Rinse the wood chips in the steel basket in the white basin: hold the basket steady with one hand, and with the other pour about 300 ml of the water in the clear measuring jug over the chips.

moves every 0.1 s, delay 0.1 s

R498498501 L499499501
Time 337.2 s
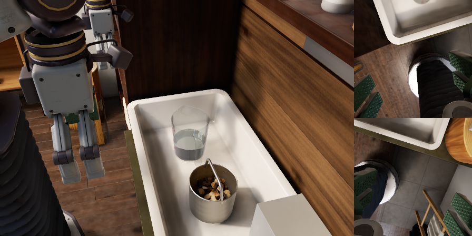C539 R465578331500600500526500403112e390541267 L449605449499600500526500403112e382560523

hold
R499498500
R500499499501501499500
R500499498502502499500
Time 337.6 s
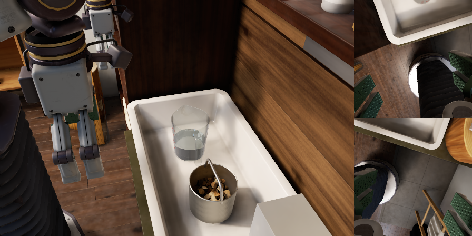C539 R465578331500600500526500403112e390541267 L449606449499600500526501403112e382560522

R500499497503503499500
R501499496503504499500
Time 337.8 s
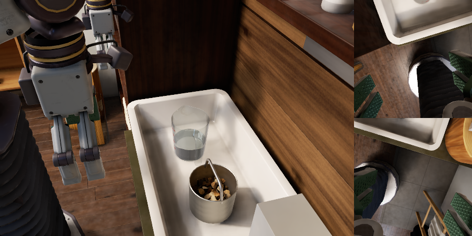C539 R466578330501600501525501403112e390542266 L449606449499600500526501403112e382561522

R502499495503504498500
R502499495504505498500
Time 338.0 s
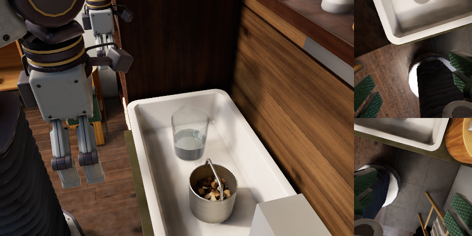C539 R466578329502600504522503402112e389544265 L449606449499600500526501403112e382561522

R503499495505506498500e497507495
R504499494506506498500e496508494
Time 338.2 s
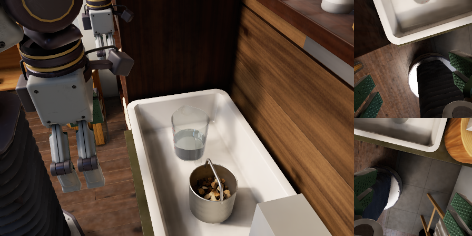C539 R467578328503600506519506402112e389546263 L449606449499600500526501403112e382561522

R504500493507507498500e496510493
R504501493507507498500
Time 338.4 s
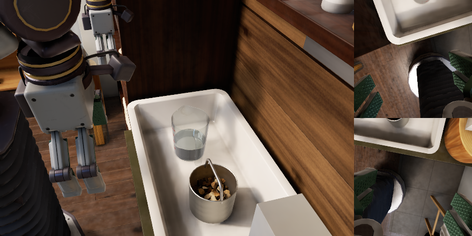C539 R468579327505599511514510402112e388548262 L449606449499600500526501403112e382561522

R505501494508508498500
R506501494509508497500
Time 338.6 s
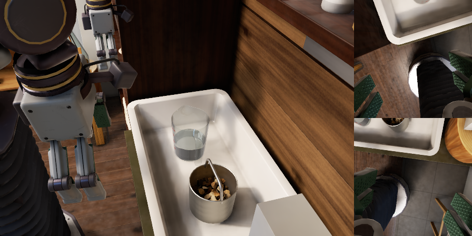C539 R469579325507599516509515402112e387551260 L449605449499600500526500403112e382561522

R506502494509508498500e497518491
R506502495510508498500e497517492
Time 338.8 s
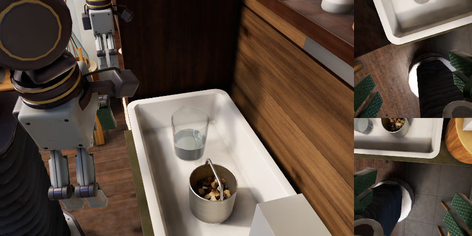C539 R470579324509598520505520402112e386556257 L449605449499600500526501403112e382561522

R507502497510509498500
R508503499511509498500
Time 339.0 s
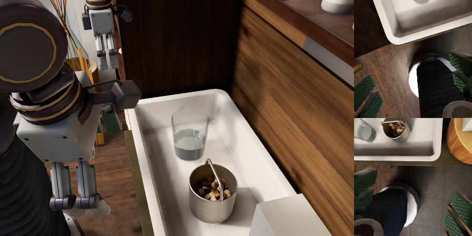C539 R472580322512595528498529404112e385560255 L449605449499600500526501403112e382560522

R509504500512509499500e502524494
R510504501513509500500e502524495
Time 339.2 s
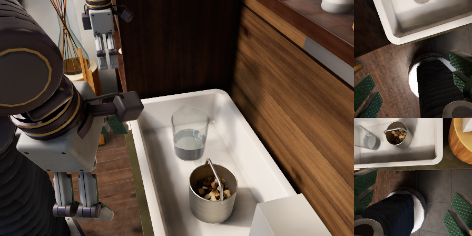C539 R474581322515593533494534406112e385565254 L449605449499600500526500403112e382560523

R510504503513508500500e503524496
R510504506513508500500e505526497
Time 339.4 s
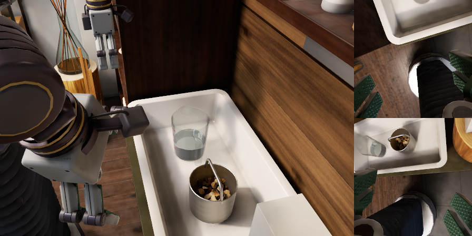C539 R477582322518589542487545412112e386571252 L449606449499600500526501403112e382561523

R510503509513508500500e506527498
R511503512514507500500e509527499
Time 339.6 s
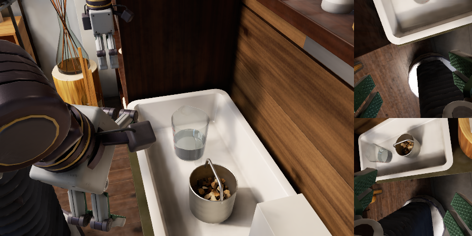C539 R479583323520584550482553417112e387577252 L449605449499600500526501403112e382560523

R511503516514506501500e509527502
R511502518514506501500e511528503
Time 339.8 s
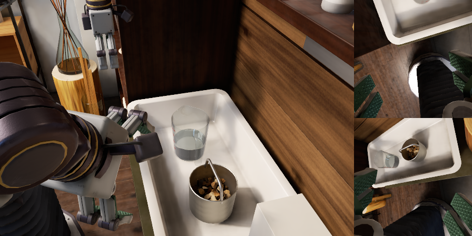C539 R482584326523579557477561424112e389583252 L449606449499600500526501403112e382561523

R511500521514505502500e514528505
R510499525514504502500e517528508
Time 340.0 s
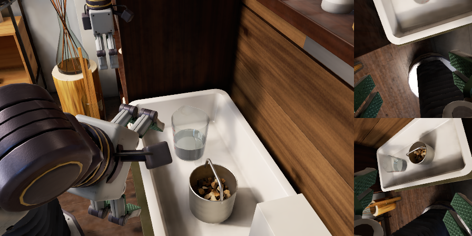C539 R484585328524575562474566430112e391589252 L449605449499600500526501403112e382560523

R510496529514504502500e518529510
R509495532514503503500
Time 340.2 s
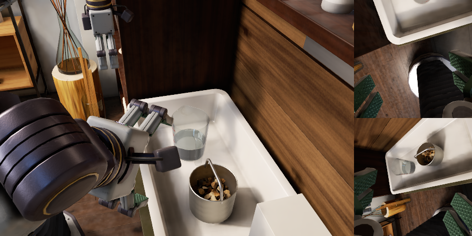C539 R487585333525569568471573438112e394594254 L449606449499600500526501403112e382561523

R509493535514502503500
R508494537512500503500
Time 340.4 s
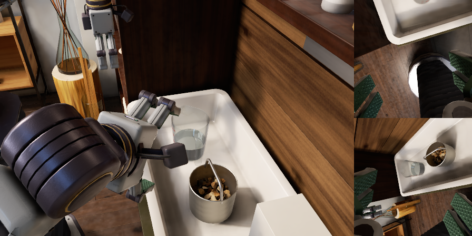C539 R490584341525560576467579448112e398600256 L449605449499600500526501403112e382560523

R507498539510498503500
R505504538505496502500
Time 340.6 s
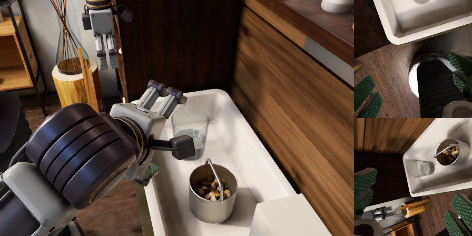C539 R492583348524554581465582455112e403605260 L449606449499600500526501403112e382561523

R503513536500495501500e524512520
R502521533495493500500e523507519
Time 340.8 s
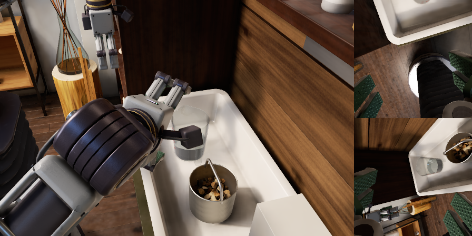C539 R494584356520551584464583458112e409609264 L449606449499600500526501403112e382560523

R500527530491491499500e523505520
R499530527488489498500e523504521
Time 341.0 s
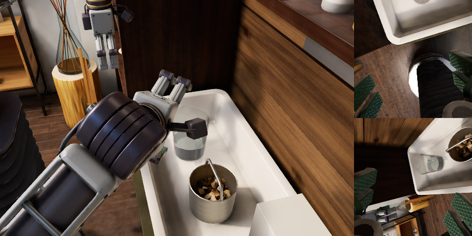C539 R494587361517552583465583456112e413611268 L449606449499600500526501403112e382560523

R498529525488489498500e521501520
R497528523487489498500e521498520
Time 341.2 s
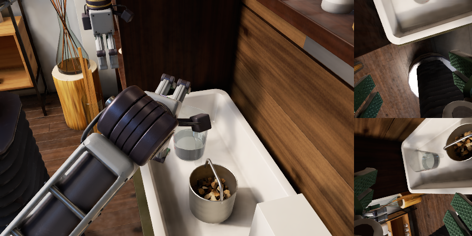C539 R494595369510560579471578445112e418611272 L449605449499600500526501403112e382560522

R496526522487489497500e520498520
R495525521487489497500e519497520
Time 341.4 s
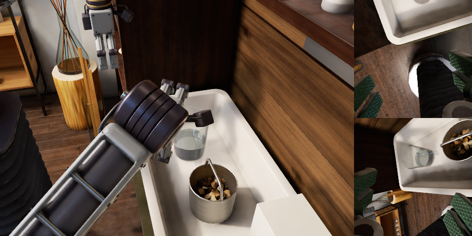C539 R494602374505567574477573436112e422611276 L449605449499600500526501403112e382560522

R495523519487490497500e519494520
R495521518486490497500e518493520
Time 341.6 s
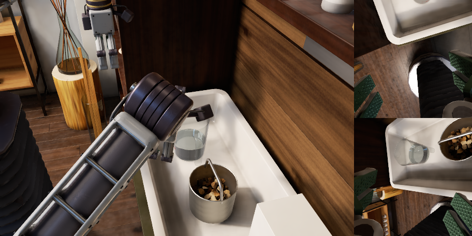C539 R494607378501573568484567428112e425610280 L449606449499600500526501403112e382560522

R495519516487490497500e517494520
R496517514487490497500e516493520
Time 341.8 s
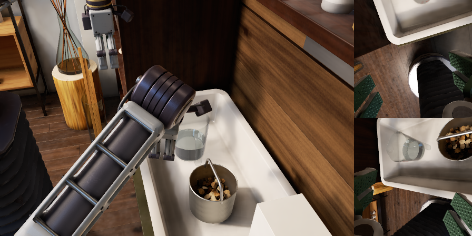C539 R493612382497580560491560420112e429609283 L449606449499600500526501403112e382560522

R496515512487491497500e514492518
R496513511488491496500e513491517
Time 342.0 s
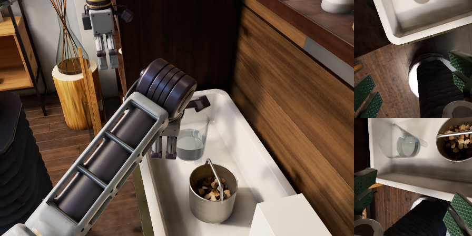C539 R492615384496584555496554416112e432607287 L449606449499600500526501403112e382560522

R497512509488492497500e512492517
R498510506489493497500e511492516
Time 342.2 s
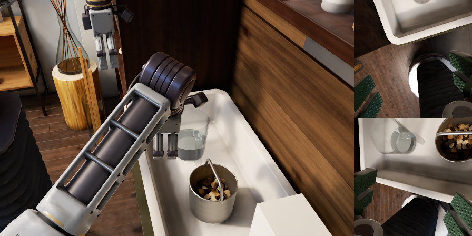C539 R492620387494589544505545411112e434605290 L449606449499600500526501403112e382560522

R498509505489493497500e510491515
R498507504490493497500e509491514
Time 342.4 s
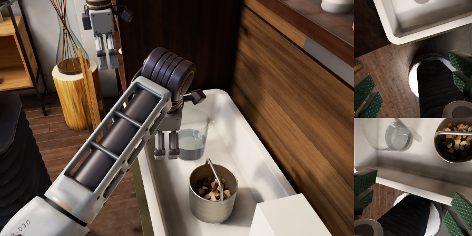C539 R491622388494593536510537408112e436604293 L449606449499600500526501403112e382560522

R498506504491494497500e508492513 L498498500
R499505502491495497500e507493512
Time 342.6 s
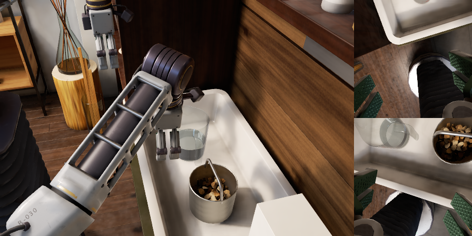C539 R491624389494596529516530406112e438602296 L449606449499600500526501403112e382560522

R499504502492496498500e507494513
R499502502493496498500e506493511
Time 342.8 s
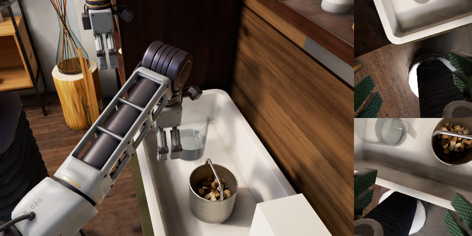C539 R491626390495597523520523405112e439600298 L449605449499600500526501403112e382560523

R499501501494496498500
R499501500495497498500
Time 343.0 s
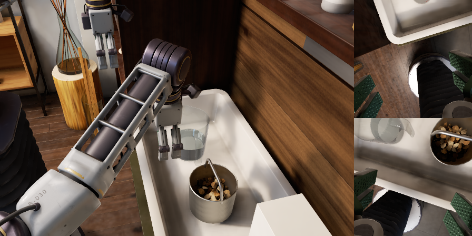C539 R491626390495598518522519404112e440599300 L449605449499600500526501403112e382560523

R499500500496498499500
R499500500497498499500
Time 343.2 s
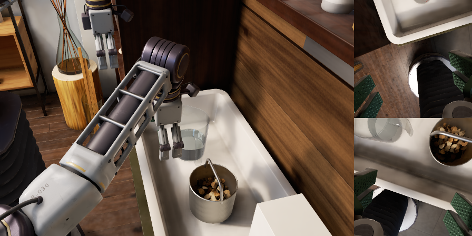C539 R491627390496599514525515404112e441598301 L449605449499600500526501403112e382560523

R499499500498499499500
R499499500
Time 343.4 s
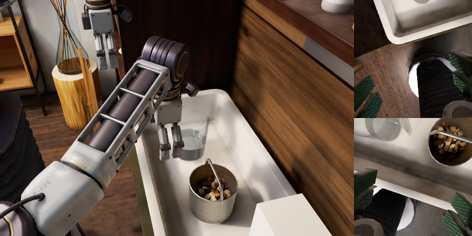C539 R491627390497599511527512404112e441597302 L449605449499600500526501403112e382560523

hold
hold
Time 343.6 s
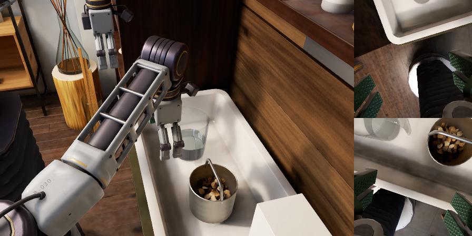C539 R492628390497599510527511404112e441597302 L449605449499600500526500403112e382560523

hold
hold
R498497500
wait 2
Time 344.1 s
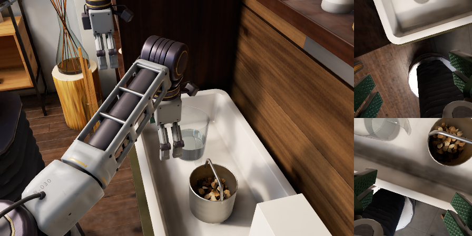C539 R491627390497599510527511404112e441597302 L449605449499600500526500403112e382560523

hold
R502500504
R506501509500500500493
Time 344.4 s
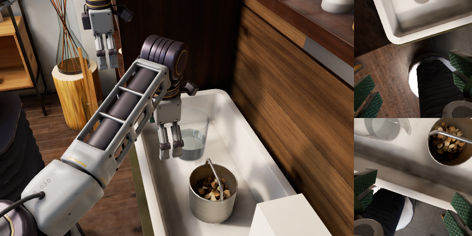C539 R491627390497599510527511404112e441597302 L449605449499600500526500403112e382560523

R511504516
R517507522500500500487
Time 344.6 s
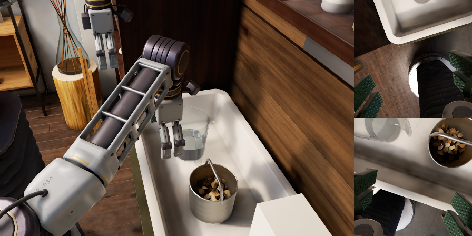C539 R493628392497599510527511404110e442597304 L449605449499600500526501403112e382560523

R523510530
R528513535500500500491
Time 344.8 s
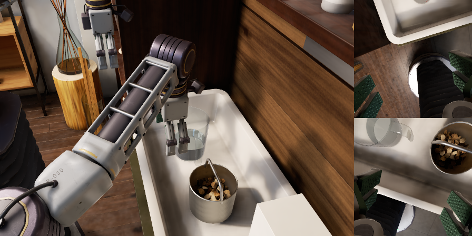C539 R495629395497599510527511404103e444597309 L449605449499600500526501403112e382560523

R529516537
R528518535500500499495
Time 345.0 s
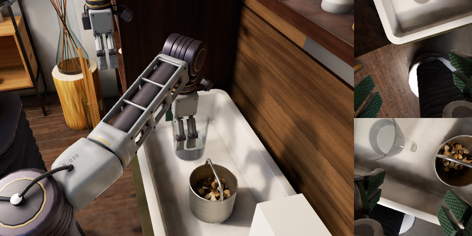C539 R502632403496599510527511404090e446597318 L449605449499600500526501403112e382560523

R523517530
R518515523
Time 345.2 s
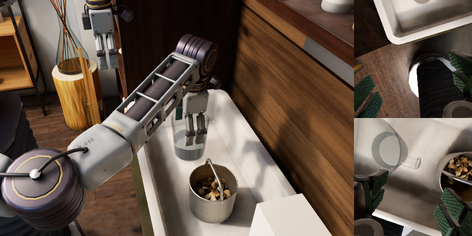C539 R507635409496599510527511404087e448597328 L449605449499600500526501403112e382560523

R512511515
R507508509
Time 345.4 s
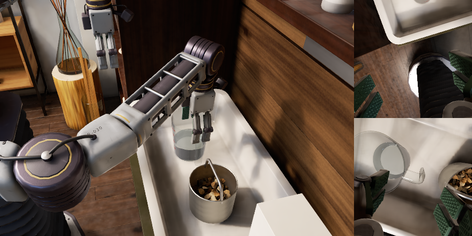C539 R512639415496599510527511404085e448597336 L449605449499600500526501403112e382560523

R503504504
hold
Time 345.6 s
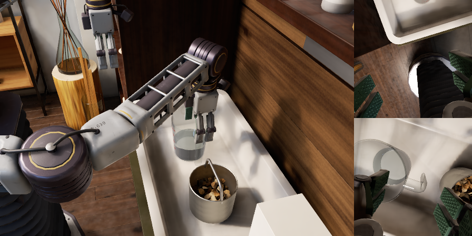C539 R514642418496599510527511404085e448597339 L449605449499600500526500403112e382560523

hold
hold
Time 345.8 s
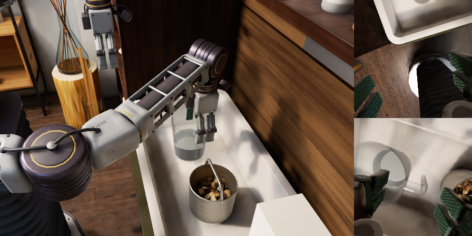C539 R515642419497599510527510404085e448597340 L449605449499600500526500403112e382560523

hold
R498501499500501500497
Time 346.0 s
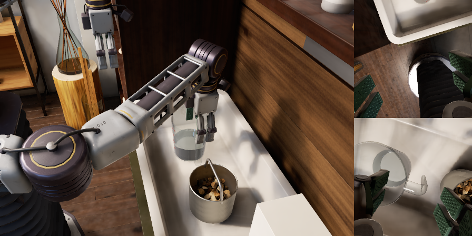C539 R515642419497599510527511404085e448597340 L449605449499600500526500403112e382560523

R498505499500501500493
R497511499500501500500
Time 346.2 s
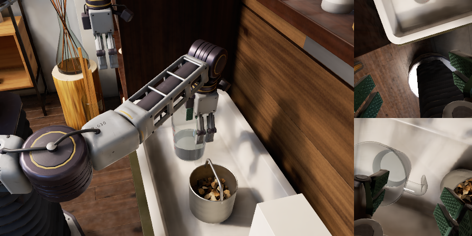C539 R515643419497599510527510404083e448597339 L449605449499600500526500403112e382560523

R497515499500501499500
R497518498
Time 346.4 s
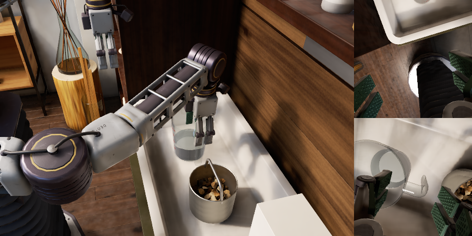C539 R514646419497599510526510404078e448598339 L449605449499600500526500403112e382560523

R498518498500501500497
R499518499
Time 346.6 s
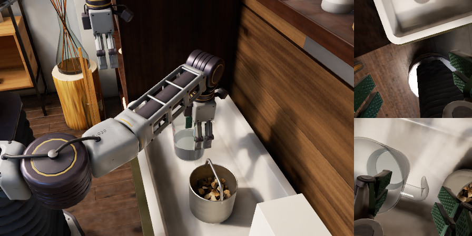C539 R514650418497599510526510404076e447600338 L449605449499600500526500403112e382560523

R499515500
R499511499
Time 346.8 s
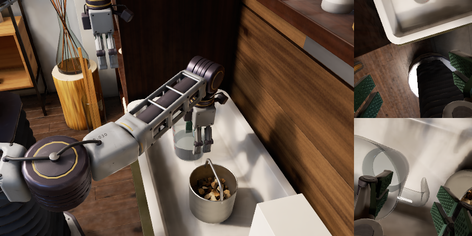C539 R514654418497599510525510404075e447602338 L449605449499600500526500403112e382560523

R499506499
hold
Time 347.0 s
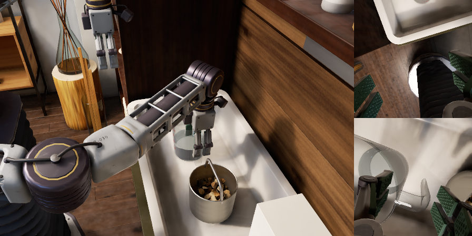C539 R514656418497599510525510404075e447603338 L449605449499600500526500403112e382560523

R498499500
R498498500500500500460
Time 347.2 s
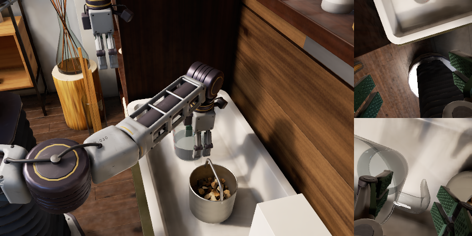C539 R514657418497599510525510404075e447604338 L449605449499600500526500403112e382560523

R499498499500500500460
R499498499500500500460
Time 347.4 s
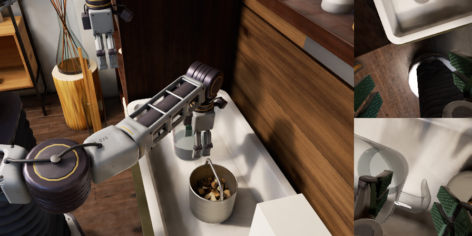C539 R514657418497599510525510404073e447604338 L449605449499600500526500403112e382560523

R499498499500500500460
R499499499500500500460
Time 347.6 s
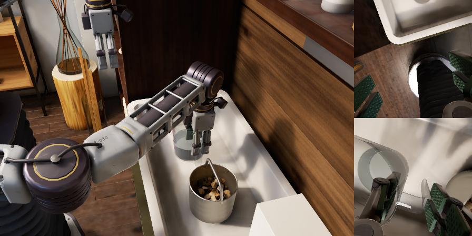C539 R514657418497599510525510404053e447604338 L449605449499600500526500403112e382560523

R499499499500500500490
R499499499501500500490
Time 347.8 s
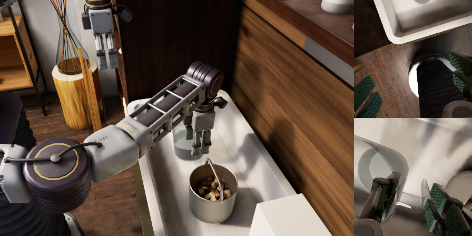C539 R514657418497599510525510404053e447603338 L449605449499600500526500403112e382560523

R499499499501500500490
hold
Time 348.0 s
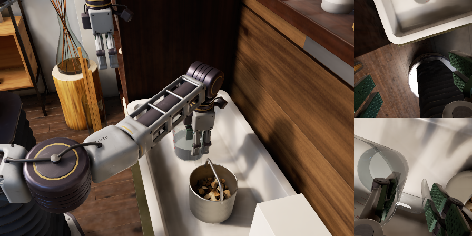C539 R514657418497599510525510404053e447603338 L449605449499600500526500403112e382560523

hold
hold
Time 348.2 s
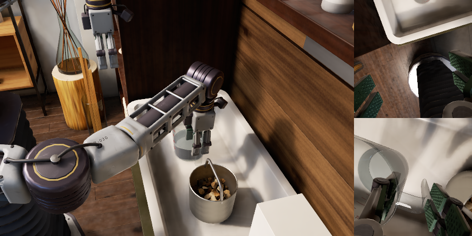C539 R514657418497599510525510404053e447604338 L449605449499600500526500403112e382560523

hold
R499495500
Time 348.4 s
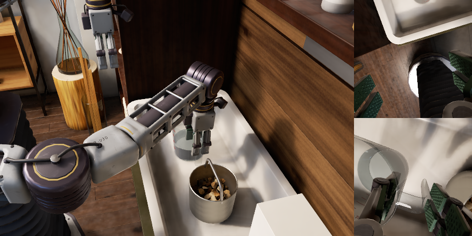C539 R514657418497599510525510404053e447604338 L449605449499600500526500403112e382560523

R499489500 L499499499
R499479500 L500500496499499499500
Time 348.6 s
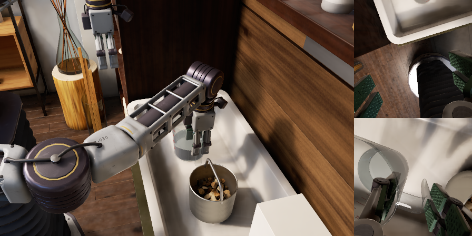C539 R514657418497600509525510404053e447603338 L449606449499600500526500403112e382560523

R499469500 L501501492498497498494
R498460498 L503503485496495497500
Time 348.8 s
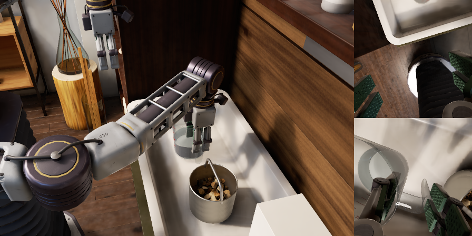C539 R514652419497600509525509404053e447602339 L449606448500600499527499404112e382561523

R498454496 L506505478494493496490
R498449492 L508508472492490495500
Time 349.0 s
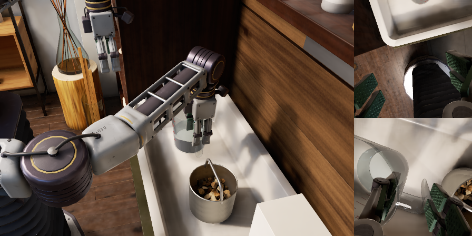C539 R514644418497600509525509404053e448599338 L450607445502600496530496405105e382561522

R498447488 L510510467490488494493e509506494
R498447482 L512511463489486493500e509505494
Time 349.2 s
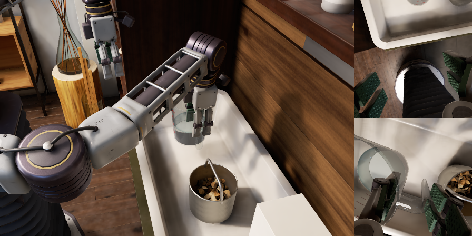C539 R514634416497600509525509404053e448595337 L453609439506599491538489408098e384562521

R498451477500500500500 L512511461488486493493
R500457470498500499500 L512511461488486493500
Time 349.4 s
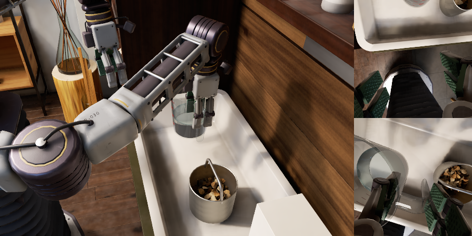C539 R513627414497600509525510404053e448590335 L455611433511598485544482412094e386563520

R502463464497500499500 L512511461488486492493
R504469458495501498500e498483482 L513511462488486492500
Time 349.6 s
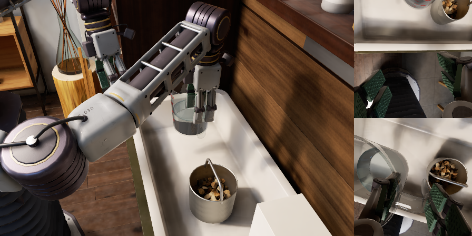C539 R514616406498600506526506404053e448586332 L458614423519596477553471420085e388564518

R505475455493500498500e497479482 L513512463488486492493
R508480451491500498500e495474482 L515512466488486493500
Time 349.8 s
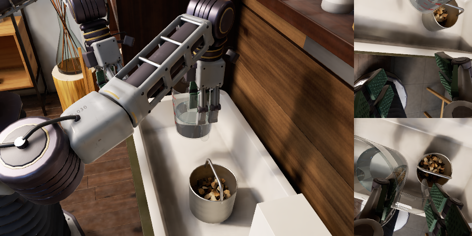C539 R515612399499600503525503403053e448583327 L460616417525593473558464427080e391566516

R510483449490500497500e494474482 L518512470488486493495
R511485447489500497500e493477483 L523513477488485492500
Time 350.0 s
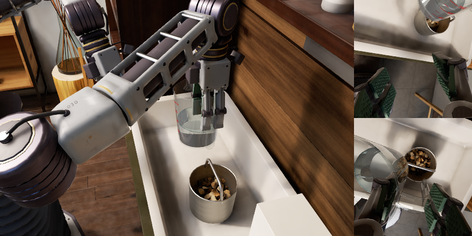C539 R517608386501600493526493404053e447578323 L465620408534589468564453439071e393567514

R510486448489500497500e493480485 L526514482488485492496
R511488449488500497500e494484489 L529514487488486492500
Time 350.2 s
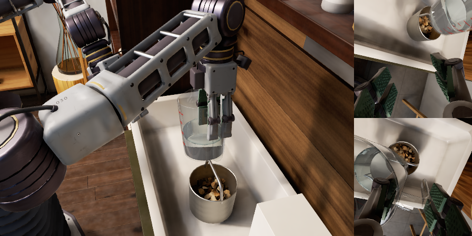C539 R519606378503599487526486404053e445572319 L468622404540585466566447447069e395569512

R511492453487500496500e494485492 L532515491488486492496
R512497458486500496500e496489497 L534515493488486492500
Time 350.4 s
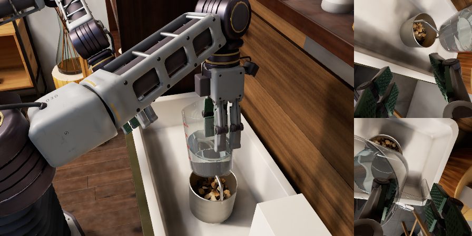C539 R522604365506597475525474407053e444569315 L476626400550579463569438461062e397571510

R512501463486500496500e499495500 L534516494488486492495
R511505470487500496500 L534515494488485492500
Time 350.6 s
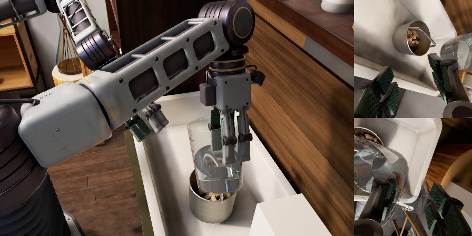C539 R524604358508594467524466409053e442566313 L482629399555574462569434471060e399575508

R510508476487500497500 L534515494489485492496
R508510483489500497500 L533515494489486492500e512529483
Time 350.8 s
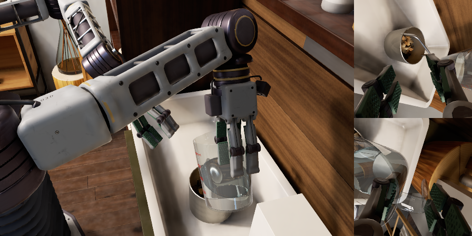C539 R528606349512589456523454414053e442566312 L491634397565566463567427487053e402580506

R506509489491500498500 L531514495489487493500
R504505494494500498500 L527511497490488494500e507538485
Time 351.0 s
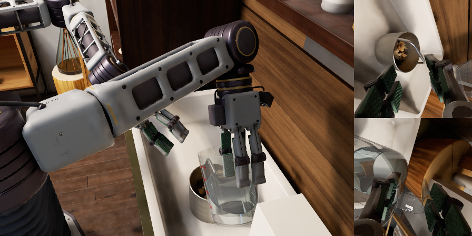C539 R530609346513585449521447418053e443566313 L498637396571560465564423499051e404586502

R502502497496500499500 L521509498492490494497e504542487
R500499500 L515506499495493495500e502538488
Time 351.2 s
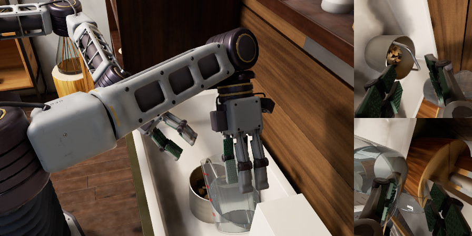C539 R531611344514582445521443420053e443567314 L503640395576556467561421509049e406592500

L510502500497495497500e500528491
hold
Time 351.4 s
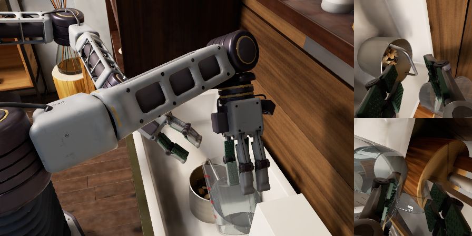C539 R532611344514582444521442421053e443567314 L506641394579552468558420514048e406600498

L500499501
hold
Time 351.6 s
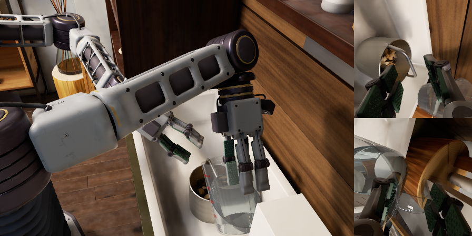C539 R531611344514582444521443421053e443567314 L507641394580552469558420515048e406604496

hold
R498496501
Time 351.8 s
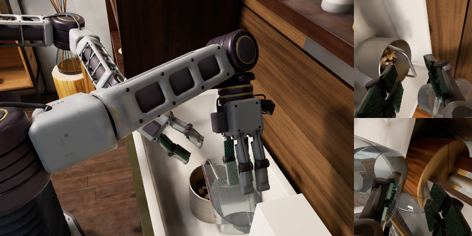C539 R531611344514582444521443421053e443567314 L507641394580552469558420515048e406604496

hold
R497495501 L497497502
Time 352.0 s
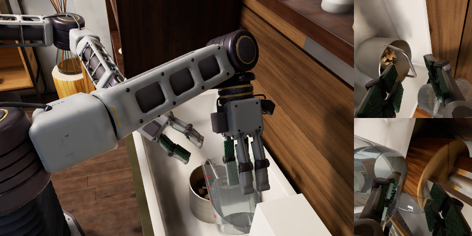C539 R531611344514582444521443421053e443567314 L507642394580552469558420515048e406604496

hold
hold
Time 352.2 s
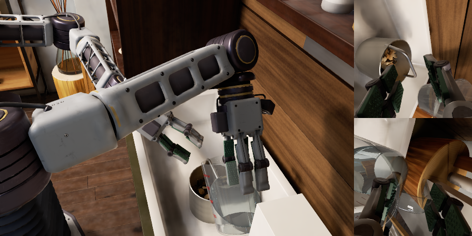C539 R531611344514582444521443421053e443567314 L507641394580552469558420515048e406604497

hold
L501500499500500500497
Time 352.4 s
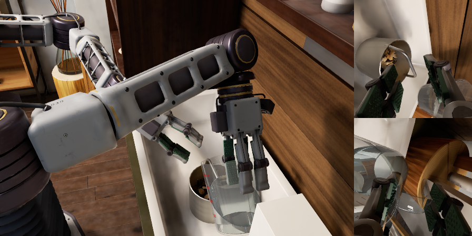C539 R531611344514582444521443421053e443567314 L507641394580552469558420515048e406604497

L504504497499499500500e501513492
L509509495499499500494e501523486
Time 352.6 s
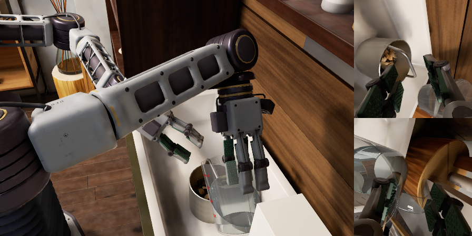C539 R531611344514582444521443421053e443567314 L507642394580552469558420515045e406604497

L513513493499499500491e501527482
L516512492e501525479
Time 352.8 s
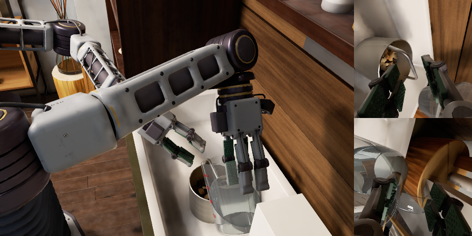C539 R531611344514582444521443421053e443567314 L509644393580552469558420516041e406608494

L516513493499500500497e501524478
L516510494e500522478
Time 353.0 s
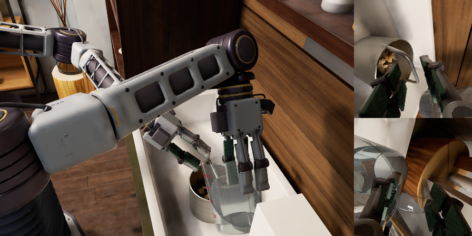C539 R531611344514582444521443421053e443567314 L513648391580552469558420517034e406613490

L513509495e500520479
L509505496e499515483
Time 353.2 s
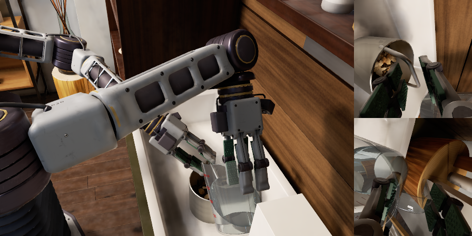C539 R531611344514582444521443421053e443567314 L516650390580552469558421517032e406618486

L506502498e500510487
L502499499
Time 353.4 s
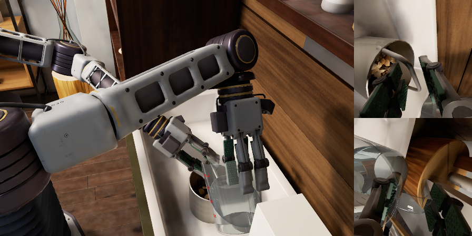C539 R531611344514582444521443421053e443567314 L519652389580552469559421517032e406621483

hold
hold
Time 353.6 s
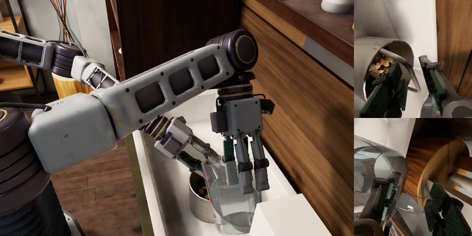C539 R531611344514582444521443421053e443567314 L520652388580552469558421517032e406622481

L499498501500500499468
hold
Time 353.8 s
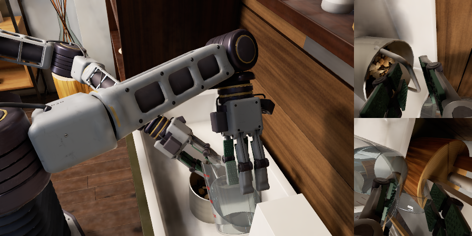C539 R531611344514582444521443421053e443567314 L519652388580552469558420517032e406622482

hold
hold
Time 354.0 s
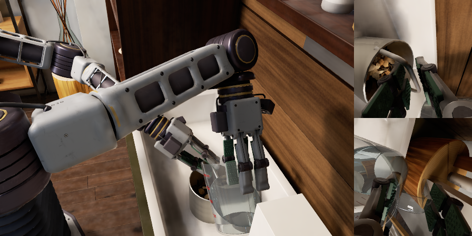C539 R531611344514582444521443421053e443567314 L520652388580551469558420517021e406622482

hold
hold
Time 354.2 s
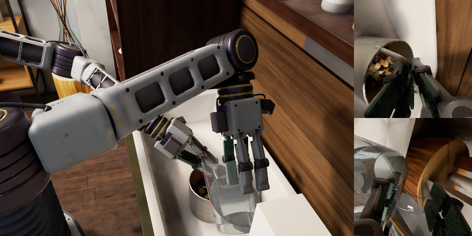C539 R531611344514582444521443421053e443567314 L520652388580551469558420517009e406622482

hold
hold
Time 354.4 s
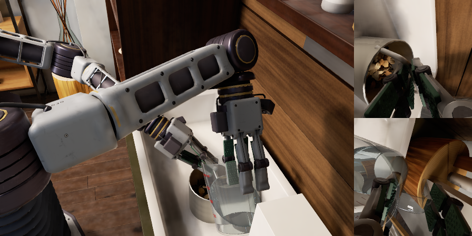C539 R531611344514582444521443421053e443567314 L520652388580551469558420517009e406622481

hold
hold
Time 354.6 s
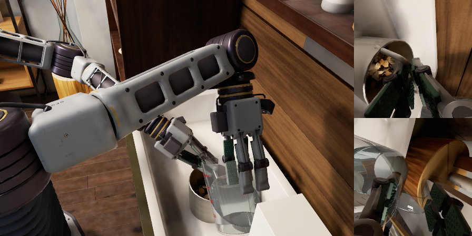C539 R531611344514582444521443421053e443567314 L520652388580551469558420517009e406622481

L498497501
hold
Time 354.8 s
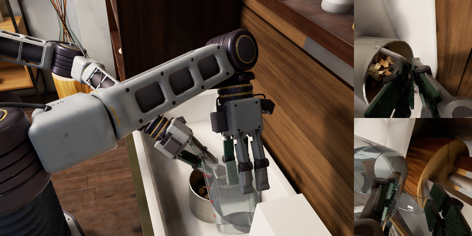C539 R531611344514582444521443421053e443567314 L520652388580551469558420517009e406622481

hold
R500497503498500499500
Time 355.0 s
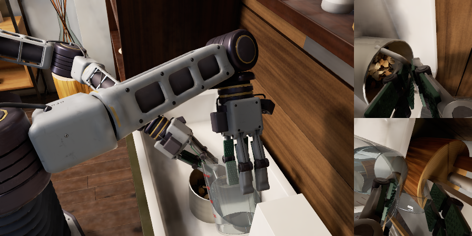C539 R531611344514582444521443421053e443567314 L520652388580551469558420517009e406622482

R502498505497500499500
R505499508496500499500
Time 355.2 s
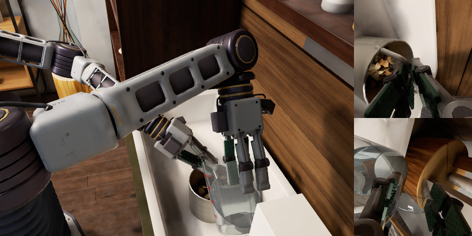C539 R532611345515581443520441422053e443567315 L520652388580551469558420517009e406622482

R509499510494500498500
R512498512492499497500
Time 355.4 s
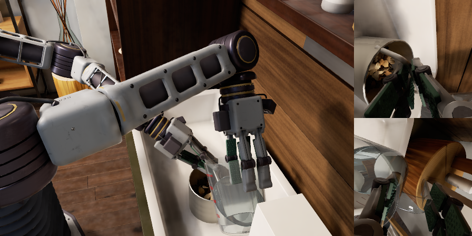C539 R534612346515579440520439424053e444568318 L520652388580551469558420517009e406622482

R512498513491499497500
R510497512491500498500
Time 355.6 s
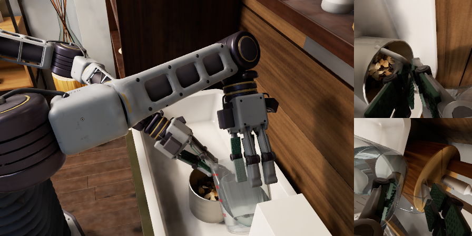C539 R537612349517575436519433428053e445568324 L520652388580551469558420517009e406622482

R507496511493500498500 L498496500
R503494508494500498500
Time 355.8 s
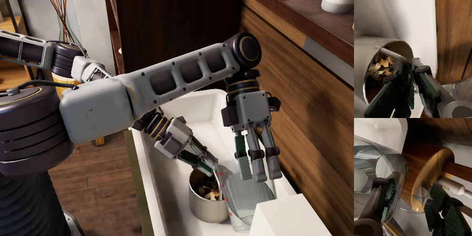C539 R539612350517571432518430431053e446570330 L520652388580551469558420517009e406622482

R500494506495500498500
R498495505495500499500 L498497500
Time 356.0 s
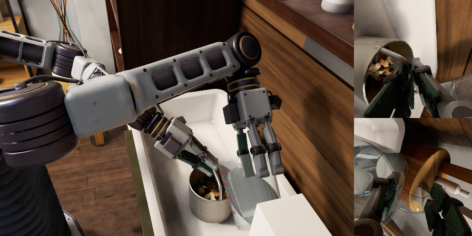C539 R540612352518567428517426435053e446570334 L520652388580551469558420517009e406622481

R497495504496500499500
R496495505496499499500
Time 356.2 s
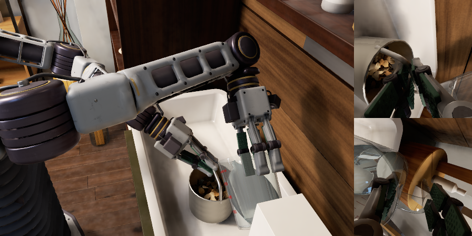C539 R540611353519565426516424437053e446570337 L520652388580551469558420517009e406622481

R496495505496499498500
R496495505496500498500
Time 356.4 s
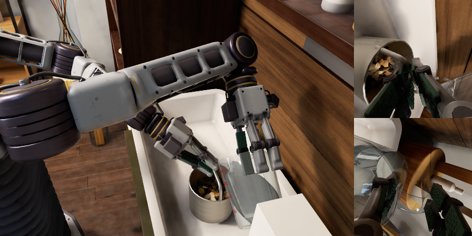C539 R540611354520563425516422440053e446570338 L520652388580551469558420517009e406622481

R496495504496501499500
R496495504496500499500
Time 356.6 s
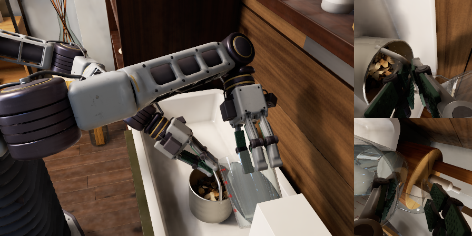C539 R540611355521560423515420442053e446570338 L520652388580551469558420517009e406622481

R497495505496500499500
R497494505496500499500
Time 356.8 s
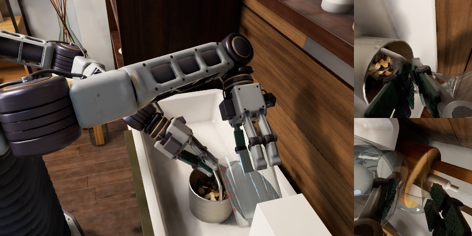C539 R539611355521558421515418444053e446571340 L520652388580551469558420517009e406622481

R496495505496500499500
R496495504495500498500
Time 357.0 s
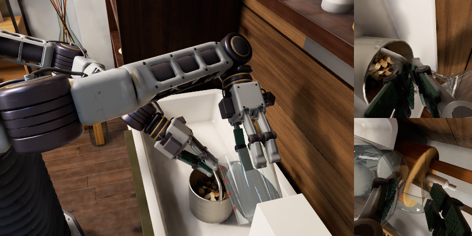C539 R539610356521556419514417446053e446571342 L520652388580551469558420517009e406622481

R496495505496500498500
R496494505496500499500
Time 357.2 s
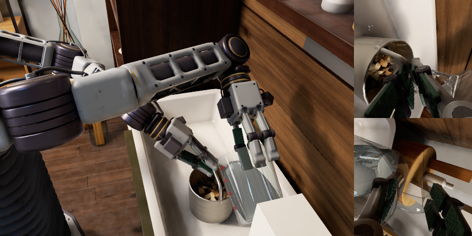C539 R539610357522552418513415449053e446571343 L520652388580551469558420517009e406622481

R496494505496500499500
R496495505496500499500
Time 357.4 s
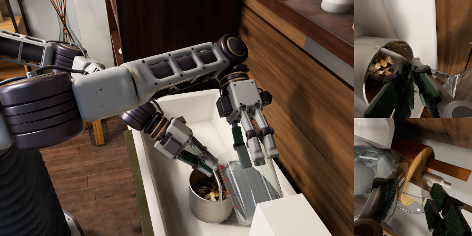C539 R539609358522551417513414451053e446571344 L520652388580551469558420517009e406622481

R496495505496500499500
R497494505495500499500
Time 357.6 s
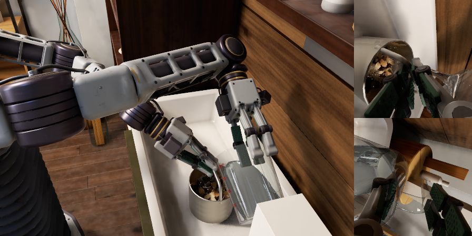C539 R539609359522548415512412454053e446572345 L520652388580551469558420517009e406622481

R497494505495500499500
R496495505496500498500
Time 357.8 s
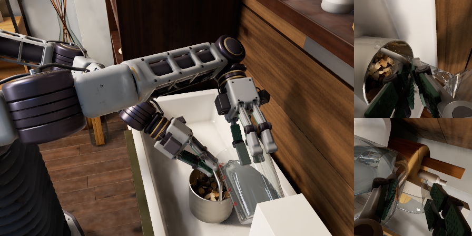C539 R539608360522545413512411457053e446572347 L520652388580551469558420517009e406622481

R496495505496500498500
R496494505496500499500
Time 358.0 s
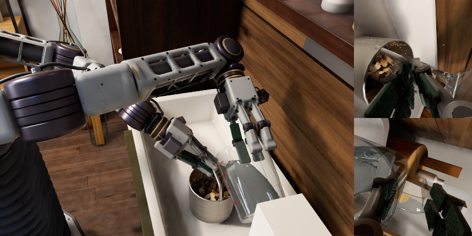C539 R538608361523542412510409459053e446572349 L520652388580551469558420517009e406622481

R496494505496500499500
R496495504496500499500
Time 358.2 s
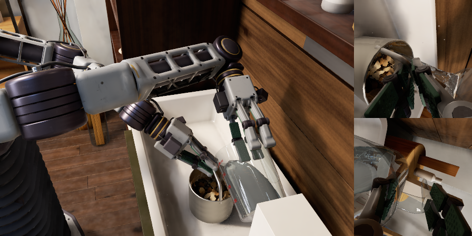C539 R538607362523540411510408461053e445573350 L520652388580551469558420517009e406622481

R496496504496500499500
hold
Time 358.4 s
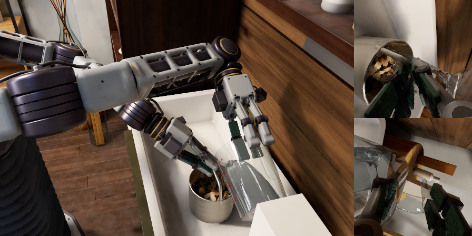C539 R538607362523538410510408463053e445573351 L520652388580551469558420517009e406622481

R497496502498500499500
hold
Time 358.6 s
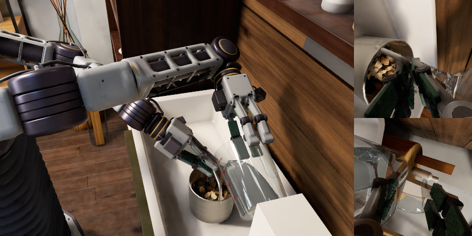C539 R538607363523536410509407465053e445573352 L520652388580551469558420517009e406622481

hold
hold
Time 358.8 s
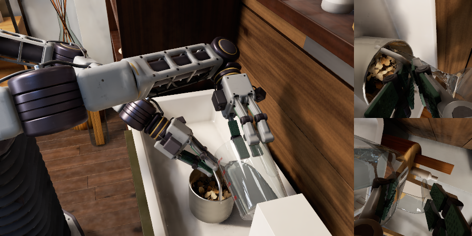C539 R538606363523535409509406466053e445573353 L520652388580551469558420517009e406622481

hold
hold
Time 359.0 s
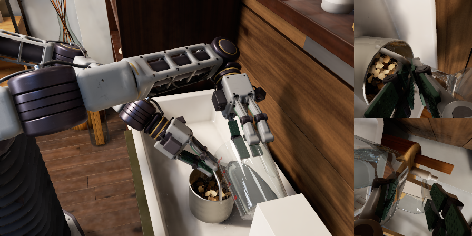C539 R538606363523535409509406466053e445573353 L520652388580551469558420517009e406622481

hold
hold
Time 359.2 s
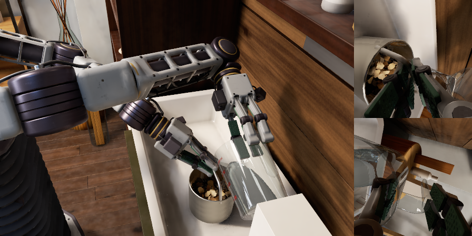C539 R538606363523535409509407466053e445573353 L520652388580551469558420517009e406622481

hold
hold
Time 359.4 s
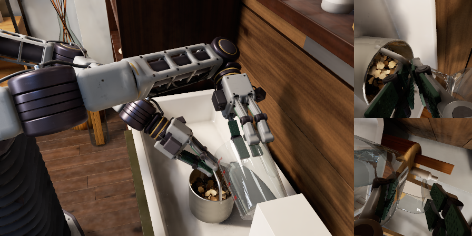C539 R538606363523535409509407466053e445573353 L520652388580551469558420517009e406622481

R497498499500500500500
R498499497502500501500
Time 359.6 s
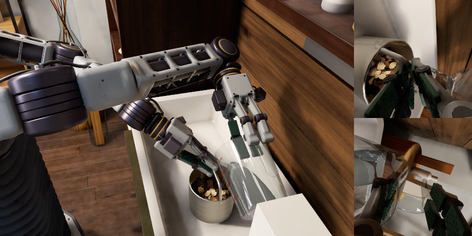C539 R538606363523535409509407466053e445573353 L520652388580551469558420517009e406622481

R499500495505500501500
R500502491508500502500
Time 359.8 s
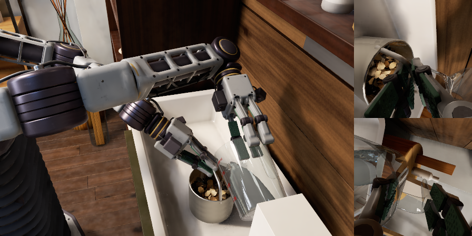C539 R538607363523538410510407463053e445573352 L520652388580551469558420517009e406622481

R500503488510500502500
R501504485513500503500
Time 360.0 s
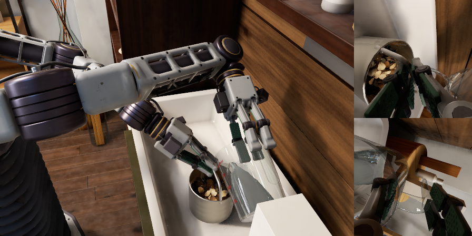C539 R538608361522544413511410457053e446572349 L520652388580551469558420517009e406622481

R501504484515500503500
R499504484515500504500
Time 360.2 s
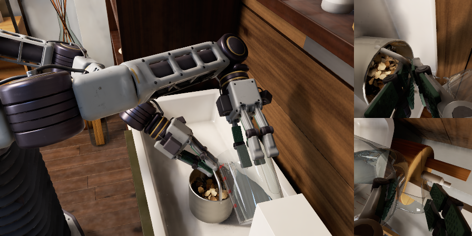C539 R539609357521553418513415448053e446571344 L520652388580551469558420517009e406622481

R496503484515500504500
R491502484515500504500
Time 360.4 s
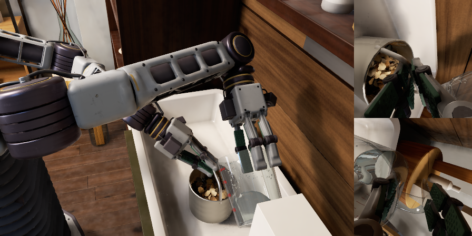C539 R539611354520563425516422439053e446570338 L520652388580551469558420517009e406622481

R487499484515500504500
R484496485513500503500
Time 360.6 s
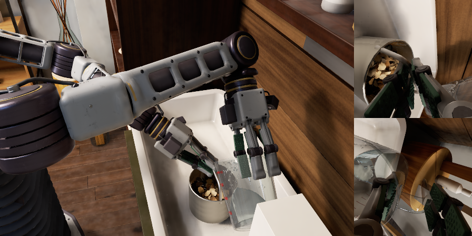C539 R538612350518571432518430431053e446569331 L520652388580551469558420517009e406622481

R483494488510500503500
R486495492507501502500
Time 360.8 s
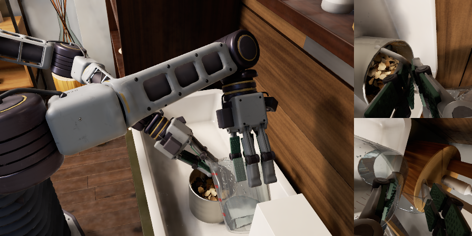C539 R535611347517578439520437425053e445568322 L520652388580551469558420517009e406622481

R490495495505501501500
hold
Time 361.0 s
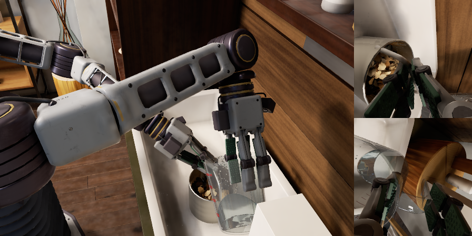C539 R532611345515581443520441422053e444567317 L520652388580551469558420517009e406622481

hold
hold
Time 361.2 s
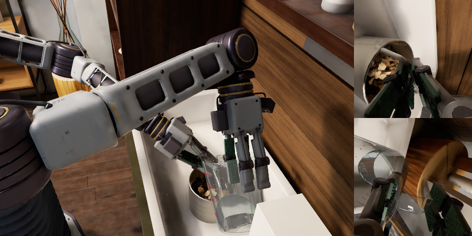C539 R532611345515582444520442421053e443567315 L520652388580551469558420517009e406622481

hold
hold
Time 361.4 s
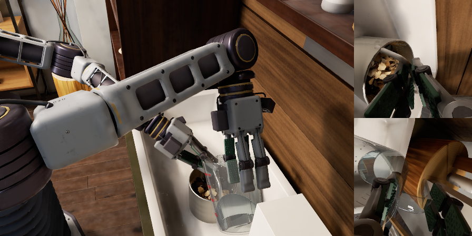C539 R532611345515581444520442421053e443567315 L520652388580551469558420517009e406622481

hold
hold
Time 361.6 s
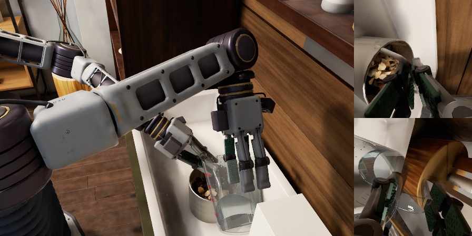C539 R532611345515581444520442421053e443567315 L520652388580551469558420517009e406622481

Le499506495
L498498501e497510494
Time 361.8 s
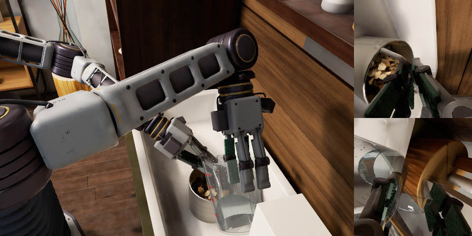C539 R532611345515581444520442421053e443567315 L520652388580552469558420517009e406622481

L498499501500500500510e497511493
L498499501500500500504e497509494
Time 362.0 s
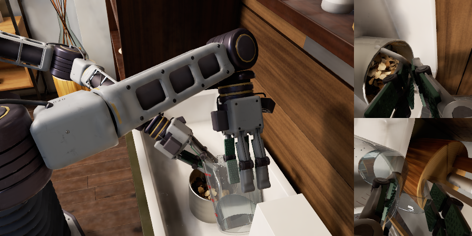C539 R532611345515581444520442421053e443567315 L520652388580552469558420517009e405624481

R498497501 L498500501500499500518e497509494
R497495503502500501500 L494498503e496509498
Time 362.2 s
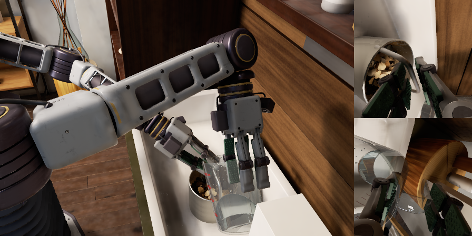C539 R532611345515581444520442421053e443567315 L519652388580552469558420517020e404626480

R495493505504500501500 L488493504500500500525e494511503
R492488509507500502500 L479487508e489516508
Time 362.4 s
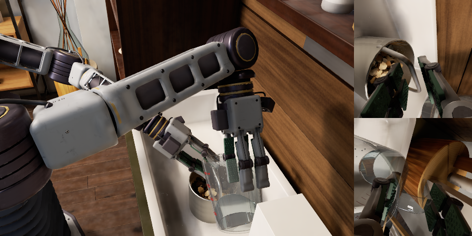C539 R532611345514582445521443421053e443567315 L519652388580552469558420517029e404628480

R489485513510500502500 L471482511500500500509e486517513
R487482520513500503500 L463478513e486511520
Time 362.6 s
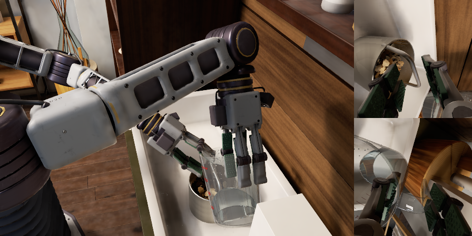C539 R530609347513585448521447418053e443566314 L515650390580552469558420517041e401631482

R485484526515500504500 L457477511500500499507e486507524
R484488534515500504500 L452478508e483513518
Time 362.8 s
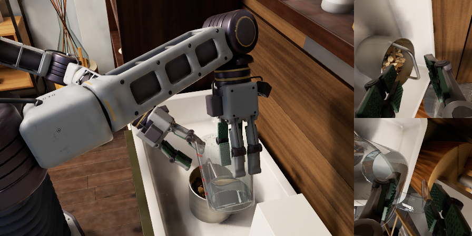C539 R528606350512589456523455414053e442565313 L508645392580552469558420517049e398634486

R484493540515500504500 L449480507500500500504e481519512
R484500547515500504500 L451481505
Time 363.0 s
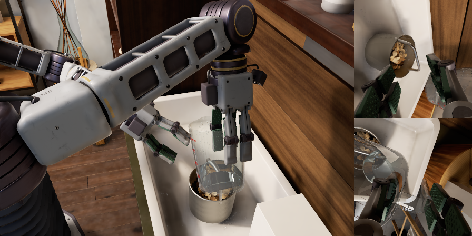C539 R524603359508595469524468408053e442565313 L496640394580551469557420517058e394637490

R485505551514501504500 L457484504
R486507554513500503500 L469488502e490510502
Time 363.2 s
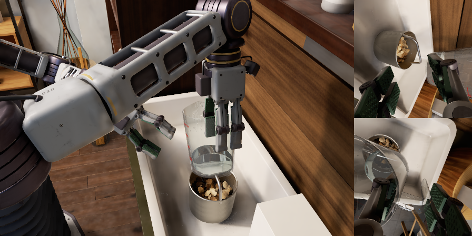C539 R521604369505598479525479405053e443566315 L486636395580551469557420517060e390640493

R486508555513500503500 L479492502e490514495
R486509554514500503500 L489495501e494510494
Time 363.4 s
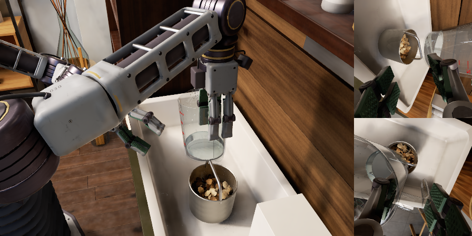C539 R519605377503599486525485404053e444568319 L481634396580551469557420517060e388642494

R486512553513500503500 L495497500500500500503
R489516550511500503500
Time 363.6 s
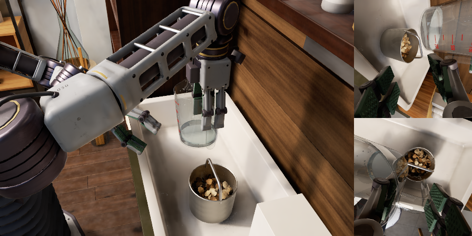C539 R516608391500600498525498403053e445570322 L479634396580551469558420517060e386645493

R492522546509500502500 L499499500
R495529541507500501500
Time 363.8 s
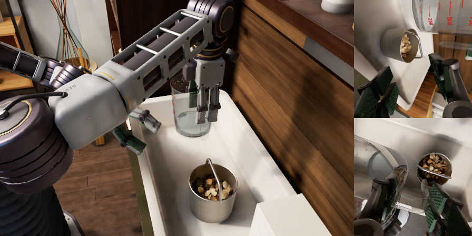C539 R514611399499600503525503403053e446572326 L479634396580551469558420517063e386645493

R496535535
R499541527502500500500
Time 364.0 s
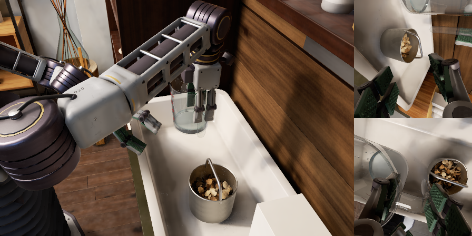C539 R513619410498600509525509404053e447576330 L479634396580551469558420517063e387645493

R500544520
R500545513
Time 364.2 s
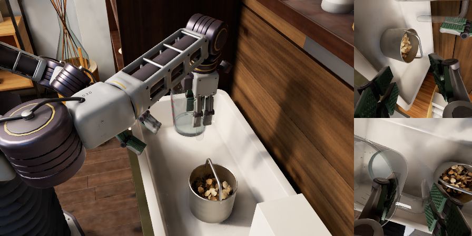C539 R513628415497600509525510404053e448579334 L479634396580551469558420517063e387645493

R500543508
R499539504
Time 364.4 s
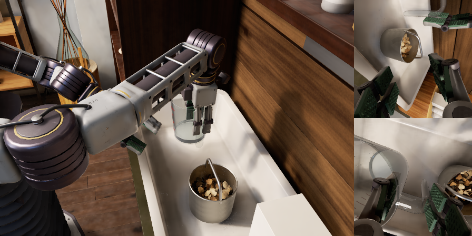C539 R514636417497600509525510404053e448584336 L479634396580551469558420517063e387645493

R499534501
R499527500501500500500
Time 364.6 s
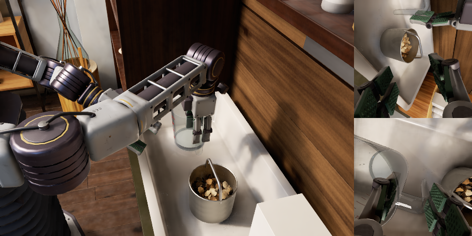C539 R514647419498600509525510404053e448588337 L479634396580551469558420517063e387645493

R498521499
R498514500
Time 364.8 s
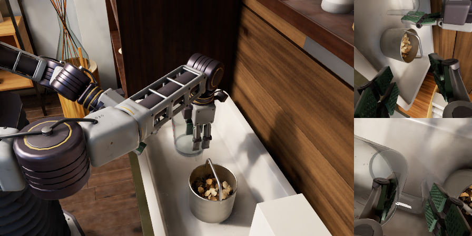C539 R514652419497600510525510404053e448591337 L479634396580551469558420517063e387645493

R498509499
R499503500
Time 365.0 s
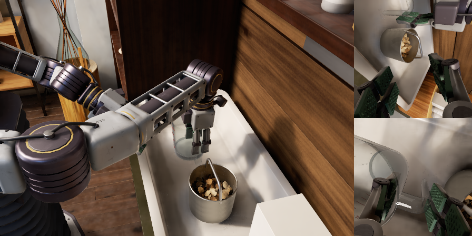C539 R514656418497600509525510404053e448593337 L479634396580551469558420517063e387645493

R499500500
R499499500
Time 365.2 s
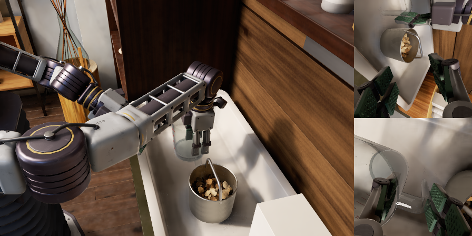C539 R514657418497600510525510404053e448593337 L479634396580551469558420517063e387645493

hold
hold
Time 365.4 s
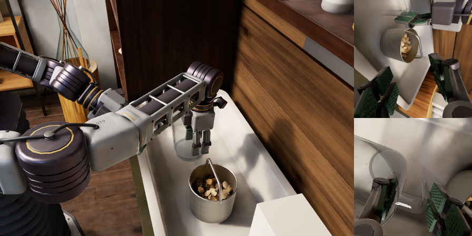C539 R514657418497599510525510404053e448593337 L479634396580551469558420517063e387645493

hold
hold
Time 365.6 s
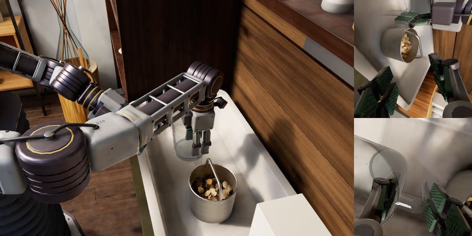C539 R514657418497599510525510404053e448593337 L479634396580551469558420517063e387645493

L500499500
hold
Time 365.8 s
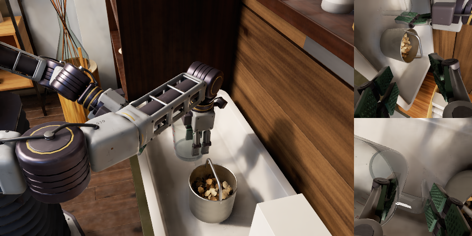C539 R514657418497599510525510404053e448593337 L479634396580551469558420517063e387645493

L499499500
hold
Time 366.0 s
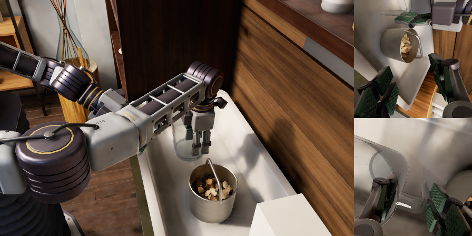C539 R514657418497599510525510404053e448593337 L479634396580551469558420517063e387645492

hold
R499498500
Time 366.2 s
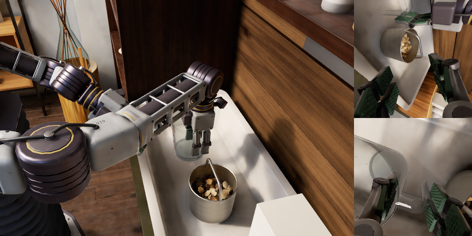C539 R514657418497599510525510404053e448593337 L479634396580551469558420517063e387645492

hold
hold
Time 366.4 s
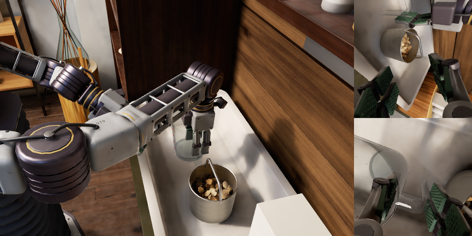C539 R514657418497599510525510404053e448593337 L479634396580551469558420517063e387645492

hold
hold
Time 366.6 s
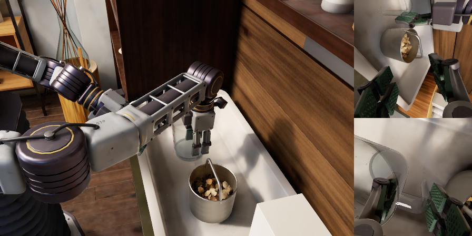C539 R514657418497599510525510404053e448593337 L479634396580551469558420517063e387645492

hold
hold
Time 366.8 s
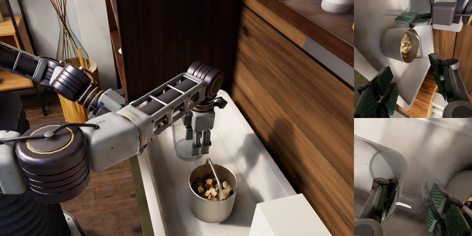C539 R514657418497599510525510404053e448593337 L479634396580551469558420517063e387645492

hold
hold
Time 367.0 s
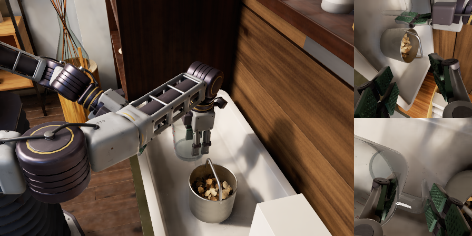C539 R514657418497599510525510404053e448593337 L479634396580551469558420517063e387645492

hold
hold
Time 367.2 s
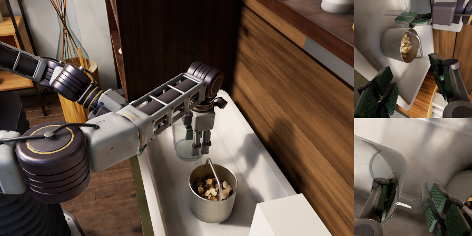C539 R514657418497599510525510404053e448593337 L479634396580551469558420517063e387645492

hold
R499497500500500500513
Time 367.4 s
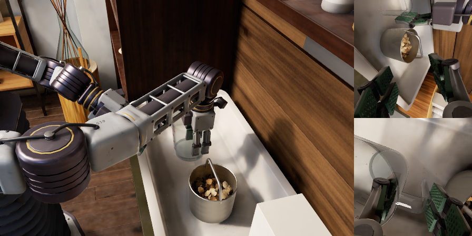C539 R514657418497599510525510404053e448593337 L479634396580551469558420517063e387645492

hold
R498494500501500500525
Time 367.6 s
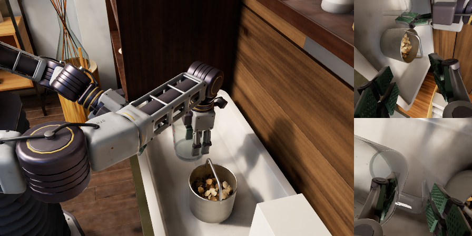C539 R514656418497600509525510404061e448593338 L479634396580551469558420517063e387645492

R498487500
R499476500500500499512
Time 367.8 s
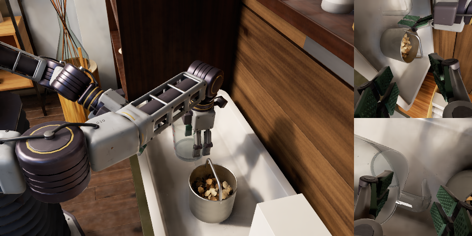C539 R514656418497599510525510404074e448593337 L479634396580551469558420517063e387645492

R498466500
R496458500500500500511
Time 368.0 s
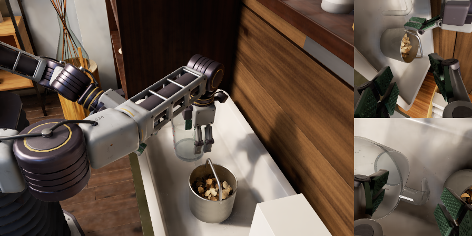C539 R514650418498599510525510404086e448591337 L479634396580551469558420517063e387645492

R493453499
R489451497500500500515
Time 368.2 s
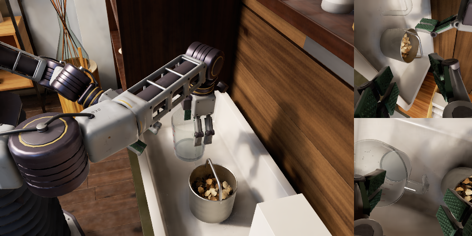C539 R513641418497599510525511404097e448588336 L479634396580551469558420517063e387645492

R487454497
R486458497500500500508
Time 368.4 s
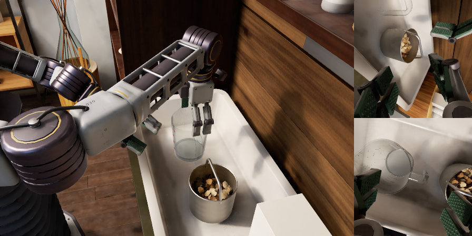C539 R511631418498599510525511404108e448584334 L479634396580551469558420517063e387645492

R488467497
R491477498
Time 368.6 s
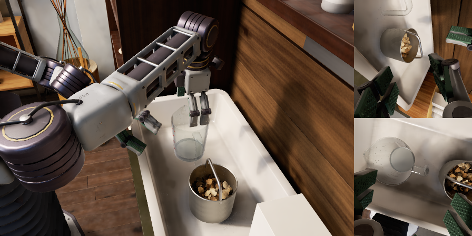C539 R508623417498599511525511404112e448580332 L479634396580551469558420517063e386645492

R495488499
R497494500
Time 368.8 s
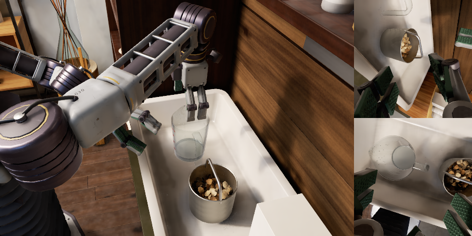C539 R507619416498599511525511404112e448578331 L479634396580551469558420517063e386645492

hold
hold
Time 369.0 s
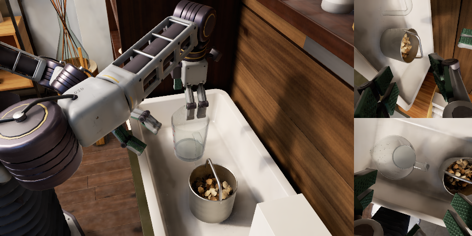C539 R507619416498599510525511404112e447577331 L479634396580551469558420517063e386645492

hold
hold
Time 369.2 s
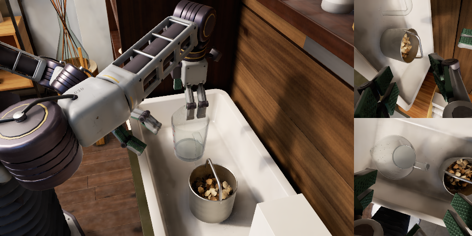C539 R507619416498599510525511404112e447577331 L479634396580551469558420517063e387645492

R499499500
R499500500
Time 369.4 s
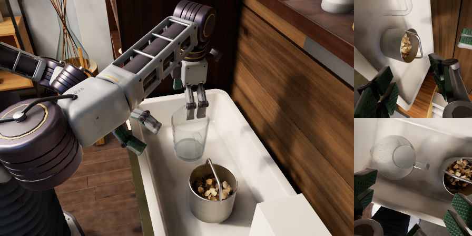C539 R507619416498599510525511404112e447577331 L479634396580551469558420517063e387645492

hold
R499499500
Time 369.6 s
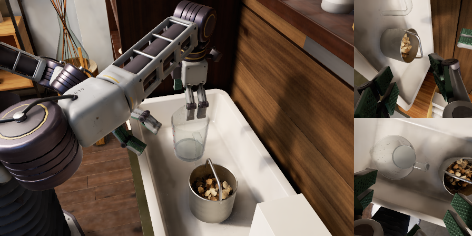C539 R507619416498599510525511404112e447578331 L479634396580551469558420517063e387645492

hold
hold
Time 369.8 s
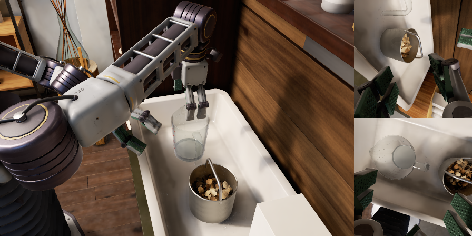C539 R507619416498599510525511404112e447578331 L479634396580551469558420517063e387645492

hold
hold
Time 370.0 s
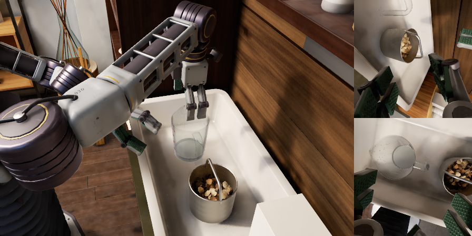C539 R507619416498599510525511404112e448578331 L479634396580551469558420517063e387645492

hold
hold
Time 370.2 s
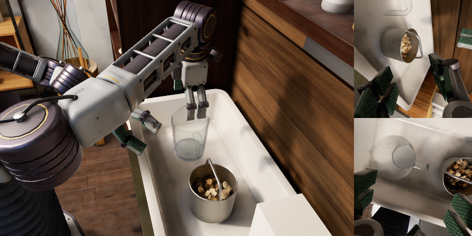C539 R507619416498599510525511404112e448578331 L479634396580551469558420517063e387645492

hold
hold
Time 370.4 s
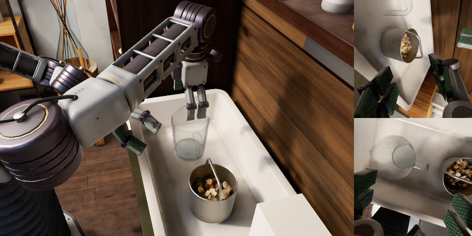C539 R507619416498599510525511404112e448578331 L479634396580551469558420517063e387645492

hold
hold
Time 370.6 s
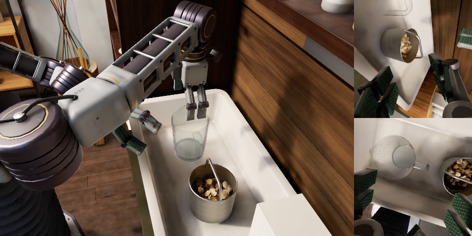C539 R507619416498599510525511404112e448578331 L479634396580551469558420517063e387645492

hold
hold
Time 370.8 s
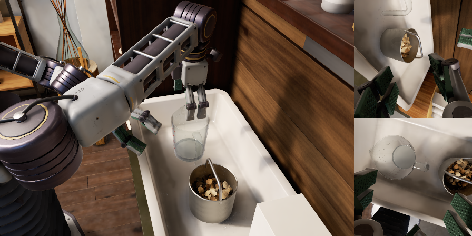C539 R507619416498599510525511404112e448578331 L479634396580551469558420517063e387645492

hold
hold
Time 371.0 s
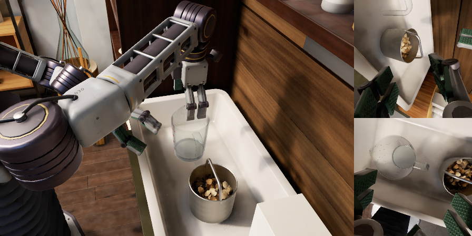C539 R507619416498599510525511404112e448578331 L479634396580551469558420517063e387645492

done
